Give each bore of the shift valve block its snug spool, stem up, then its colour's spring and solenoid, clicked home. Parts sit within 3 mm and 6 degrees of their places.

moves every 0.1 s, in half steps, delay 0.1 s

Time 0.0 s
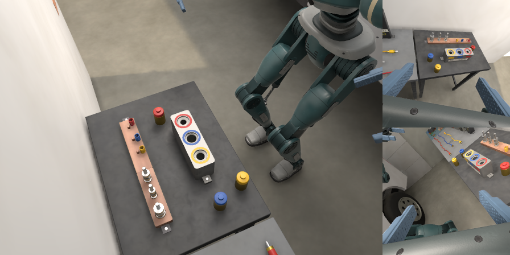C556 R502635453532542415408536484110e521657548 L574612334419558504500492600110e660639353

hold
B505500500
B518500500
B531500500
B537500500
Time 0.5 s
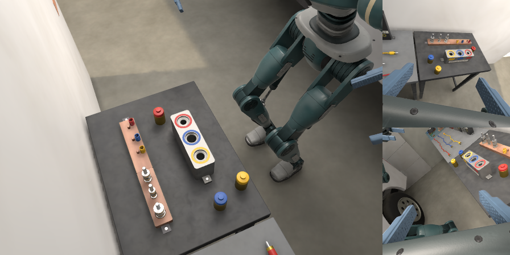C556 R498635451531542415408536484110e519657546 L571611332418558504500493600110e657639352

B531500500
B516500500
hold
hold
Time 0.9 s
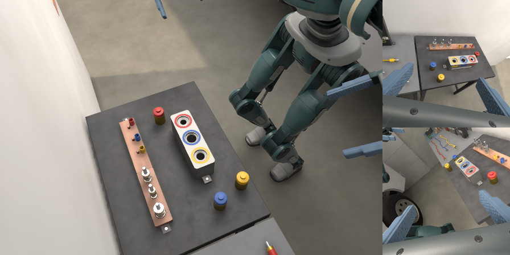C556 R487635446532542415408537484110e507657541 L560612326419558505500492600110e646639347

hold
hold
hold
hold
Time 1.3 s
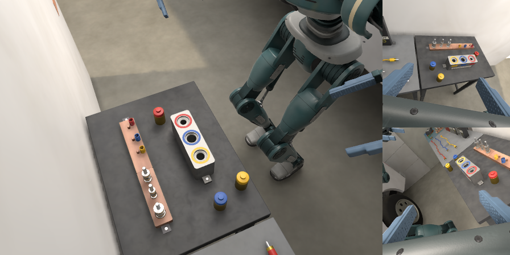C556 R488635446532542415408536484110e508657541 L561612327419558505500492600110e647639347

L487504501503500503500
L470510503511498507500
L445518507517496513500
L423526510524494518500
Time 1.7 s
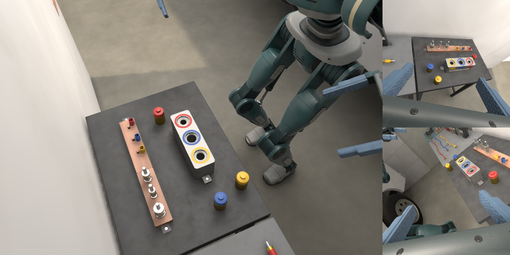C556 R488635446532542415408536484110e508657541 L557613327417555507499487599110e646640347

L410530513530494522500
L408530514532494522500
L405530516532492522500
L407530516530492522500
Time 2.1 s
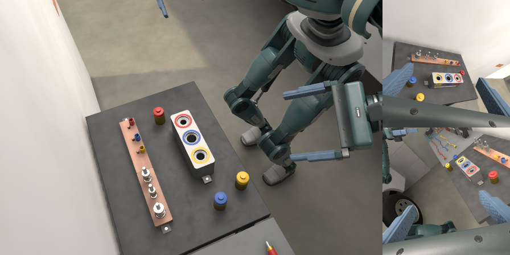C556 R488635446532542415408536484110e508657541 L538619330409540513499466594110e644642347

L418528515523494516500
L435524515513494507500
L454520511498494493500
L469518509483494477500
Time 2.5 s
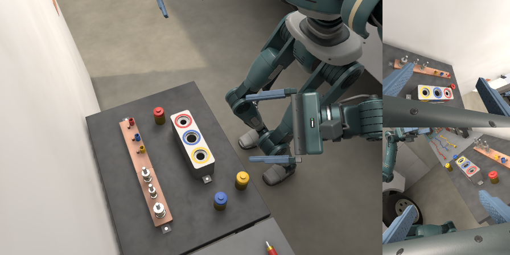C556 R488635446532542415408536484110e508657541 L522625333406530514498454589110e639642344

L476518506477496469500e493392453
L478516505476496471500e492380459
L485514502480496474500e480422472
L489512501483496477500e463490484
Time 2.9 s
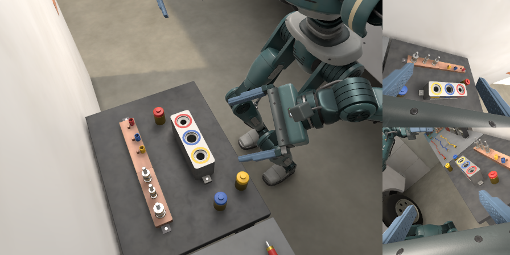C556 R488635446532542415408536484110e508657541 L517628334412548505488468594110e637622336

L488512505484496480500e451532490
L485514509481496477500
L486514513478496472500
L492510516478496472500
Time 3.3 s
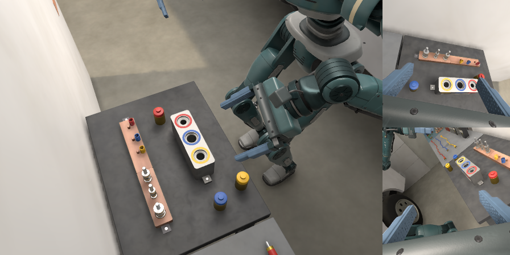C556 R488635446532542415408536484110e508657541 L514631335423564494480486597110e627624333

L498506518482496475500
L501502511487498484500
hold
L500502500
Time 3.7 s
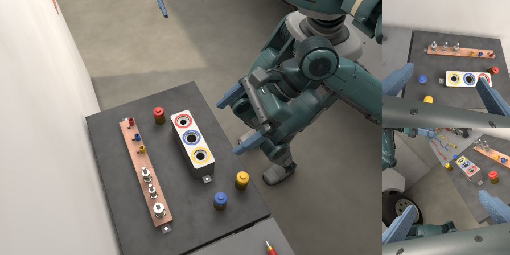C556 R488635446532542415408536484110e508657541 L513632338434573484477500597110e615628332

hold
hold
hold
L491508496500498500460
L480518489500496500460
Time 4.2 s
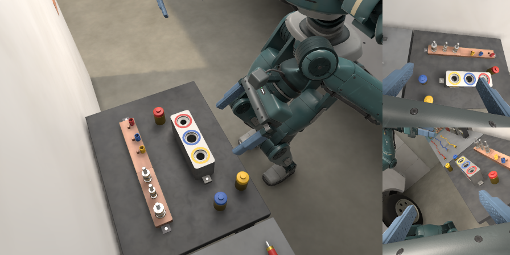C556 R488635446532542415408536484110e508657541 L513633338434573484477500597110e614628332

L460534478500494498460
L444550468501490496460
L432562460503484497460
L426566457503480497460
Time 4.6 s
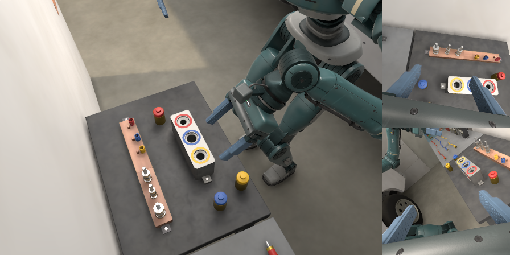C556 R488635446532542415408536484110e508657541 L506640334436574481472500596080e607632333

L425568454501478494460
L424566456501476494462
L424568456501476496500
L427566455501478496500
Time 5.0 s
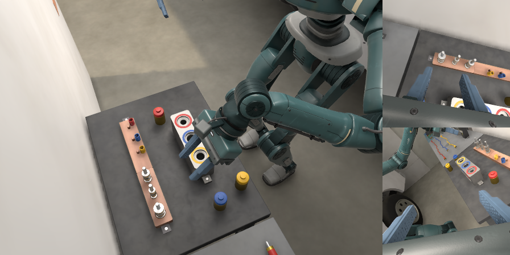C556 R488635446532542415408536484110e508657541 L492652325441577475460499592049e592638337

L430562458501482496500
L437556464501486496500
L455540472500490498500
L471524483
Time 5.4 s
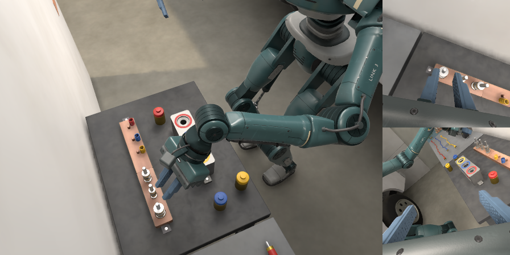C556 R488635446532542415408536484110e508657541 L475667316449580468446500584024e576640344

L488510491498498501500
L497504497
hold
hold
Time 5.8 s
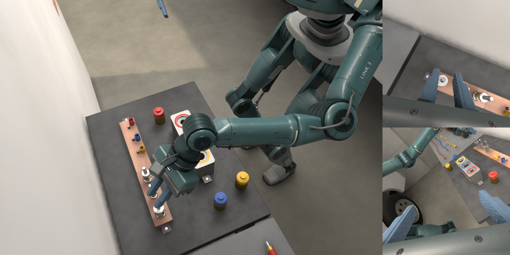C556 R488635446532542415408536484110e508657541 L471670313449579466444500583024e572639347

L499510498502500500500
L497524495
L497538497
L498546500
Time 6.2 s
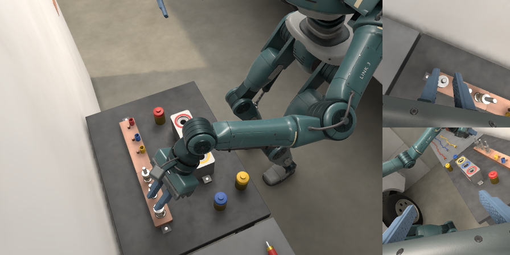C556 R488635446532542415408536484110e508657541 L471673313449579467444499583024e571640347

L500540500
L502526500
L502512500
L500504500
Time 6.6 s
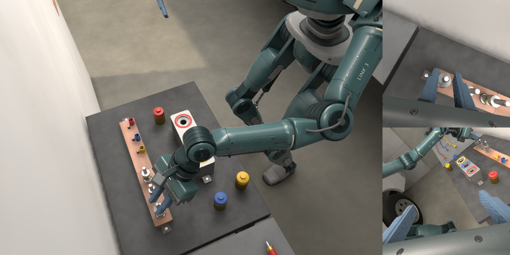C556 R488635446532542415408536484110e508657541 L471681313449580467444499583024e571643348

hold
L500500500500500500476
hold
hold
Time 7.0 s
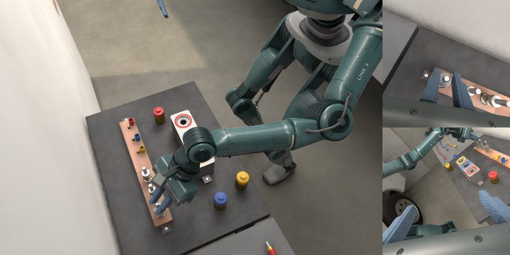C556 R488635446532542415408536484110e508657541 L471681313449579467444499583016e571643348

hold
hold
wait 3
L498486500
L500474500
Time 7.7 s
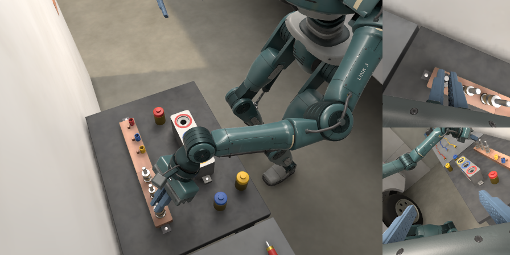C556 R488635446532542415408536484110e508657541 L471681313449580467444499583009e571643348

L502456507500500502500
L508450518
L516450543500504500500
L528456569500506500500
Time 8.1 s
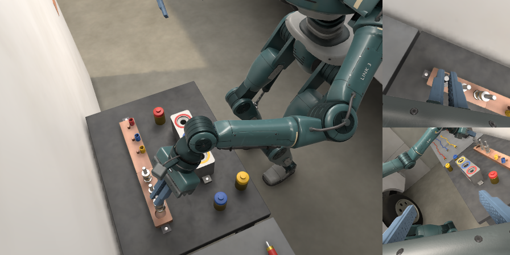C556 R488635446532542415408536484110e508657541 L472672316449579467444499583009e573641347

L536464585500508500500
L538466594500508500500
L538468596500510500500
L538466596500510500500
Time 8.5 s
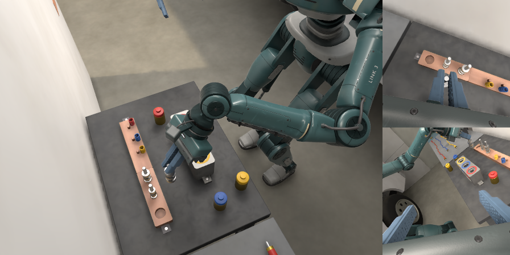C556 R488635446532542415408536484110e508657541 L479664334447579469449500586009e579643344

L540470597500510500500
L540474597500508500500
L536490587502508499500
L530506578502506499500
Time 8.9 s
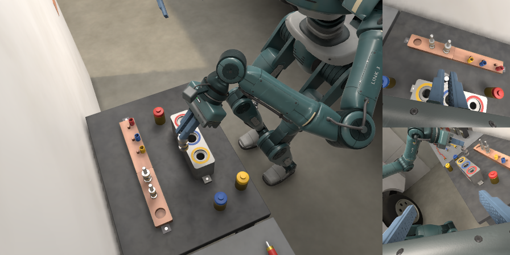C556 R488635446532542415408536484110e508657541 L487659351445579472454500589009e582644344

L520518552500504500500
L510522527
L504514509
hold
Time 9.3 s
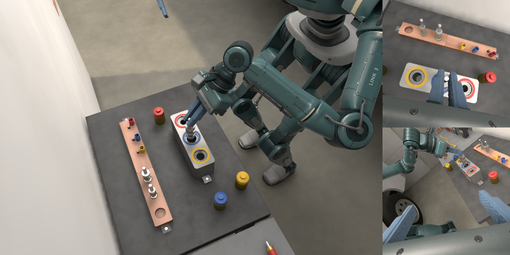C556 R488635446532542415408536484110e508657541 L491662363445579474457500590009e583647345

hold
hold
L500508498
L502514499500500498500
L502520499
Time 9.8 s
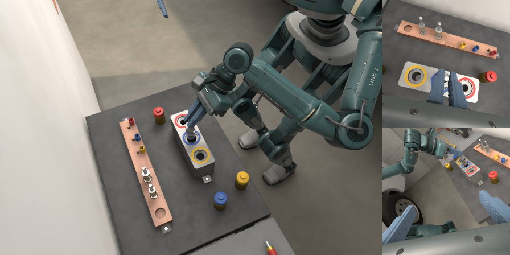C556 R488635446532542415408536484110e508657541 L491664363445579474457499590009e584648345

L500520500
L500526500
L500532502
L502540500
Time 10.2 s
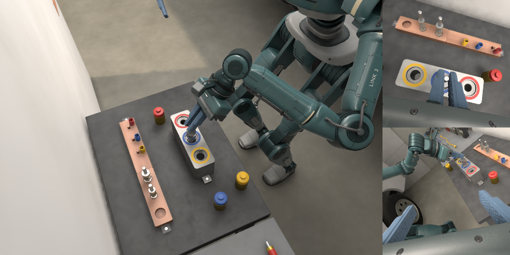C556 R488635446532542415408536484110e508657541 L491669363445580474457500590009e585649346

L500546500
L502548500
L502546500
L500538500
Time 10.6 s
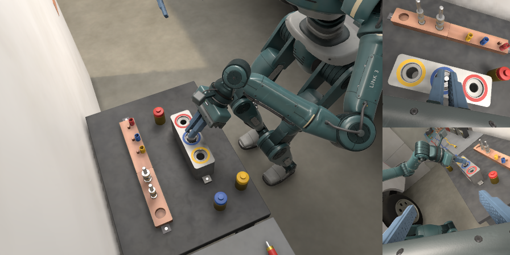C556 R488635446532542415408536484110e508657541 L491677363445579474457500590009e588652347

L500530500
L502526500
L502524500
L502520500
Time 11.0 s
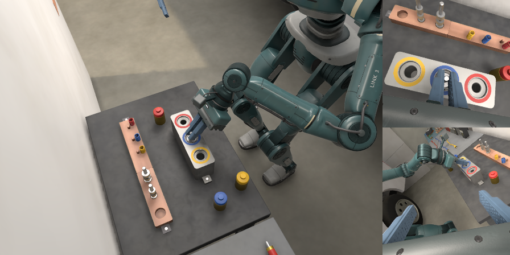C556 R489635446532542415408536484110e508657541 L491679363444579474457500590009e589653348

L500516500
L500510500
L500506500
L502504500
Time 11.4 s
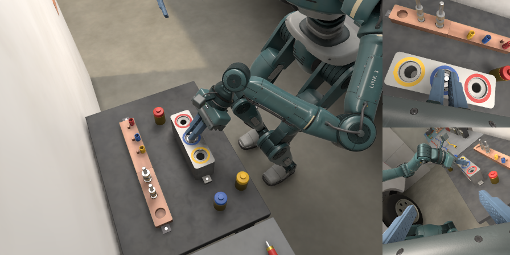C556 R488635446532542415408536484110e508657541 L491679363445579474457500590009e589653348

hold
hold
L500500500500500500500
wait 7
L500500500500500500516
hold
hold
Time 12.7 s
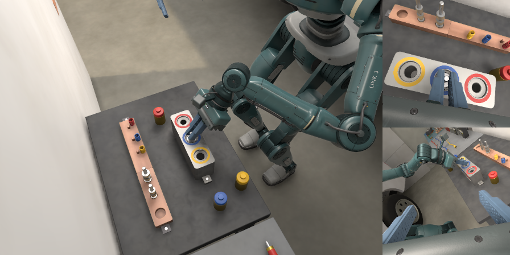C556 R488635446532542415408536484110e508657541 L491679363445579474457500590009e589653347

hold
L500498500
L500490500
L497480497
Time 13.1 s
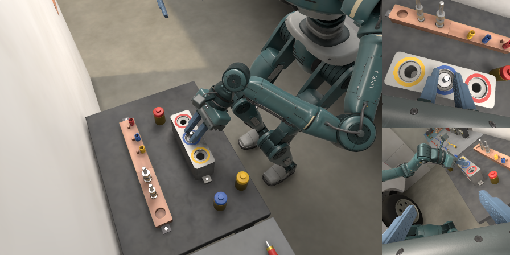C556 R488635446532542415408536484110e508657541 L491679363445579474457500590025e589653347

L481476485
L462476470500500498500
L441486454
L426494442500502500500
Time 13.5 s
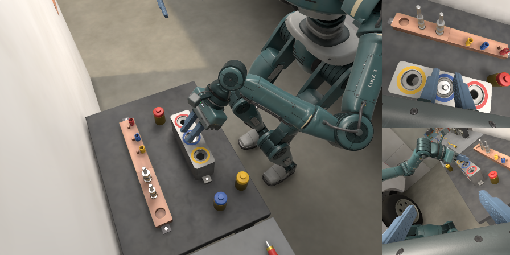C556 R488635446532542415408536484110e508657541 L487674360445580474457500590025e585651347

L419500436
L417500436500502500500
L422500439
L433500446
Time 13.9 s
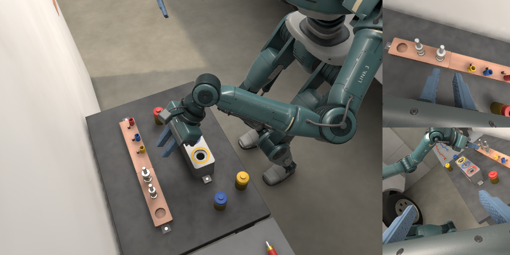C556 R488635446532542415408536484110e508657541 L471673347445580475458500591025e574646349

L454500462
L470500478
L486500490
hold
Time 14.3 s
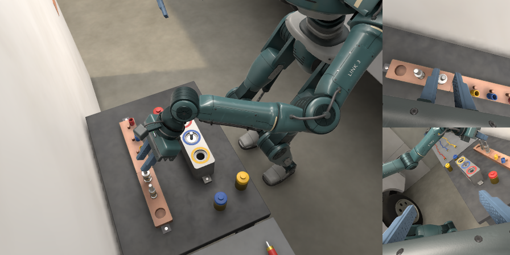C556 R488635446532542415408536484110e508657541 L460673338445580475458500591025e565641353

hold
L500502500
L500510500
L502518500
L502526499
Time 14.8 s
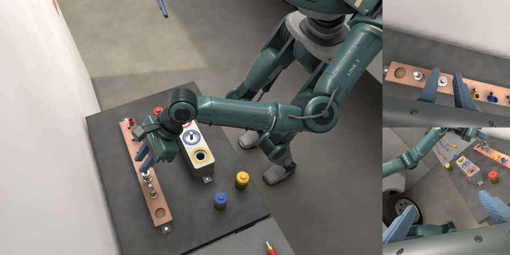C556 R488635446532542415408536484110e508657541 L460674338445580475458500591025e564642353

L500532498500500502500
L500530500
L500520500
L500510500
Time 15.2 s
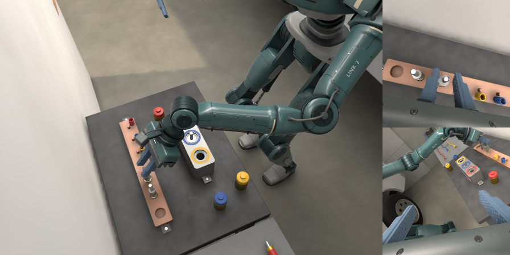C556 R488635446532542415408536484110e508657541 L460680338445579475458500591025e565644354

hold
hold
L500500500500500500475
hold
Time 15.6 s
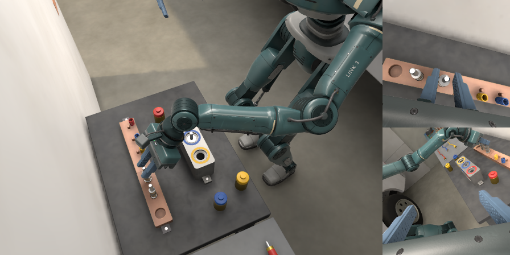C556 R488635446532542415408536484110e508657541 L460681338444579475458500591025e565644354

hold
hold
hold
hold
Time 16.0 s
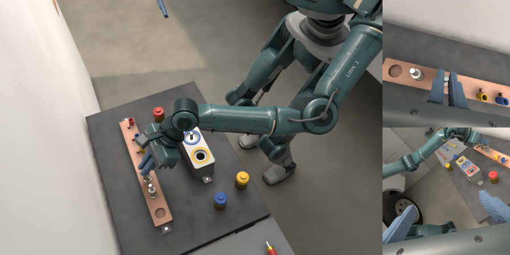C556 R488635446532542415408536484110e508657541 L460681338444579475458500591008e565644354

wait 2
L500490500
L502476500
L504452501
L510436502
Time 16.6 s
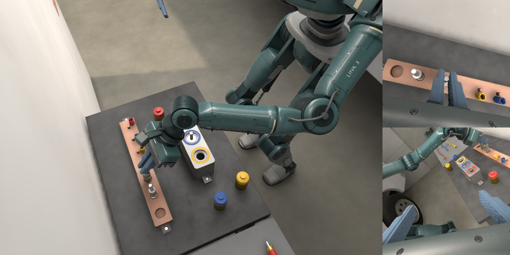C556 R488635446532542415408536484110e508657541 L460679338445579475458500591008e565644353

L531430508500498500500
L556438516
L577454521500496500500
L589468524500496500500
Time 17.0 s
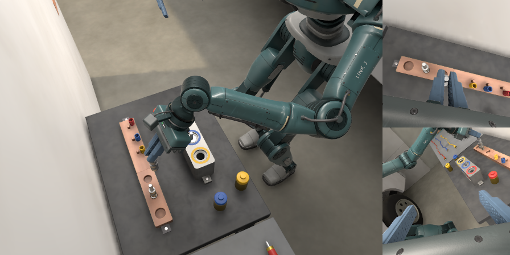C556 R488635446532542415408536484110e508657541 L469665340445579474457500590008e570641349

L593478525500496500500
L592486527500496498500
L586494526
L575502521
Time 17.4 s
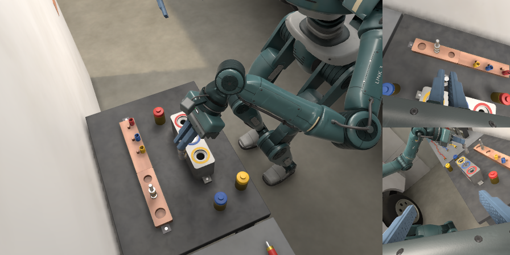C556 R488635446532542415408536484110e508657541 L488660346446579472455500589008e584642342

L552512513502498500500
L529516509
hold
L502504500
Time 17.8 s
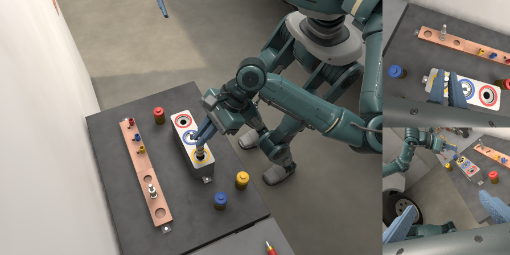C556 R488635446532542415408536484110e508657541 L497662348446579472454499589008e594643340

hold
hold
L502506500
L502514500498500500500
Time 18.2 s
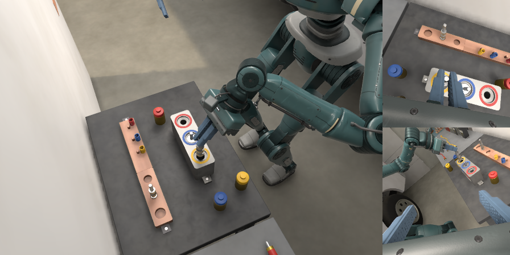C556 R488635446532542415408536484110e508657541 L497663348446579473454499589008e594644340

L502520500
L500522500
L500526500
L500532500
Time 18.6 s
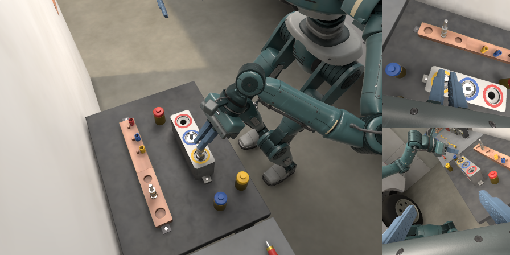C556 R488635446532542415408536484110e508657541 L498667348446579472454500589008e595645340

L502542500
L502548500500500498500
L502550500
L502548500
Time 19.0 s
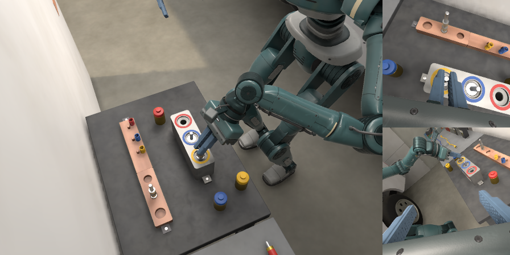C556 R488635446532542415408536484110e508657541 L498675348445579472454500589008e597647341

L502540500
L502532500
hold
hold
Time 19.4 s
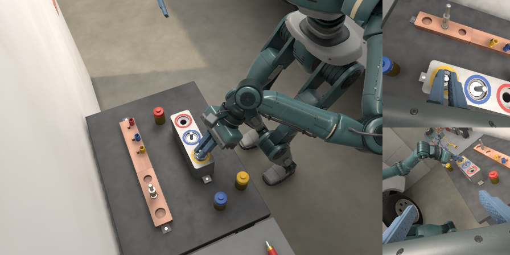C556 R489635446532542415408536484110e508657541 L498679348445578471454500589008e598649342

L502522499
L502516499
L502512499
L502506500
hold
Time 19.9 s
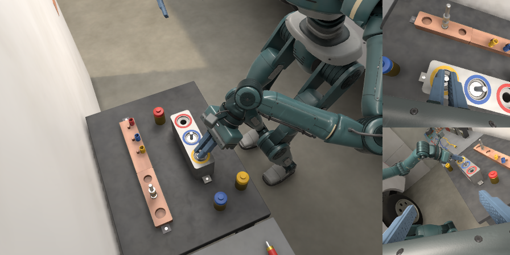C556 R488635446532542415408536484110e508657541 L497679348445579472454500589008e598649342

hold
hold
L500500500500500500500
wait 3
L500500500500500500516
hold
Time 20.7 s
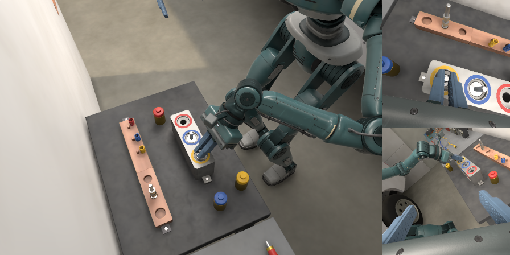C556 R488635446532542415408536484110e508657541 L497679348445579472454500589008e598649342

hold
hold
L500498500
L500490500500500498500
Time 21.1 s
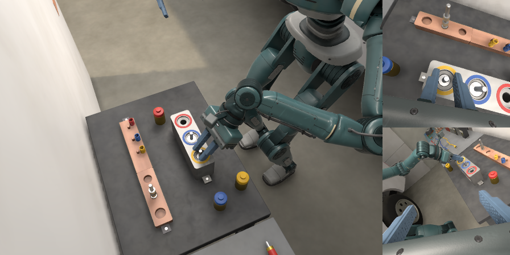C556 R488635446532542415408536484110e508657541 L497679348445579472454500589024e598649342

L495480495
L479474484
L458478469500498498500
L435486455
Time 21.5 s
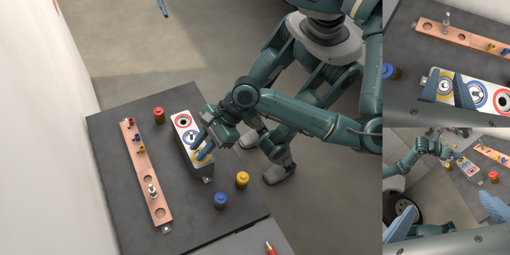C556 R488635446532542415408536484110e508657541 L495675346446579472454500589024e596648342

L421494445500498500500
L416498440498496500500
L418500440
L423500446
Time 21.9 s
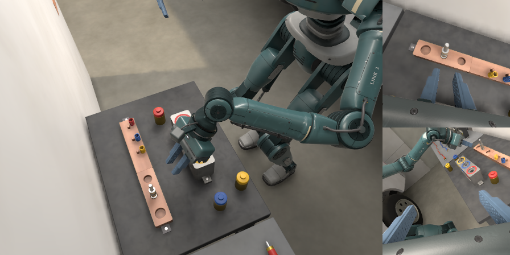C556 R488635446532542415408536484110e508657541 L478673334448580471452501588024e582645344

L435500455500498502500
L454500468
L474500481
L490500491
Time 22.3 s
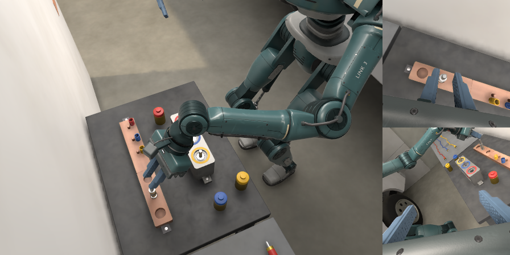C556 R488635446532542415408536484110e508657541 L467673326448580470451500587024e570641349

hold
hold
L500510500
L498520500
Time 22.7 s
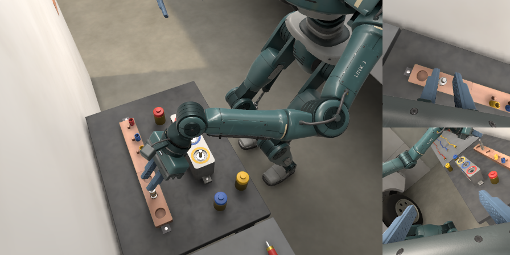C556 R488635446532542415408536484110e508657541 L465673325447580470451500587024e569640349

L498530500
L500532500501500502500
L500528500
L500520498
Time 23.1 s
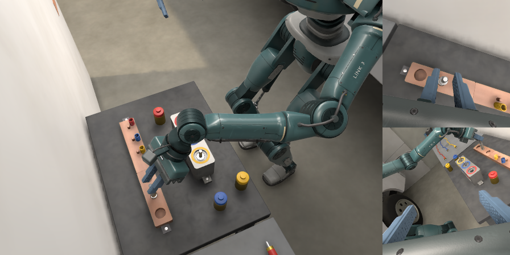C556 R488635446532542415408536484110e508657541 L465679325447579471451499587024e569642350

L500512500
hold
hold
L500498500500500500476
hold
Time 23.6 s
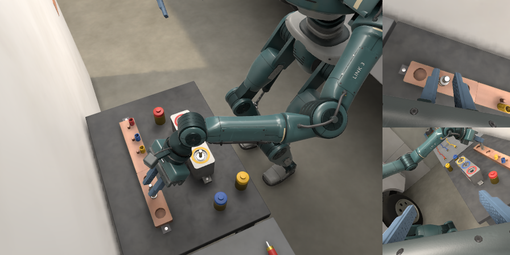C556 R488635446532542415408536484110e508657541 L465681325446579471451499587024e569643350

hold
L500500500
hold
hold
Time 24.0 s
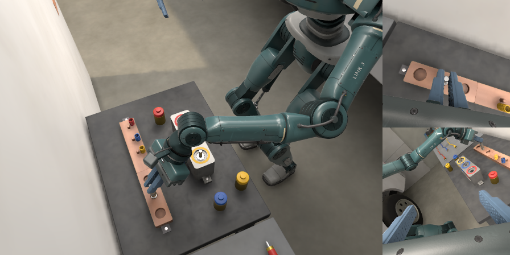C556 R488635446532542415408536484110e508657541 L465681325446579471451499587009e569643350

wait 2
L500488500
L500474502
L502458507
L508452518500502500500
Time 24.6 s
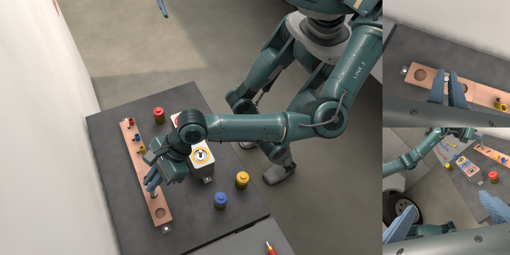C556 R488635446532542415408536484110e508657541 L465678326447579471451499587008e569642350

L516452545500504500500
L525456572500508500500
L533462591500510500500
L538466596500512498500
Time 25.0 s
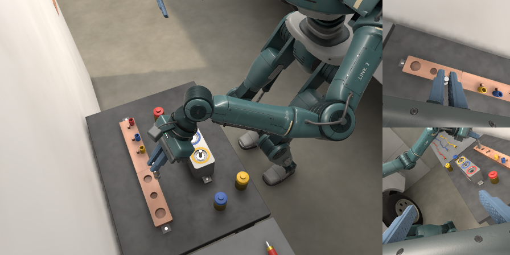C556 R488635446532542415408536484110e508657541 L469668337445579473455499589008e572642348

L537470600500512498500
L535468599500512500500
L537470600500512500500
L537474600500512500500
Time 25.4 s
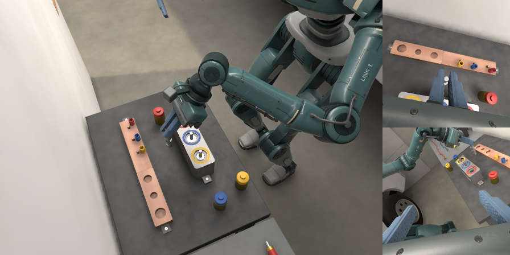C556 R488635446532542415408536484110e508657541 L477661358443579477462500593008e575643347

L534490593500510498500
L529506581500508498500
L519520554
L510524527502504500500
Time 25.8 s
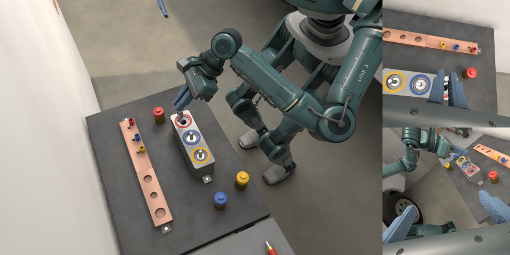C556 R488635446532542415408536484110e508657541 L484659374442579480468500595008e574646349

L504516509
hold
hold
hold
L500508500
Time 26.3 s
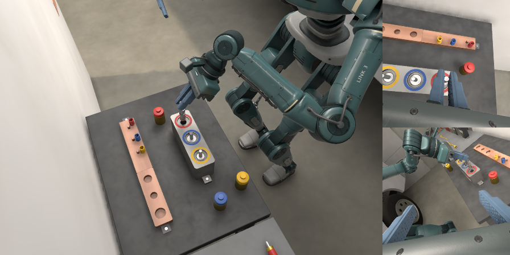C556 R488635446532542415408536484110e508657541 L485663378442579482470499595008e575648350

L500516500498500500500
L502520500
L500520500
L500526500
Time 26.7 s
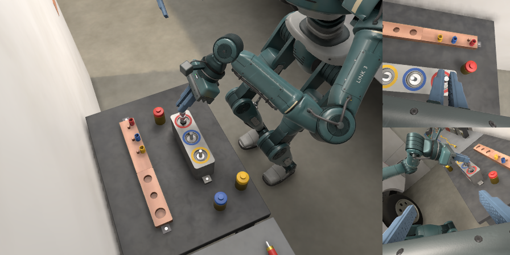C556 R488635446532542415408536484110e508657541 L485666378442579481470500595008e576649350

L500532500
L500544500
L500546500
L500546500
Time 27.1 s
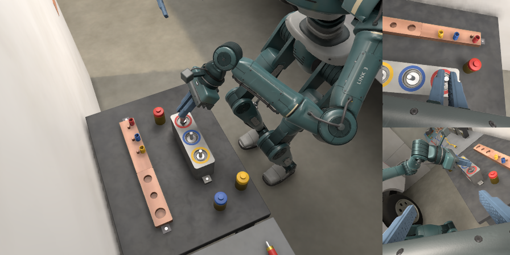C556 R488635446532542415408536484110e508657541 L485673378442579481470500595008e578651350

L500544500
L500538500
L500530500
hold
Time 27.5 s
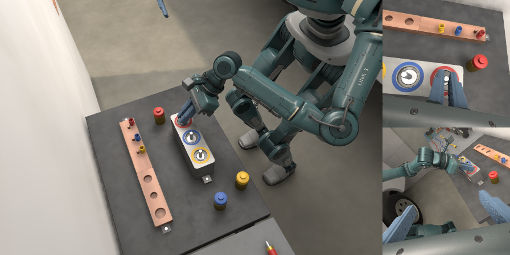C556 R489635446532542415408536484110e508657541 L485679378441579481469500595008e580653351

hold
L500522500
L500516500
L500510500
L500506500
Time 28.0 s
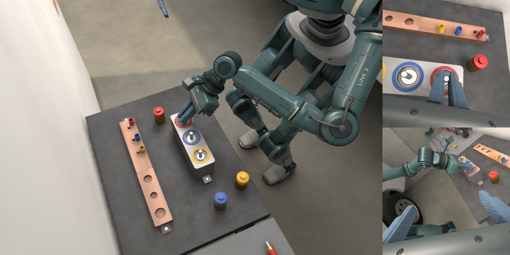C556 R489635446532542415408536484110e508657541 L485679378441579481469500595008e580654351

hold
L500504500
hold
hold
L500500500500500500500
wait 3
L500500500500500500516
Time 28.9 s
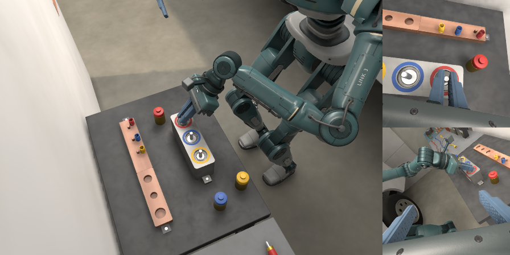C556 R488635446532542415408536484110e508657541 L485679378442579481469500595008e580653351

hold
hold
hold
L500496500
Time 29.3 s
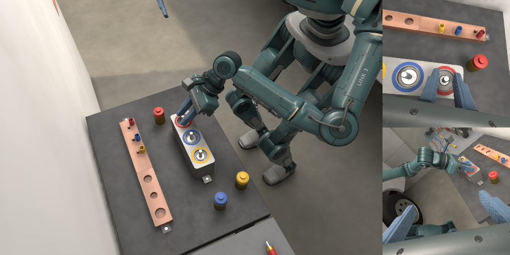C556 R488635446532542415408536484110e508657541 L485679378442579481469500595024e580653351

L500488500500500498500
L489480501
L465480508500504500500
L439490512500506500500
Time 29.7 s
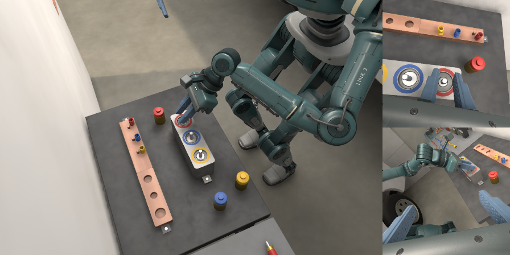C556 R488635446532542415408536484110e508657541 L483676378442579482470500595024e579653351

L414502516500510500500
L398512520500514500500
L391518522500516500500
L391522522500516502500
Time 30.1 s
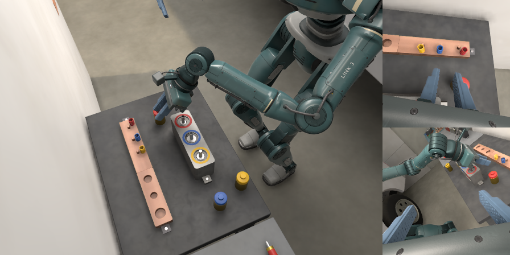C556 R488635446532542415408536484110e508657541 L465677381441580487478500597024e566650358

L398526520500514502500
L418528515500510502500
L448526510500506502500
L474522506
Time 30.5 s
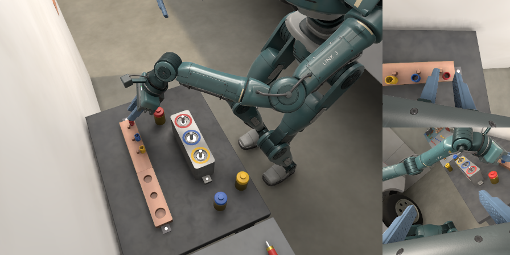C556 R488635446532542415408536484110e508657541 L445682385440580492486500599024e552645370

L489510501500502500500
hold
L500500500
hold
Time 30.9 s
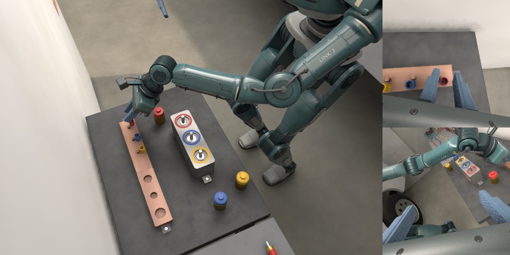C556 R488635446532542415408536484110e508657541 L443684386440580492488500599024e549644373

hold
L500508500
L500514500500500502500
L502522500501500502500
L502526500
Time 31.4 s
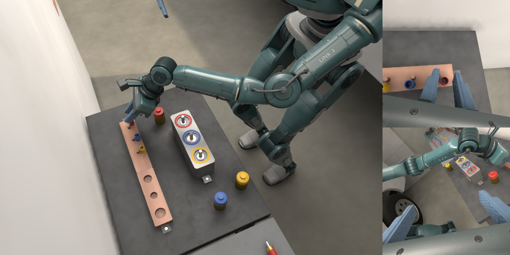C556 R488635446532542415408536484110e508657541 L443686386439579492488500599024e549644373

L502524500
L500518502
L500510500
hold
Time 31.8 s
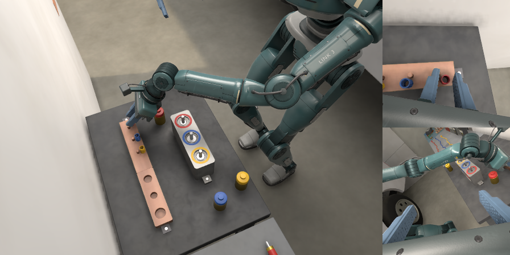C556 R488635446532542415408536484110e508657541 L443690386439579493487499599024e550646374

hold
L500500500500500500487
hold
hold
hold
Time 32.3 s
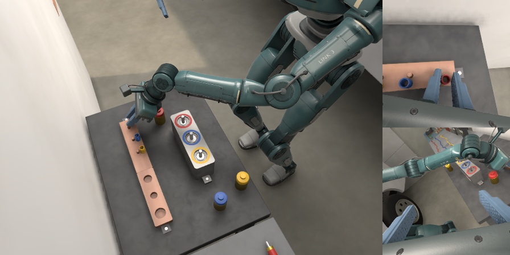C556 R488635446532542415408536484110e508657541 L443691386439579493487499599019e550646374

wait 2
L500488500
L502474500
L507460498
L517454496500498500500
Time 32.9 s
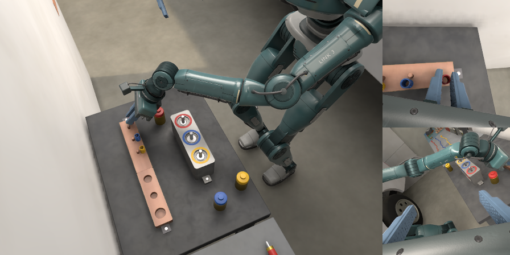C556 R488635446532542415408536484110e508657541 L443688386439579493488499599015e550646373

L542452490500496500500
L569454486500496500500
L587458483500494500500
L594460480500492498500
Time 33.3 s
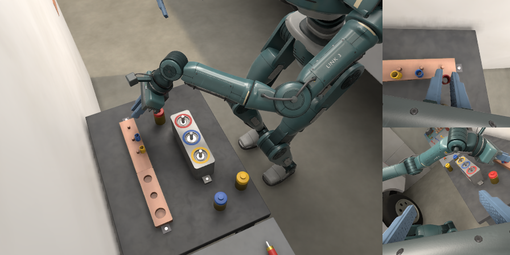C556 R488635446532542415408536484110e508657541 L452678384439579491486500599015e556646365

L596464481500492498500
L595464483500492498500
L591472483500494498500
L582482485500496498500
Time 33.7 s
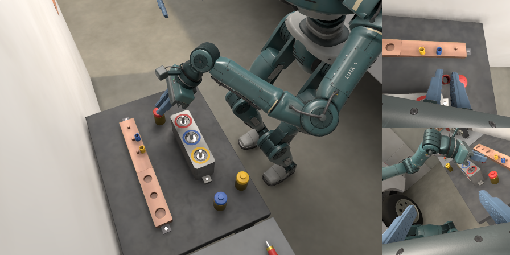C556 R488635446532542415408536484110e508657541 L472670380439579488480500598015e569648354

L559498488500496498500
L532508494
L513510497
hold
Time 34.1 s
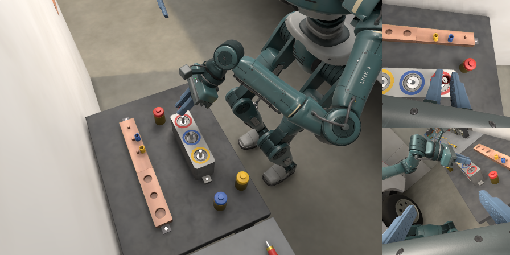C556 R488635446532542415408536484110e508657541 L484668378440579487478500597015e579648348

hold
hold
L498508500
L498516500
L498524500
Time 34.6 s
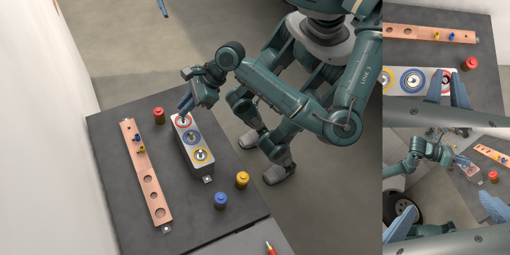C556 R488635446532542415408536484110e508657541 L485669378440579486477500597015e579649348

L500524500
L500528500
L500532500
L500526500
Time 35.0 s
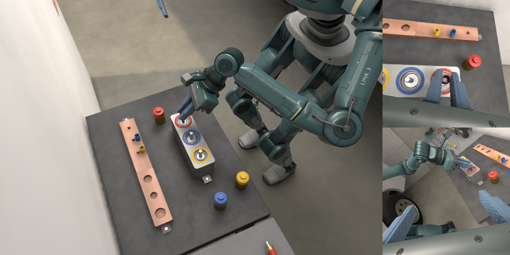C556 R488635446532542415408536484110e508657541 L485675378441579486477500597015e581651349

L500518500
hold
hold
hold
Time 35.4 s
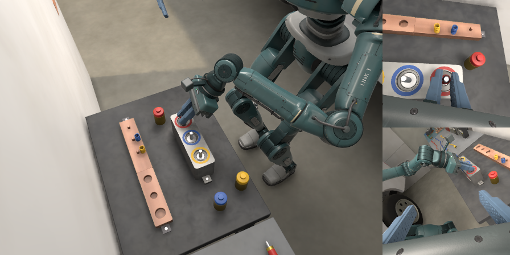C556 R488635446532542415408536484110e508657541 L485679378440579486477500597015e582652349

L502504500500500500510
hold
hold
hold
L498492500
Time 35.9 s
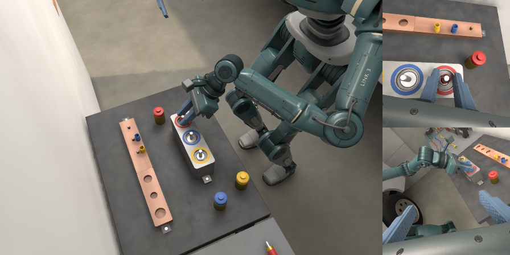C556 R488635446532542415408536484110e508657541 L485679378440579486477500597025e582652349

L498482500
L490476498
L472478495
L447490491
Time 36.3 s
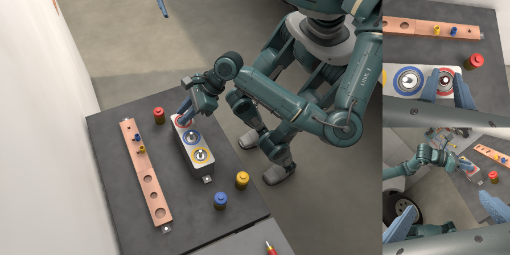C556 R488635446532542415408536484110e508657541 L484676377440579486477500597025e581651349

L423506487
L409516484500502498500
L403520482
L405524483
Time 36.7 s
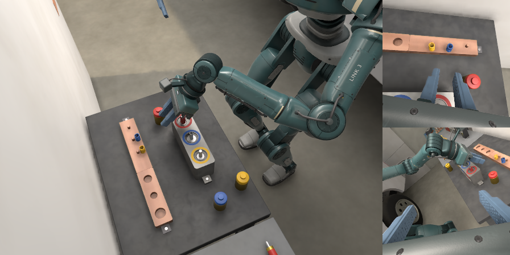C556 R488635446532542415408536484110e508657541 L469676375441580487478500598025e570649354

L416530483
L435530486
L461526492
L483518496
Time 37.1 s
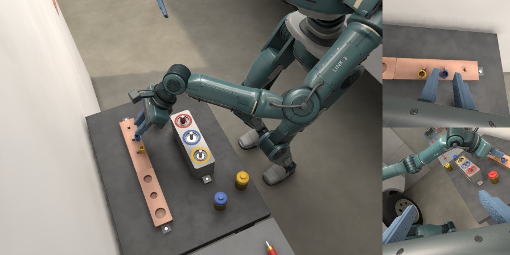C556 R488635446532542415408536484110e508657541 L452682371441580487478499598025e557645363

L494508499
L498502500498500500500
hold
hold
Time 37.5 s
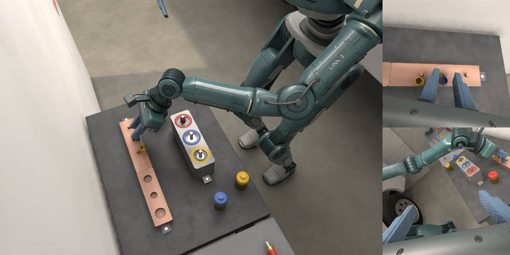C556 R488635446532542415408536484110e508657541 L449684371441580487478500598025e556645365

L502506500
L502514500
L500524500501502502500
L500526500
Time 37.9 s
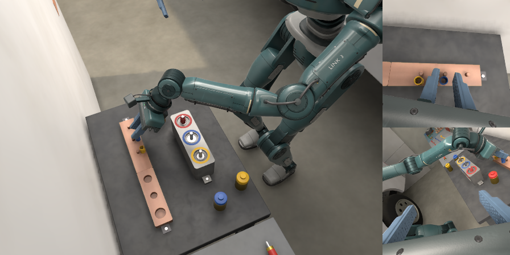C556 R488635446532542415408536484110e508657541 L449685371441580487478500598025e556646365

L502522500
L500516500
L500510500
hold
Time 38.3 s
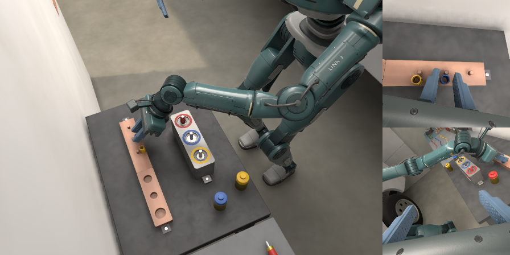C556 R488635446532542415408536484110e508657541 L449690371440579488479499598025e557647366

hold
L500500500500500500487
hold
hold
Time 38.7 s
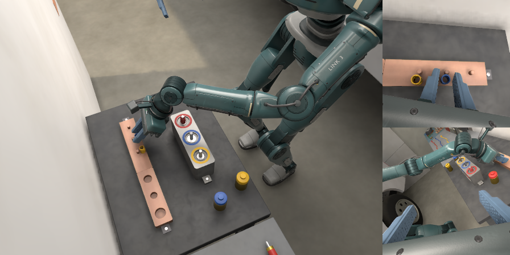C556 R488635446532542415408536484110e508657541 L449691371440579488479499598020e557647366

hold
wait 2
L500488500
L500474500
L507460498500498500500
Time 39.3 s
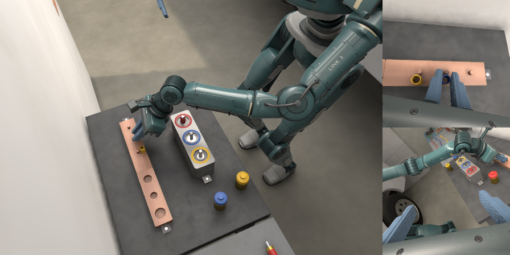C556 R488635446532542415408536484110e508657541 L449689371440579488479499598015e557647365

L517454496
L542450490500496500500
L569452488500494500500
L587458483500490498500
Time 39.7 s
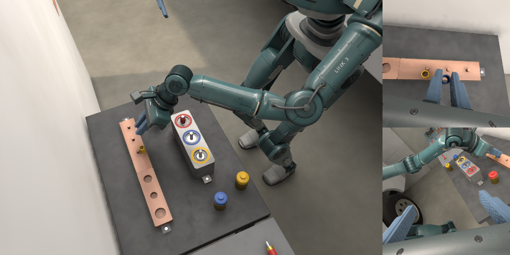C556 R488635446532542415408536484110e508657541 L456679370440579486477499597015e560646361

L593460482500490498500
L595462483500490498500
L597464481500490498500
L591472482500490498500e566504467
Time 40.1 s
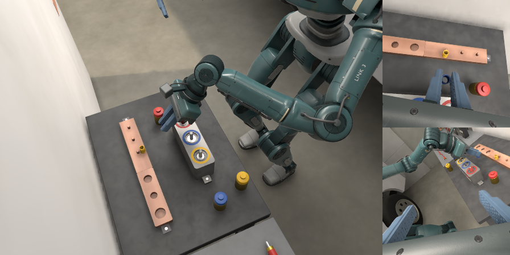C556 R488635446532542415408536484110e508657541 L476671366442579482470500595015e573647350

L580482485500492500500
L556498491
L532508494500498498500
L513510497
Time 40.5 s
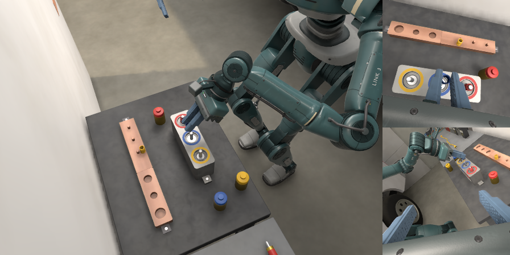C556 R488635446532542415408536484110e508657541 L490668364442579479466500594015e586647344

L504504499
hold
hold
L498508500
L499516498
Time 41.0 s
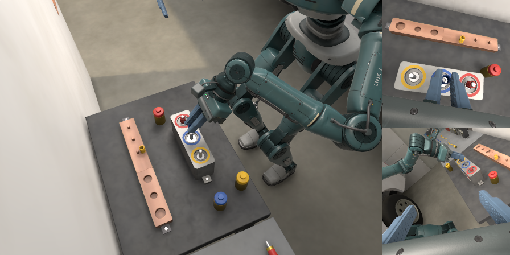C556 R488635446532542415408536484110e508657541 L491669363443580479465500594015e587647344

L500524498
L500526498
L500530500
L500530502
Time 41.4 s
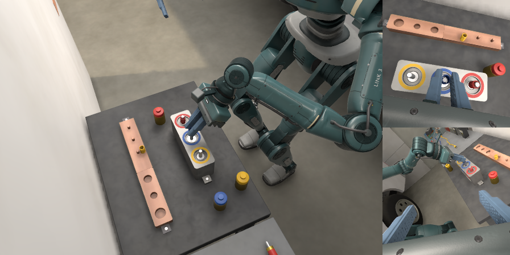C556 R488635446532542415408536484110e508657541 L491672363443580479466500594015e589649344

L500526502
L500518500
hold
hold
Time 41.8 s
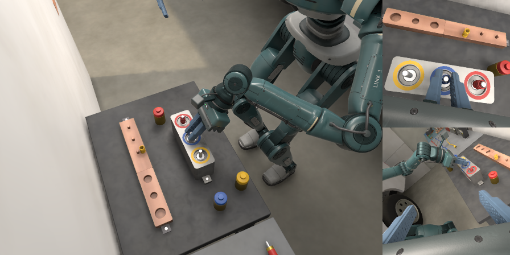C556 R488635446532542415408536484110e508657541 L491678363443580479465500594015e590650345

L500502500
hold
L500502500500500500510
hold
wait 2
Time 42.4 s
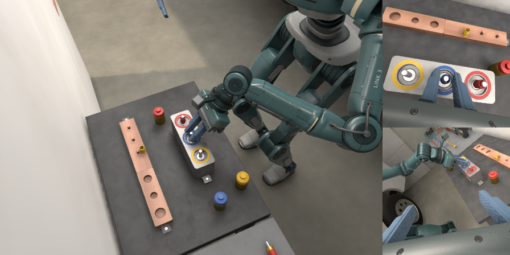C556 R488635446532542415408536484110e508657541 L491679363443580479466500594022e590651345

L500498500
L500488500
L496478499
L480476497
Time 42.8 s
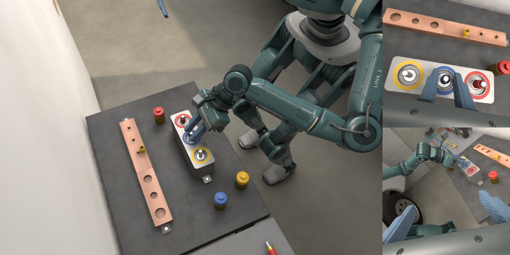C556 R488635446532542415408536484110e508657541 L491677363443580479465500594025e590650345

L458482496
L431498495498502500500
L411512494498506500500
L401520492500506500500
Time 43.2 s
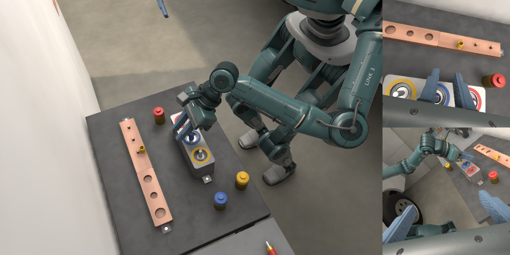C556 R488635446532542415408536484110e508657541 L480675362443580480467500594025e582649347

L399524491500506500500
L407526493
L419528494500504500500
L445528497
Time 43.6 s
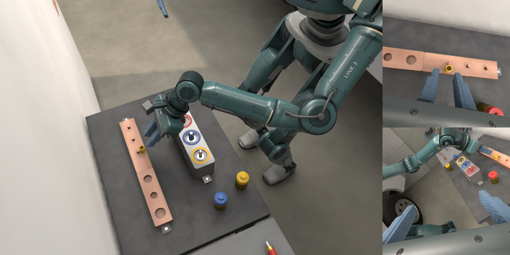C556 R488635446532542415408536484110e508657541 L462679361443580482470500595025e566647355

L472524497
L490514498
hold
hold
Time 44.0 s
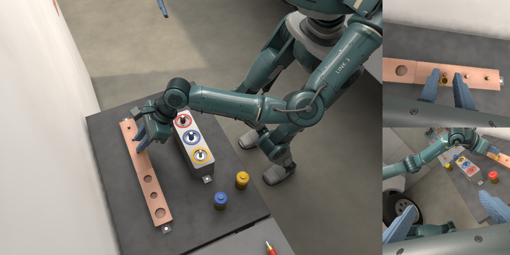C556 R488635446532542415408536484110e508657541 L454684360443580482471500596025e560646360

L500508500500502502500
L500516500
L502524500
L500526502
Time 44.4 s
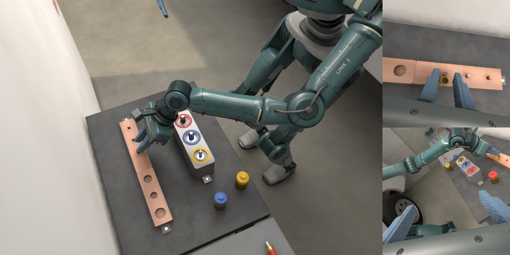C556 R488635446532542415408536484110e508657541 L454686360442580483472500596025e561647360

L500524502501500502500
L500518502
L500510500500500500500
hold
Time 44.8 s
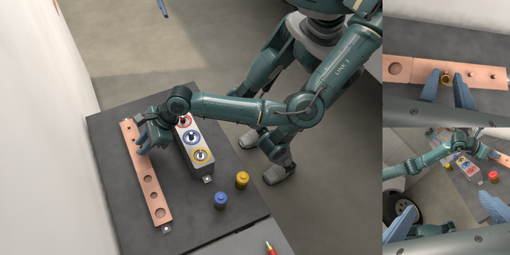C556 R488635446532542415408536484110e508657541 L454691360441579483472499596025e561648361

hold
L502500500500500500487
hold
L500500498
hold
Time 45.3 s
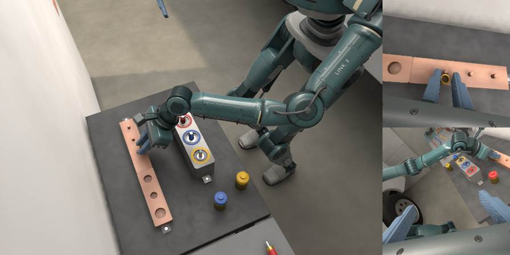C556 R488635446532542415408536484110e508657541 L454691360441579483472499596015e561648361

hold
hold
L500488500
L502474500
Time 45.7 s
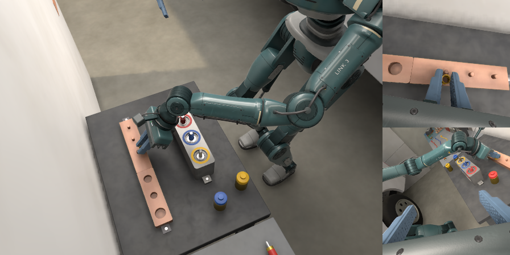C556 R488635446532542415408536484110e508657541 L454691360441579483472500596015e561648361

L507460498
L518452494500498500500
L544450488500496500500
L573452479500494500500
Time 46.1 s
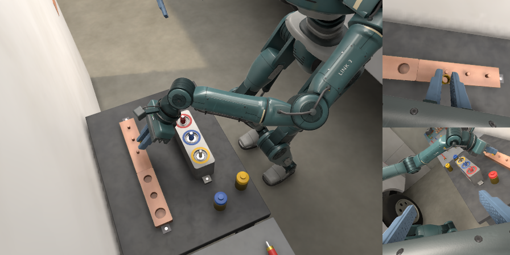C556 R488635446532542415408536484110e508657541 L457682359441579482471500596015e562647358

L591458475500494500500
L595462474500494498500
L597464473500492498500
L597464473500492498500
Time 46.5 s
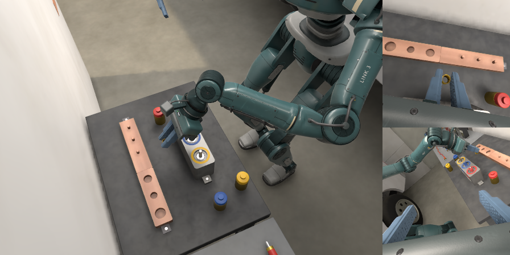C556 R488635446532542415408536484110e508657541 L474674355442579480467500594015e577646348

L593470474500494498500
L582480477502494499500
L557498485
L533510492500498500500
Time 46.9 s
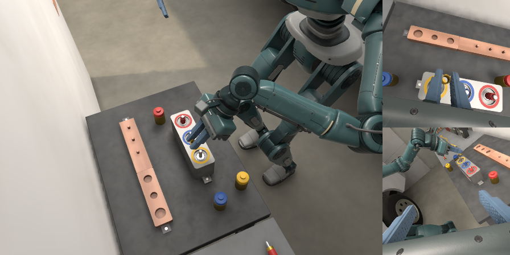C556 R488635446532542415408536484110e508657541 L493667350444579478462499593015e593644340

L514510495
hold
hold
hold
L502508500
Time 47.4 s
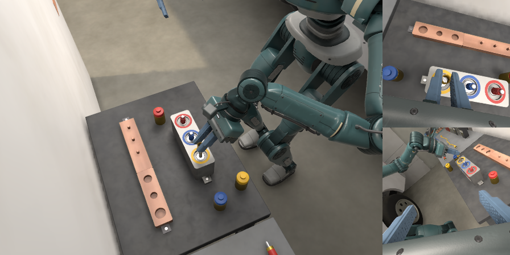C556 R488635446532542415408536484110e508657541 L497669348444579477461499592015e598643339

L502518500
L502524500
L500526500
L500530500
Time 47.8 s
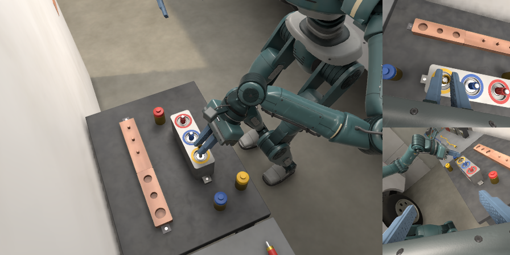C556 R488635446532542415408536484110e508657541 L498672348444579477461500592015e599644339

L500532500
L500526500
L502518500
L500508500
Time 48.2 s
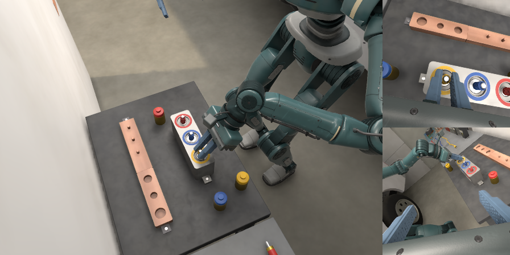C556 R488635446532542415408536484110e508657541 L498678348444580477461499592015e600646340

hold
L500502500
hold
L500502500500500498510
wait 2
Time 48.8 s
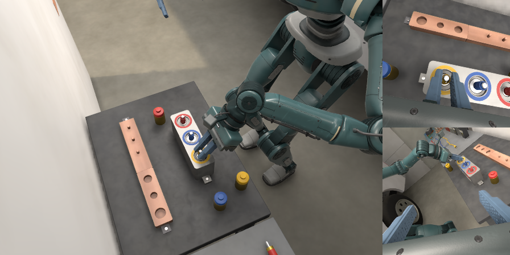C556 R488635446532542415408536484110e508657541 L498679348444580477461500592015e600647340

L500500500
L500498500500500500521
L500486500
L505474497500498500500
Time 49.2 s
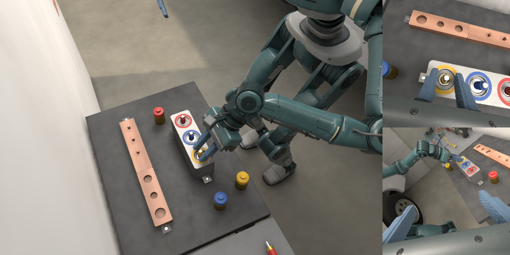C556 R488635446532542415408536484110e508657541 L498679349444580477461500592034e600647340

L524470485500492498500
L549474471501486496500
L575484457503476495500
L593496449504468491500
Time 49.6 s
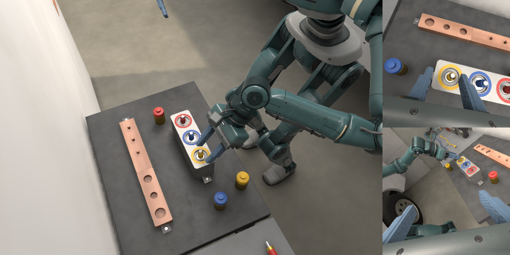C556 R488635446532542415408536484110e508657541 L503673345447581474457500590046e603644338

L593512449504468491500
L581526454504472493500
L555532470503480495500
L529530484
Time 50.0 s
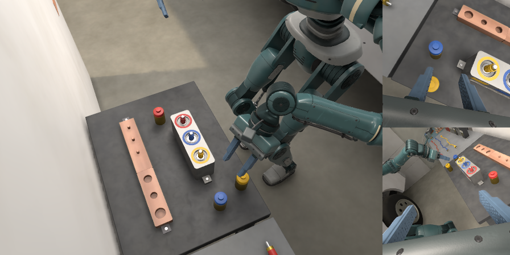C556 R488635446532542415408536484110e508657541 L521675335458584467438500578046e617637335

L509518496500496498500
L502506499
hold
hold
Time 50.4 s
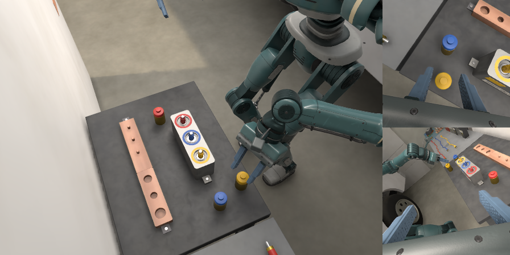C556 R488635446532542415408536484110e508657541 L525679333461585465434500575046e620637336

L500508500
L500518500
L500534500
L498544500501502502500
L498544500
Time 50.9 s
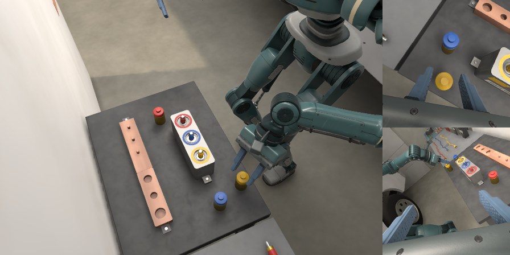C556 R488635446532542415408536484110e508657541 L525683333461585465434501575046e620638336

L500538500
L500528502
L502520500
L500510500
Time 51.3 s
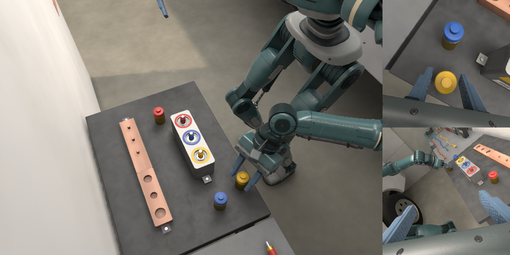C556 R488635446532542415408536484110e508657541 L525691333460585466435499576046e621641337

hold
L500500500
L500500500500500500460
L500500500500500500460
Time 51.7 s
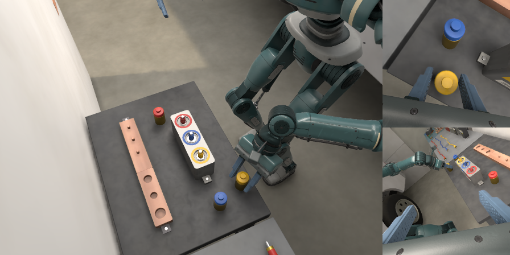C556 R488635446532542415408536484110e508657541 L525693333460585466435499576046e621641338

L500500500500500500460
hold
hold
hold
L500486500
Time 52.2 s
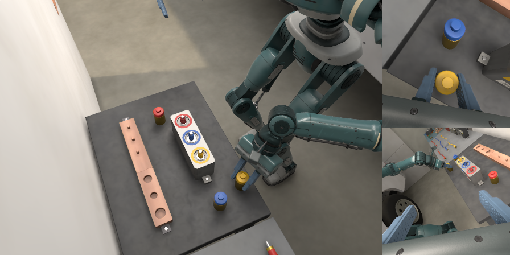C556 R488635446532542415408536484110e508657541 L525693333460585466435499576034e621641338

L498468500
L491438502500502500500
L481416510500506500500
L460408521500510500500
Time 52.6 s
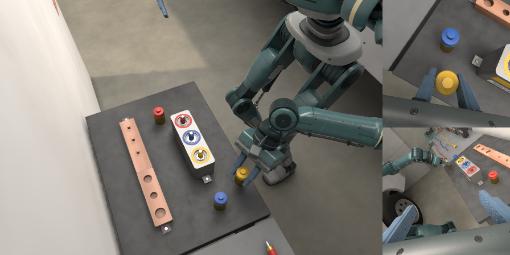C556 R488635446532542415408536484110e508657541 L524684334459585467436499577034e620639337

L441412531500510500500e431502495
L424424539500510500500
L415440543500512500500
L415464543500510500500
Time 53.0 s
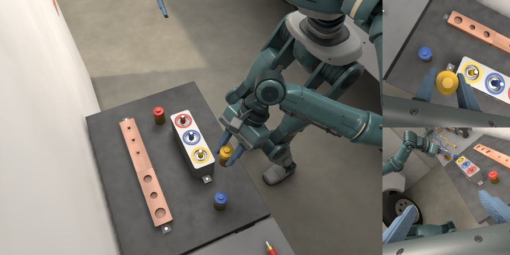C556 R488635446532542415408536484110e508657541 L511666340457585470442499581034e607639336

L425486537500508502500
L450508527
L474518514500502502500
L493516504
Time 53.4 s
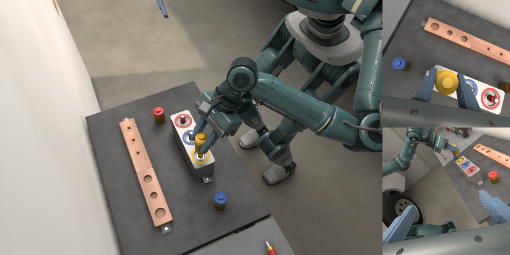C556 R488635446532542415408536484110e508657541 L497665347455585472446499584034e590642340

L500506502
hold
L500498500
L500500500
L500506500
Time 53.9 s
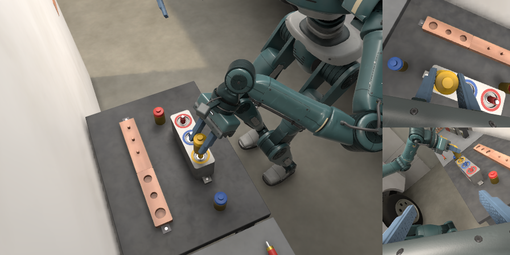C556 R488635446532542415408536484110e508657541 L497666348455585472446499584034e589643340

L502514500500500498500
L502520500
L501524502
L501526502
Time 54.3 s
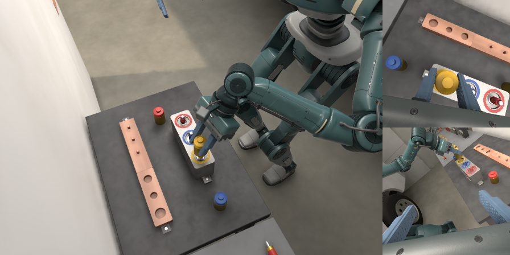C556 R488635446532542415408536484110e508657541 L497670348456585472446499584034e590644341

L500526500
L500522500
L500520500
L500524500
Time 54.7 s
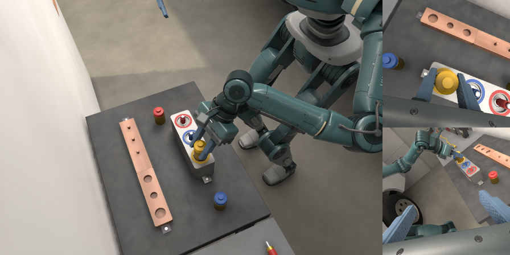C556 R488635446532542415408536484110e508657541 L497675348456585472446500584034e591646342

L502530500
L502540500
L502548500
L502550500
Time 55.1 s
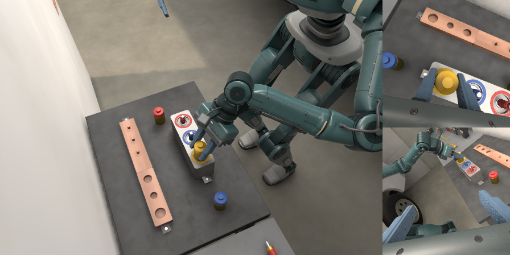C556 R489635447532542415408536484110e508657541 L497676348455584471446499584034e591646342

hold
hold
L502536500
L502522500
L500508500
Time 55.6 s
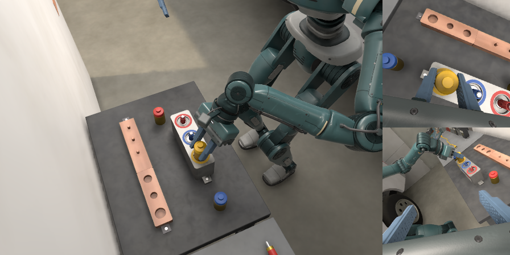C556 R489635447532542415408536484110e508657541 L497676348454584471446499584034e592646342

L500496500
L500494500
hold
hold
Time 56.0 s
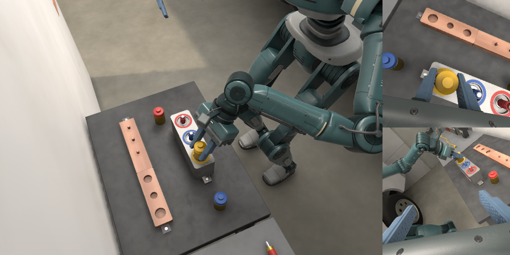C556 R488635446532542415408536484110e508657541 L497676348455585471446499584034e592646342

hold
L500496500
L500498500500500498512
hold
hold
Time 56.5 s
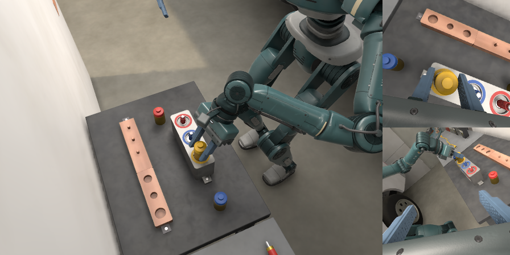C556 R488635446532542415408536484110e508657541 L497675348455584471446499584044e591646342

L502504500
L502502500
L502490500
L500474500
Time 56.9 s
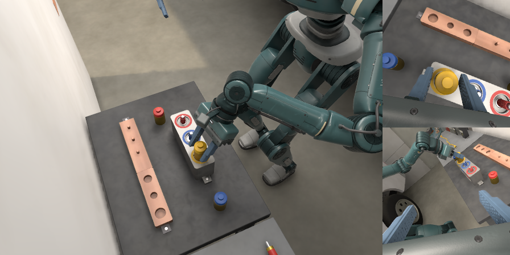C556 R488635446532542415408536484110e508657541 L497675348456585472446500584046e591646342

L501448496500498500500
L505430489500496500500
L511432474500494502500
L517450455498494501500
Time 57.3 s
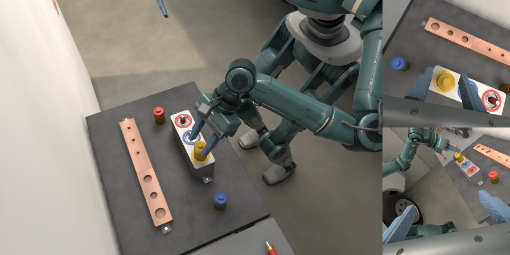C556 R488635446532542415408536484110e508657541 L498663346456585471444499583046e589642340

L526486436498492501500
L533518424498490501500
L537546419498490501500
L534558422498490501500
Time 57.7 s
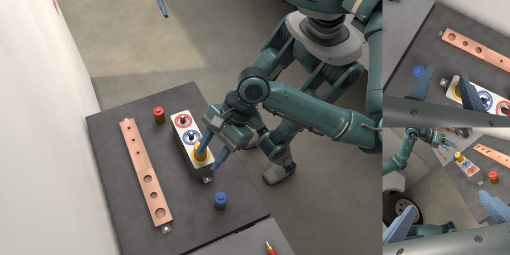C556 R488635446532542415408536484110e508657541 L503661334457584467440500580046e596639337

L528568437500492502500
L522568452500494502500
L516554471498496500500
L508536485498496500500
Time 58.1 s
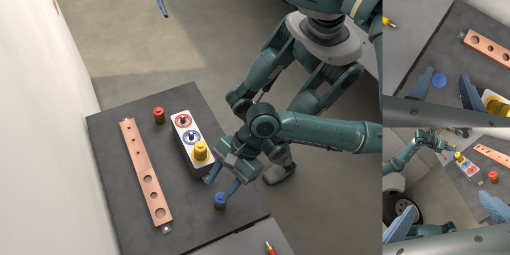C556 R488635446532542415408536484110e508657541 L509676320458583464435500576046e606640336

L503518497
L500506500
hold
hold
L500514500
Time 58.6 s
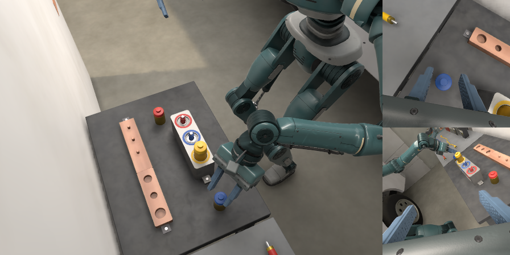C556 R488635446532542415408536484110e508657541 L509679319458583463434500575046e607641337

L500530500
L500548502502500500500
L500554502501500502500
L501546502
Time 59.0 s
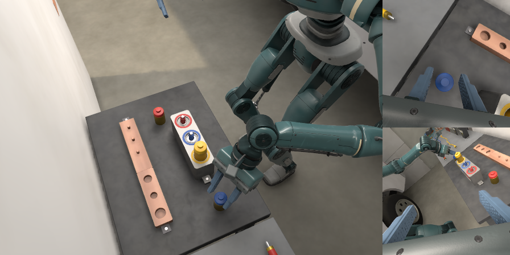C556 R488635446532542415408536484110e508657541 L509685319458583463434500575046e607643338

L500530500
L500516500
hold
hold
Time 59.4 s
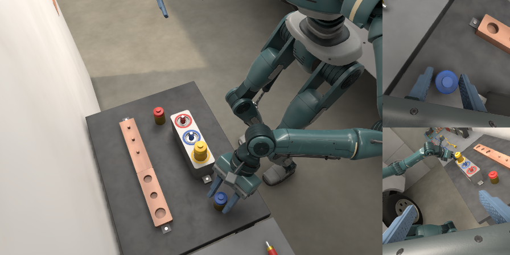C556 R488635446532542415408536484110e508657541 L509692319458583463434499575046e608645339

L500498500500500500460
L500498500500500500460
L500500500500500500460
L500500500500500500465
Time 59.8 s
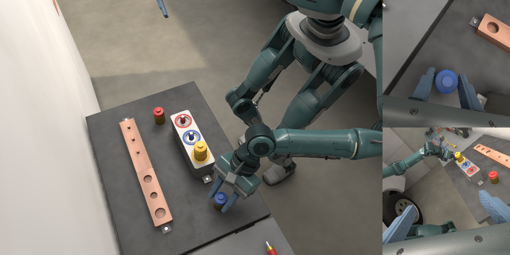C556 R488635446532542415408536484110e508657541 L509692319458583463434499575035e608645339

hold
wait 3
L500488500
L500472500
L498446501500504500500
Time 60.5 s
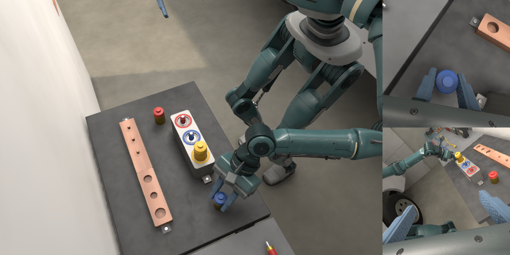C556 R488635446532542415408536484110e508657541 L510692319458583463434499575034e608645339

L496424507500506500500
L489408518500508500500
L486404530502510500500
L481408543500512500500
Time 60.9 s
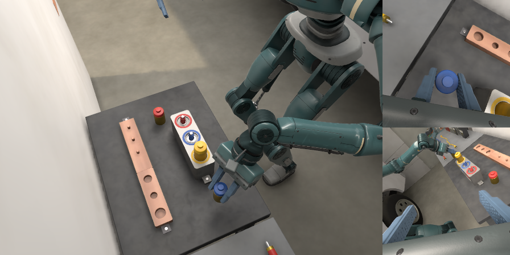C556 R488635446532542415408536484110e508657541 L509677321456583465437499577034e607641337

L474416555500512500500
L468430570500512500500
L464442580500514500500
L462456587500514500500
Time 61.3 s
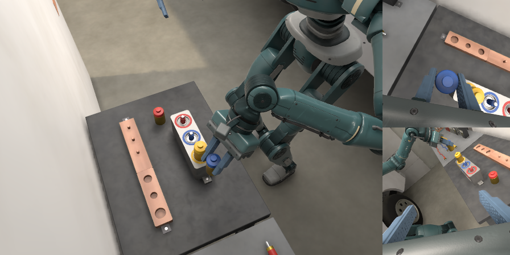C556 R488635446532542415408536484110e508657541 L504659332454583469444499583034e599638336

L460468593500514500500
L461494591500512502500
L462520585501512502500
L473546567502510500500
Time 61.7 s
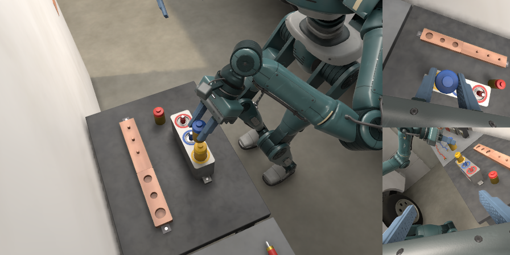C556 R488635446532542415408536484110e508657541 L495653351451583474452500588034e586639339

L482560547500508500500
L489552526
L495534513500502500500
L499516504
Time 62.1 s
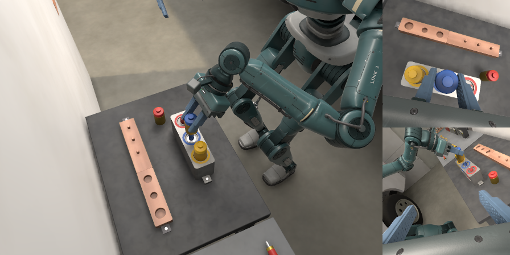C556 R488635446532542415408536484110e508657541 L491664362449583477457499590034e582644344

hold
hold
hold
L500506500
L500514498
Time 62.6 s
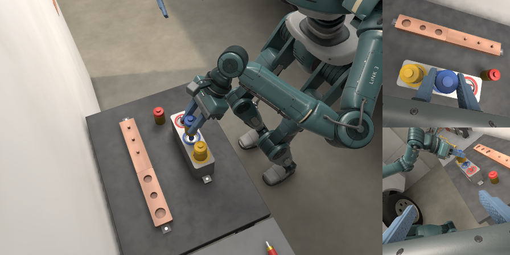C556 R488635446532542415408536484110e508657541 L491666363449583477458499591034e582645344

L502522499
L502524500
L500526502
L500524502
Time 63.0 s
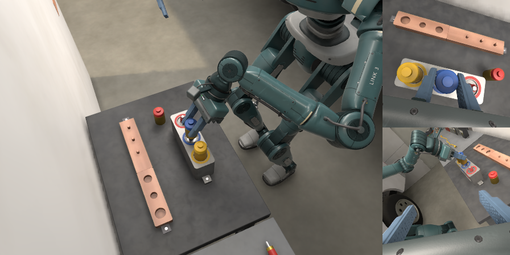C556 R488635446532542415408536484110e508657541 L491670362449583477458499591034e584647345

L502522500
L500522500
L500526500
L502532500
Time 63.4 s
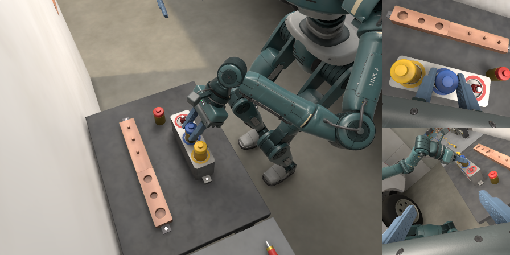C556 R488635446532542415408536484110e508657541 L490675362449583477457499591034e585648345

L502542500
L502548500
L502550500
hold
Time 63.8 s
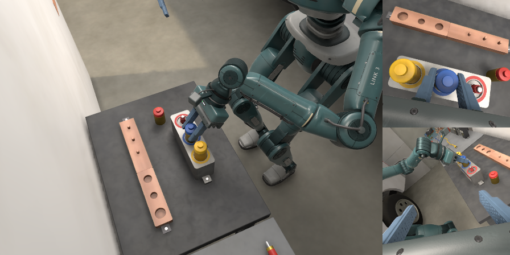C556 R489635446532542415408536484110e508657541 L491675363448582476457499590034e586649346

hold
L502538500
L500524500
L500510500
L500496500
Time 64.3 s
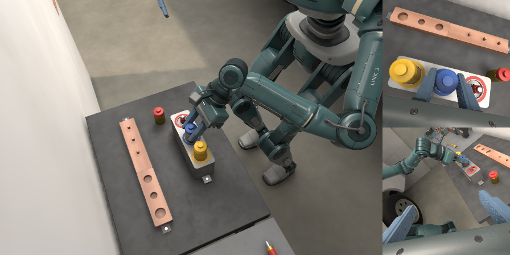C556 R489635446532542415408536484110e508657541 L490675362447581476457499590034e586649345

L500494500
hold
hold
hold
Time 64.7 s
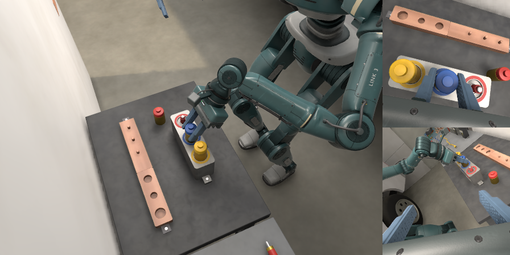C556 R488635446532542415408536484110e508657541 L490675362449582476457499590034e585649345

L500496500
L500498500500500500512
L500500500
hold
L502504500
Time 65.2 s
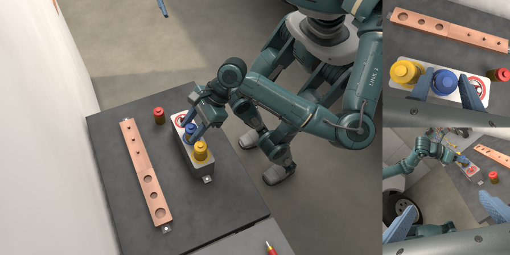C556 R488635446532542415408536484110e508657541 L490675362448582476457499590046e585648345

L502500500
L502488500
L500472502500502498500
L494446507500506498500
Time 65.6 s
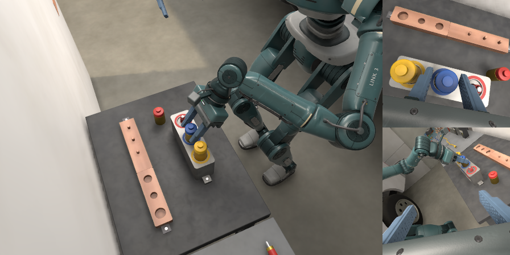C556 R488635446532542415408536484110e508657541 L491674362449583476457499590046e585648345

L486426515500510498500
L469432532500514498500
L453456548500516498500
L439492563500518498500
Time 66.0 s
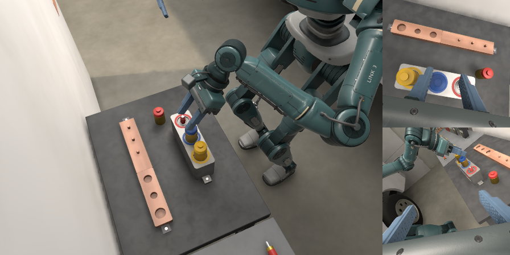C556 R488635446532542415408536484110e508657541 L487661366448583480464500593046e578643345

L432520574501522496500
L432542576501522496500
L435554570500522498500
L446566559500520500500
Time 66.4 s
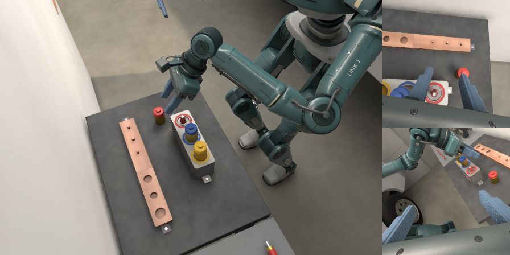C556 R488635446532542415408536484110e508657541 L474663381448585488478500598046e564643354

L457570547500516500500
L474556529500510500500
L488538516
L497520505500502500500
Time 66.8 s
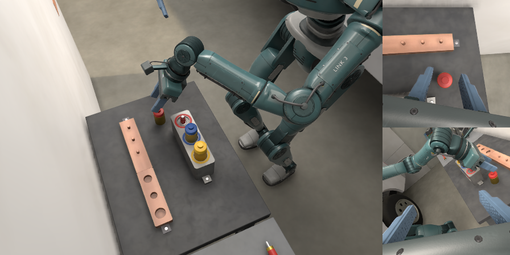C556 R488635446532542415408536484110e508657541 L465675390448585494489500599046e559646362

hold
hold
hold
L502508499502498500500
L503518497
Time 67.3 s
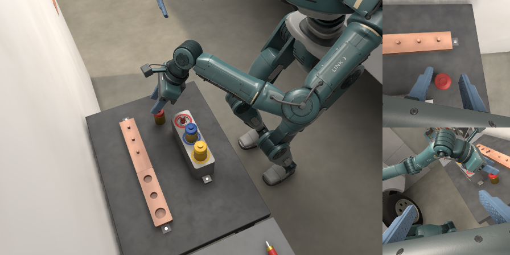C556 R488635446532542415408536484110e508657541 L464679391448585495490500600046e559647362

L502534499
L500544500
L500546502
L500538500
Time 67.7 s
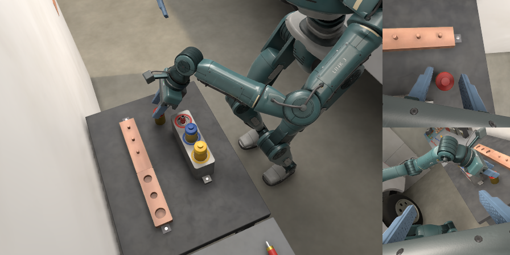C556 R488635446532542415408536484110e508657541 L464685391448585495489499599046e560649363

L500530500
L502522500
L500510500
hold
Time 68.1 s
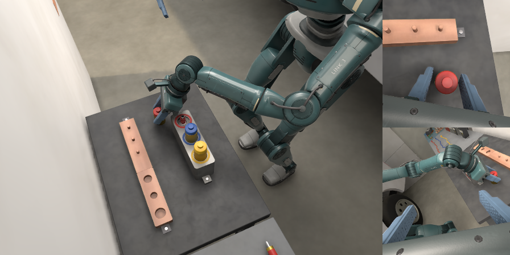C556 R488635446532542415408536484110e508657541 L464692391448585495490499599046e561651364

hold
L500500500500500500460
L500500500500500500460
L500500500500500500460
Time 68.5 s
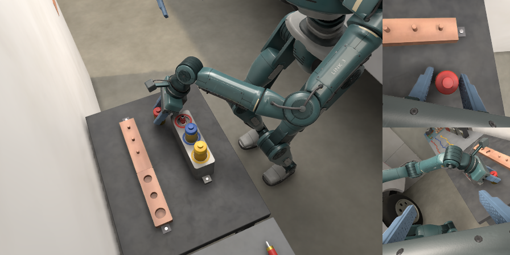C556 R488635446532542415408536484110e508657541 L464692391448585495489499599041e561652364

hold
hold
hold
L500488500
L500472500
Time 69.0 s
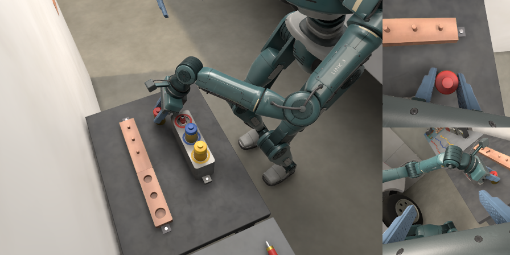C556 R488635446532542415408536484110e508657541 L464692391448585495489499599034e562652364

L505444495500498502500
L515422489500494500500
L530412481502492500500
L543412469500490500500
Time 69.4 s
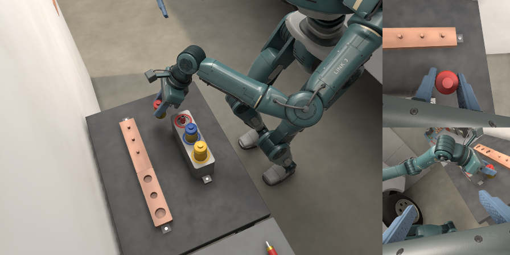C556 R488635446532542415408536484110e508657541 L466680390448585494487499599034e561648362

L555422460500490500500
L560432457500490500500
L559460461500492498500
L549484469500494498500
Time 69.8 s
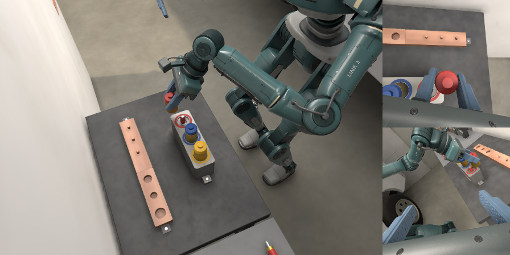C556 R488635446532542415408536484110e508657541 L476666383448585491481499598034e567644353

L532508479
L517518490500498500500
L507514496
L502506499
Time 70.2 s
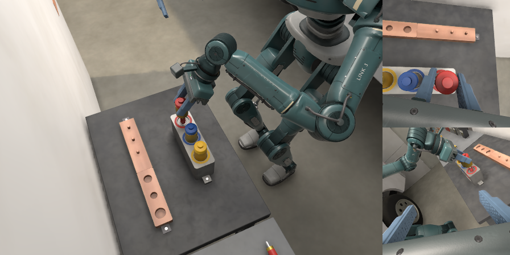C556 R488635446532542415408536484110e508657541 L484666378449585489478499597034e573644348

hold
hold
L500506500
L500514500498500500500
L500522500
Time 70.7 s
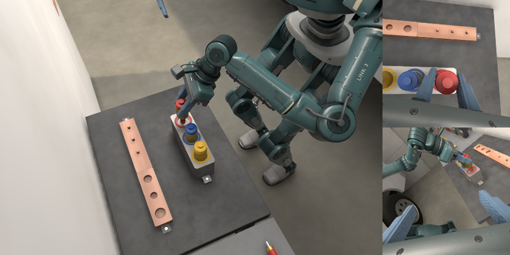C556 R488635446532542415408536484110e508657541 L484667378449585489478499597034e574645348

L500524500
L502524500
L502524500
L500522500
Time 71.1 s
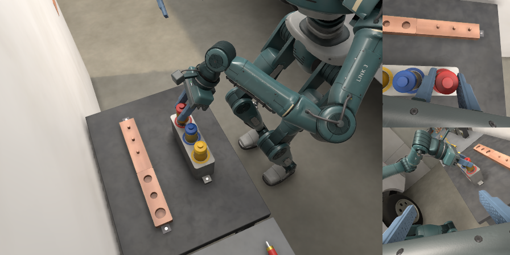C556 R488635446532542415408536484110e508657541 L484672378449585488478500597034e575647349

L500522500
L500524500
L502532500
L502542500
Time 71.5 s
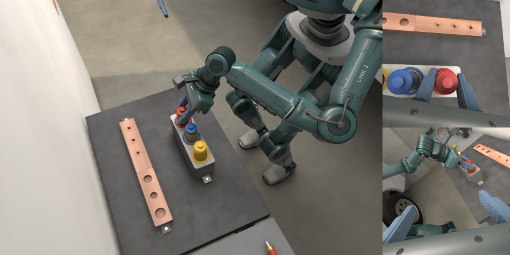C556 R489635446532542415408536484110e508657541 L484675378448585488478500597034e576648349

L500550500
hold
L502552500
hold
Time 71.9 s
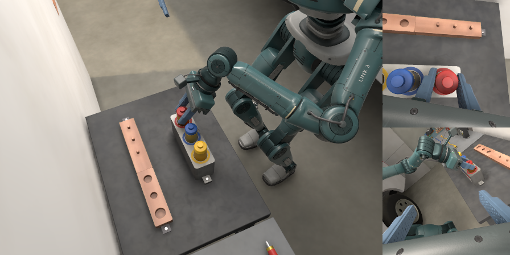C556 R489635446532542415408536484110e508657541 L484675378447584488478500597034e577648349

hold
L500538500
L500524500
L500510500
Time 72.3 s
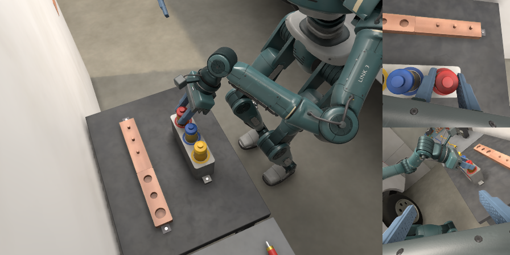C556 R489635446532542415408536484110e508657541 L484675378447584488478500597034e577649349

L500498500
L500494500
hold
hold
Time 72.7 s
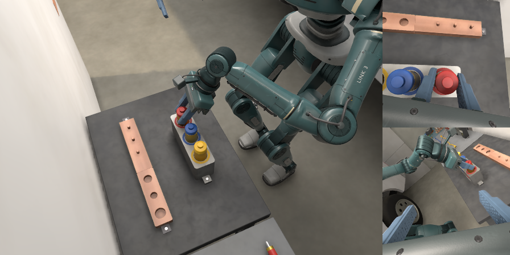C556 R488635446532542415408536484110e508657541 L484675378448585489478500597034e576648349

L500496500
L500500500500500498512
hold
hold
hold
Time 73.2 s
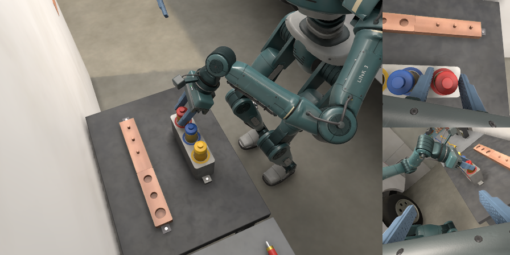C556 R488635446532542415408536484110e508657541 L484675378449585489478499597046e576648349

L502500500
L502490500
L500474500
L500448500
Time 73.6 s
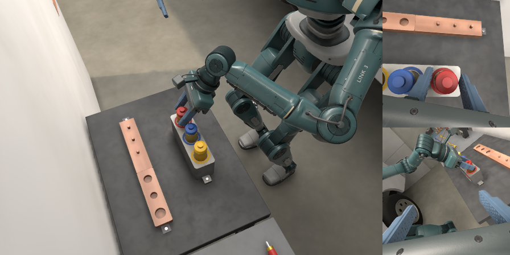C556 R488635446532542415408536484110e508657541 L484674378449585489478499597046e576648349

L504424501
L517410504
L531408508
L543414509
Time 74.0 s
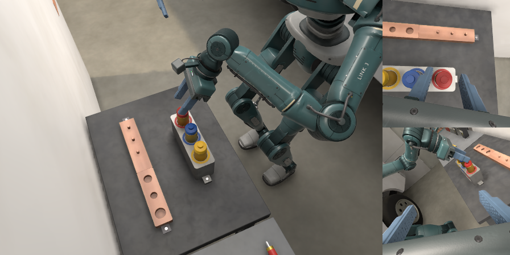C556 R488635446532542415408536484110e508657541 L485662378449585489478499597046e573642347

L549430510
L539452508e505464479
L523470506e502468484
L512486503
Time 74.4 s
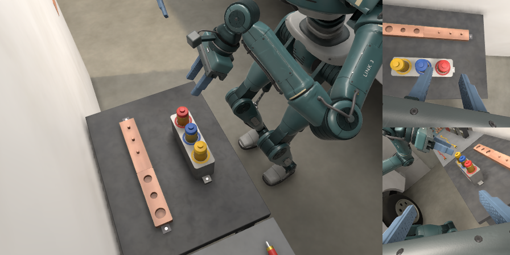C556 R488635446532542415408536484110e508657541 L495645380449585489478500598046e573635344

hold
hold
hold
hold
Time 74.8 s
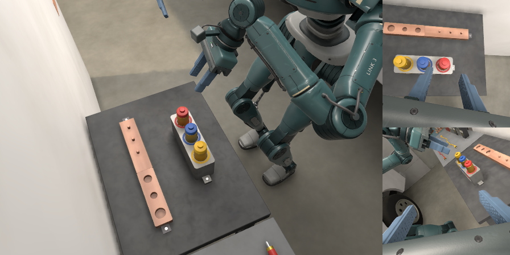C556 R488635446532542415408536484110e508657541 L497643380449585489478500598046e573633343

hold
hold
hold
hold
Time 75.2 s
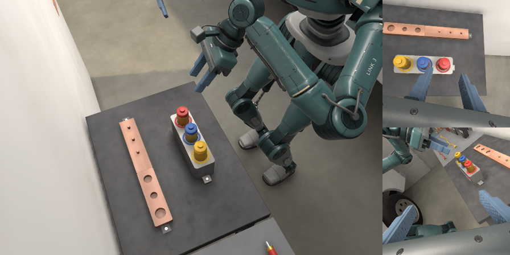C556 R488635446532542415408536484110e508657541 L496643380449585489478500598046e573633343

hold
hold
hold
hold
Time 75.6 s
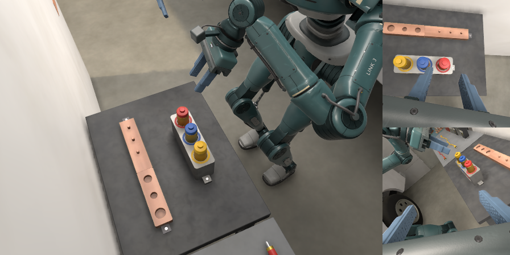C556 R488635446532542415408536484110e508657541 L496643380449585489478500598046e573633343

done
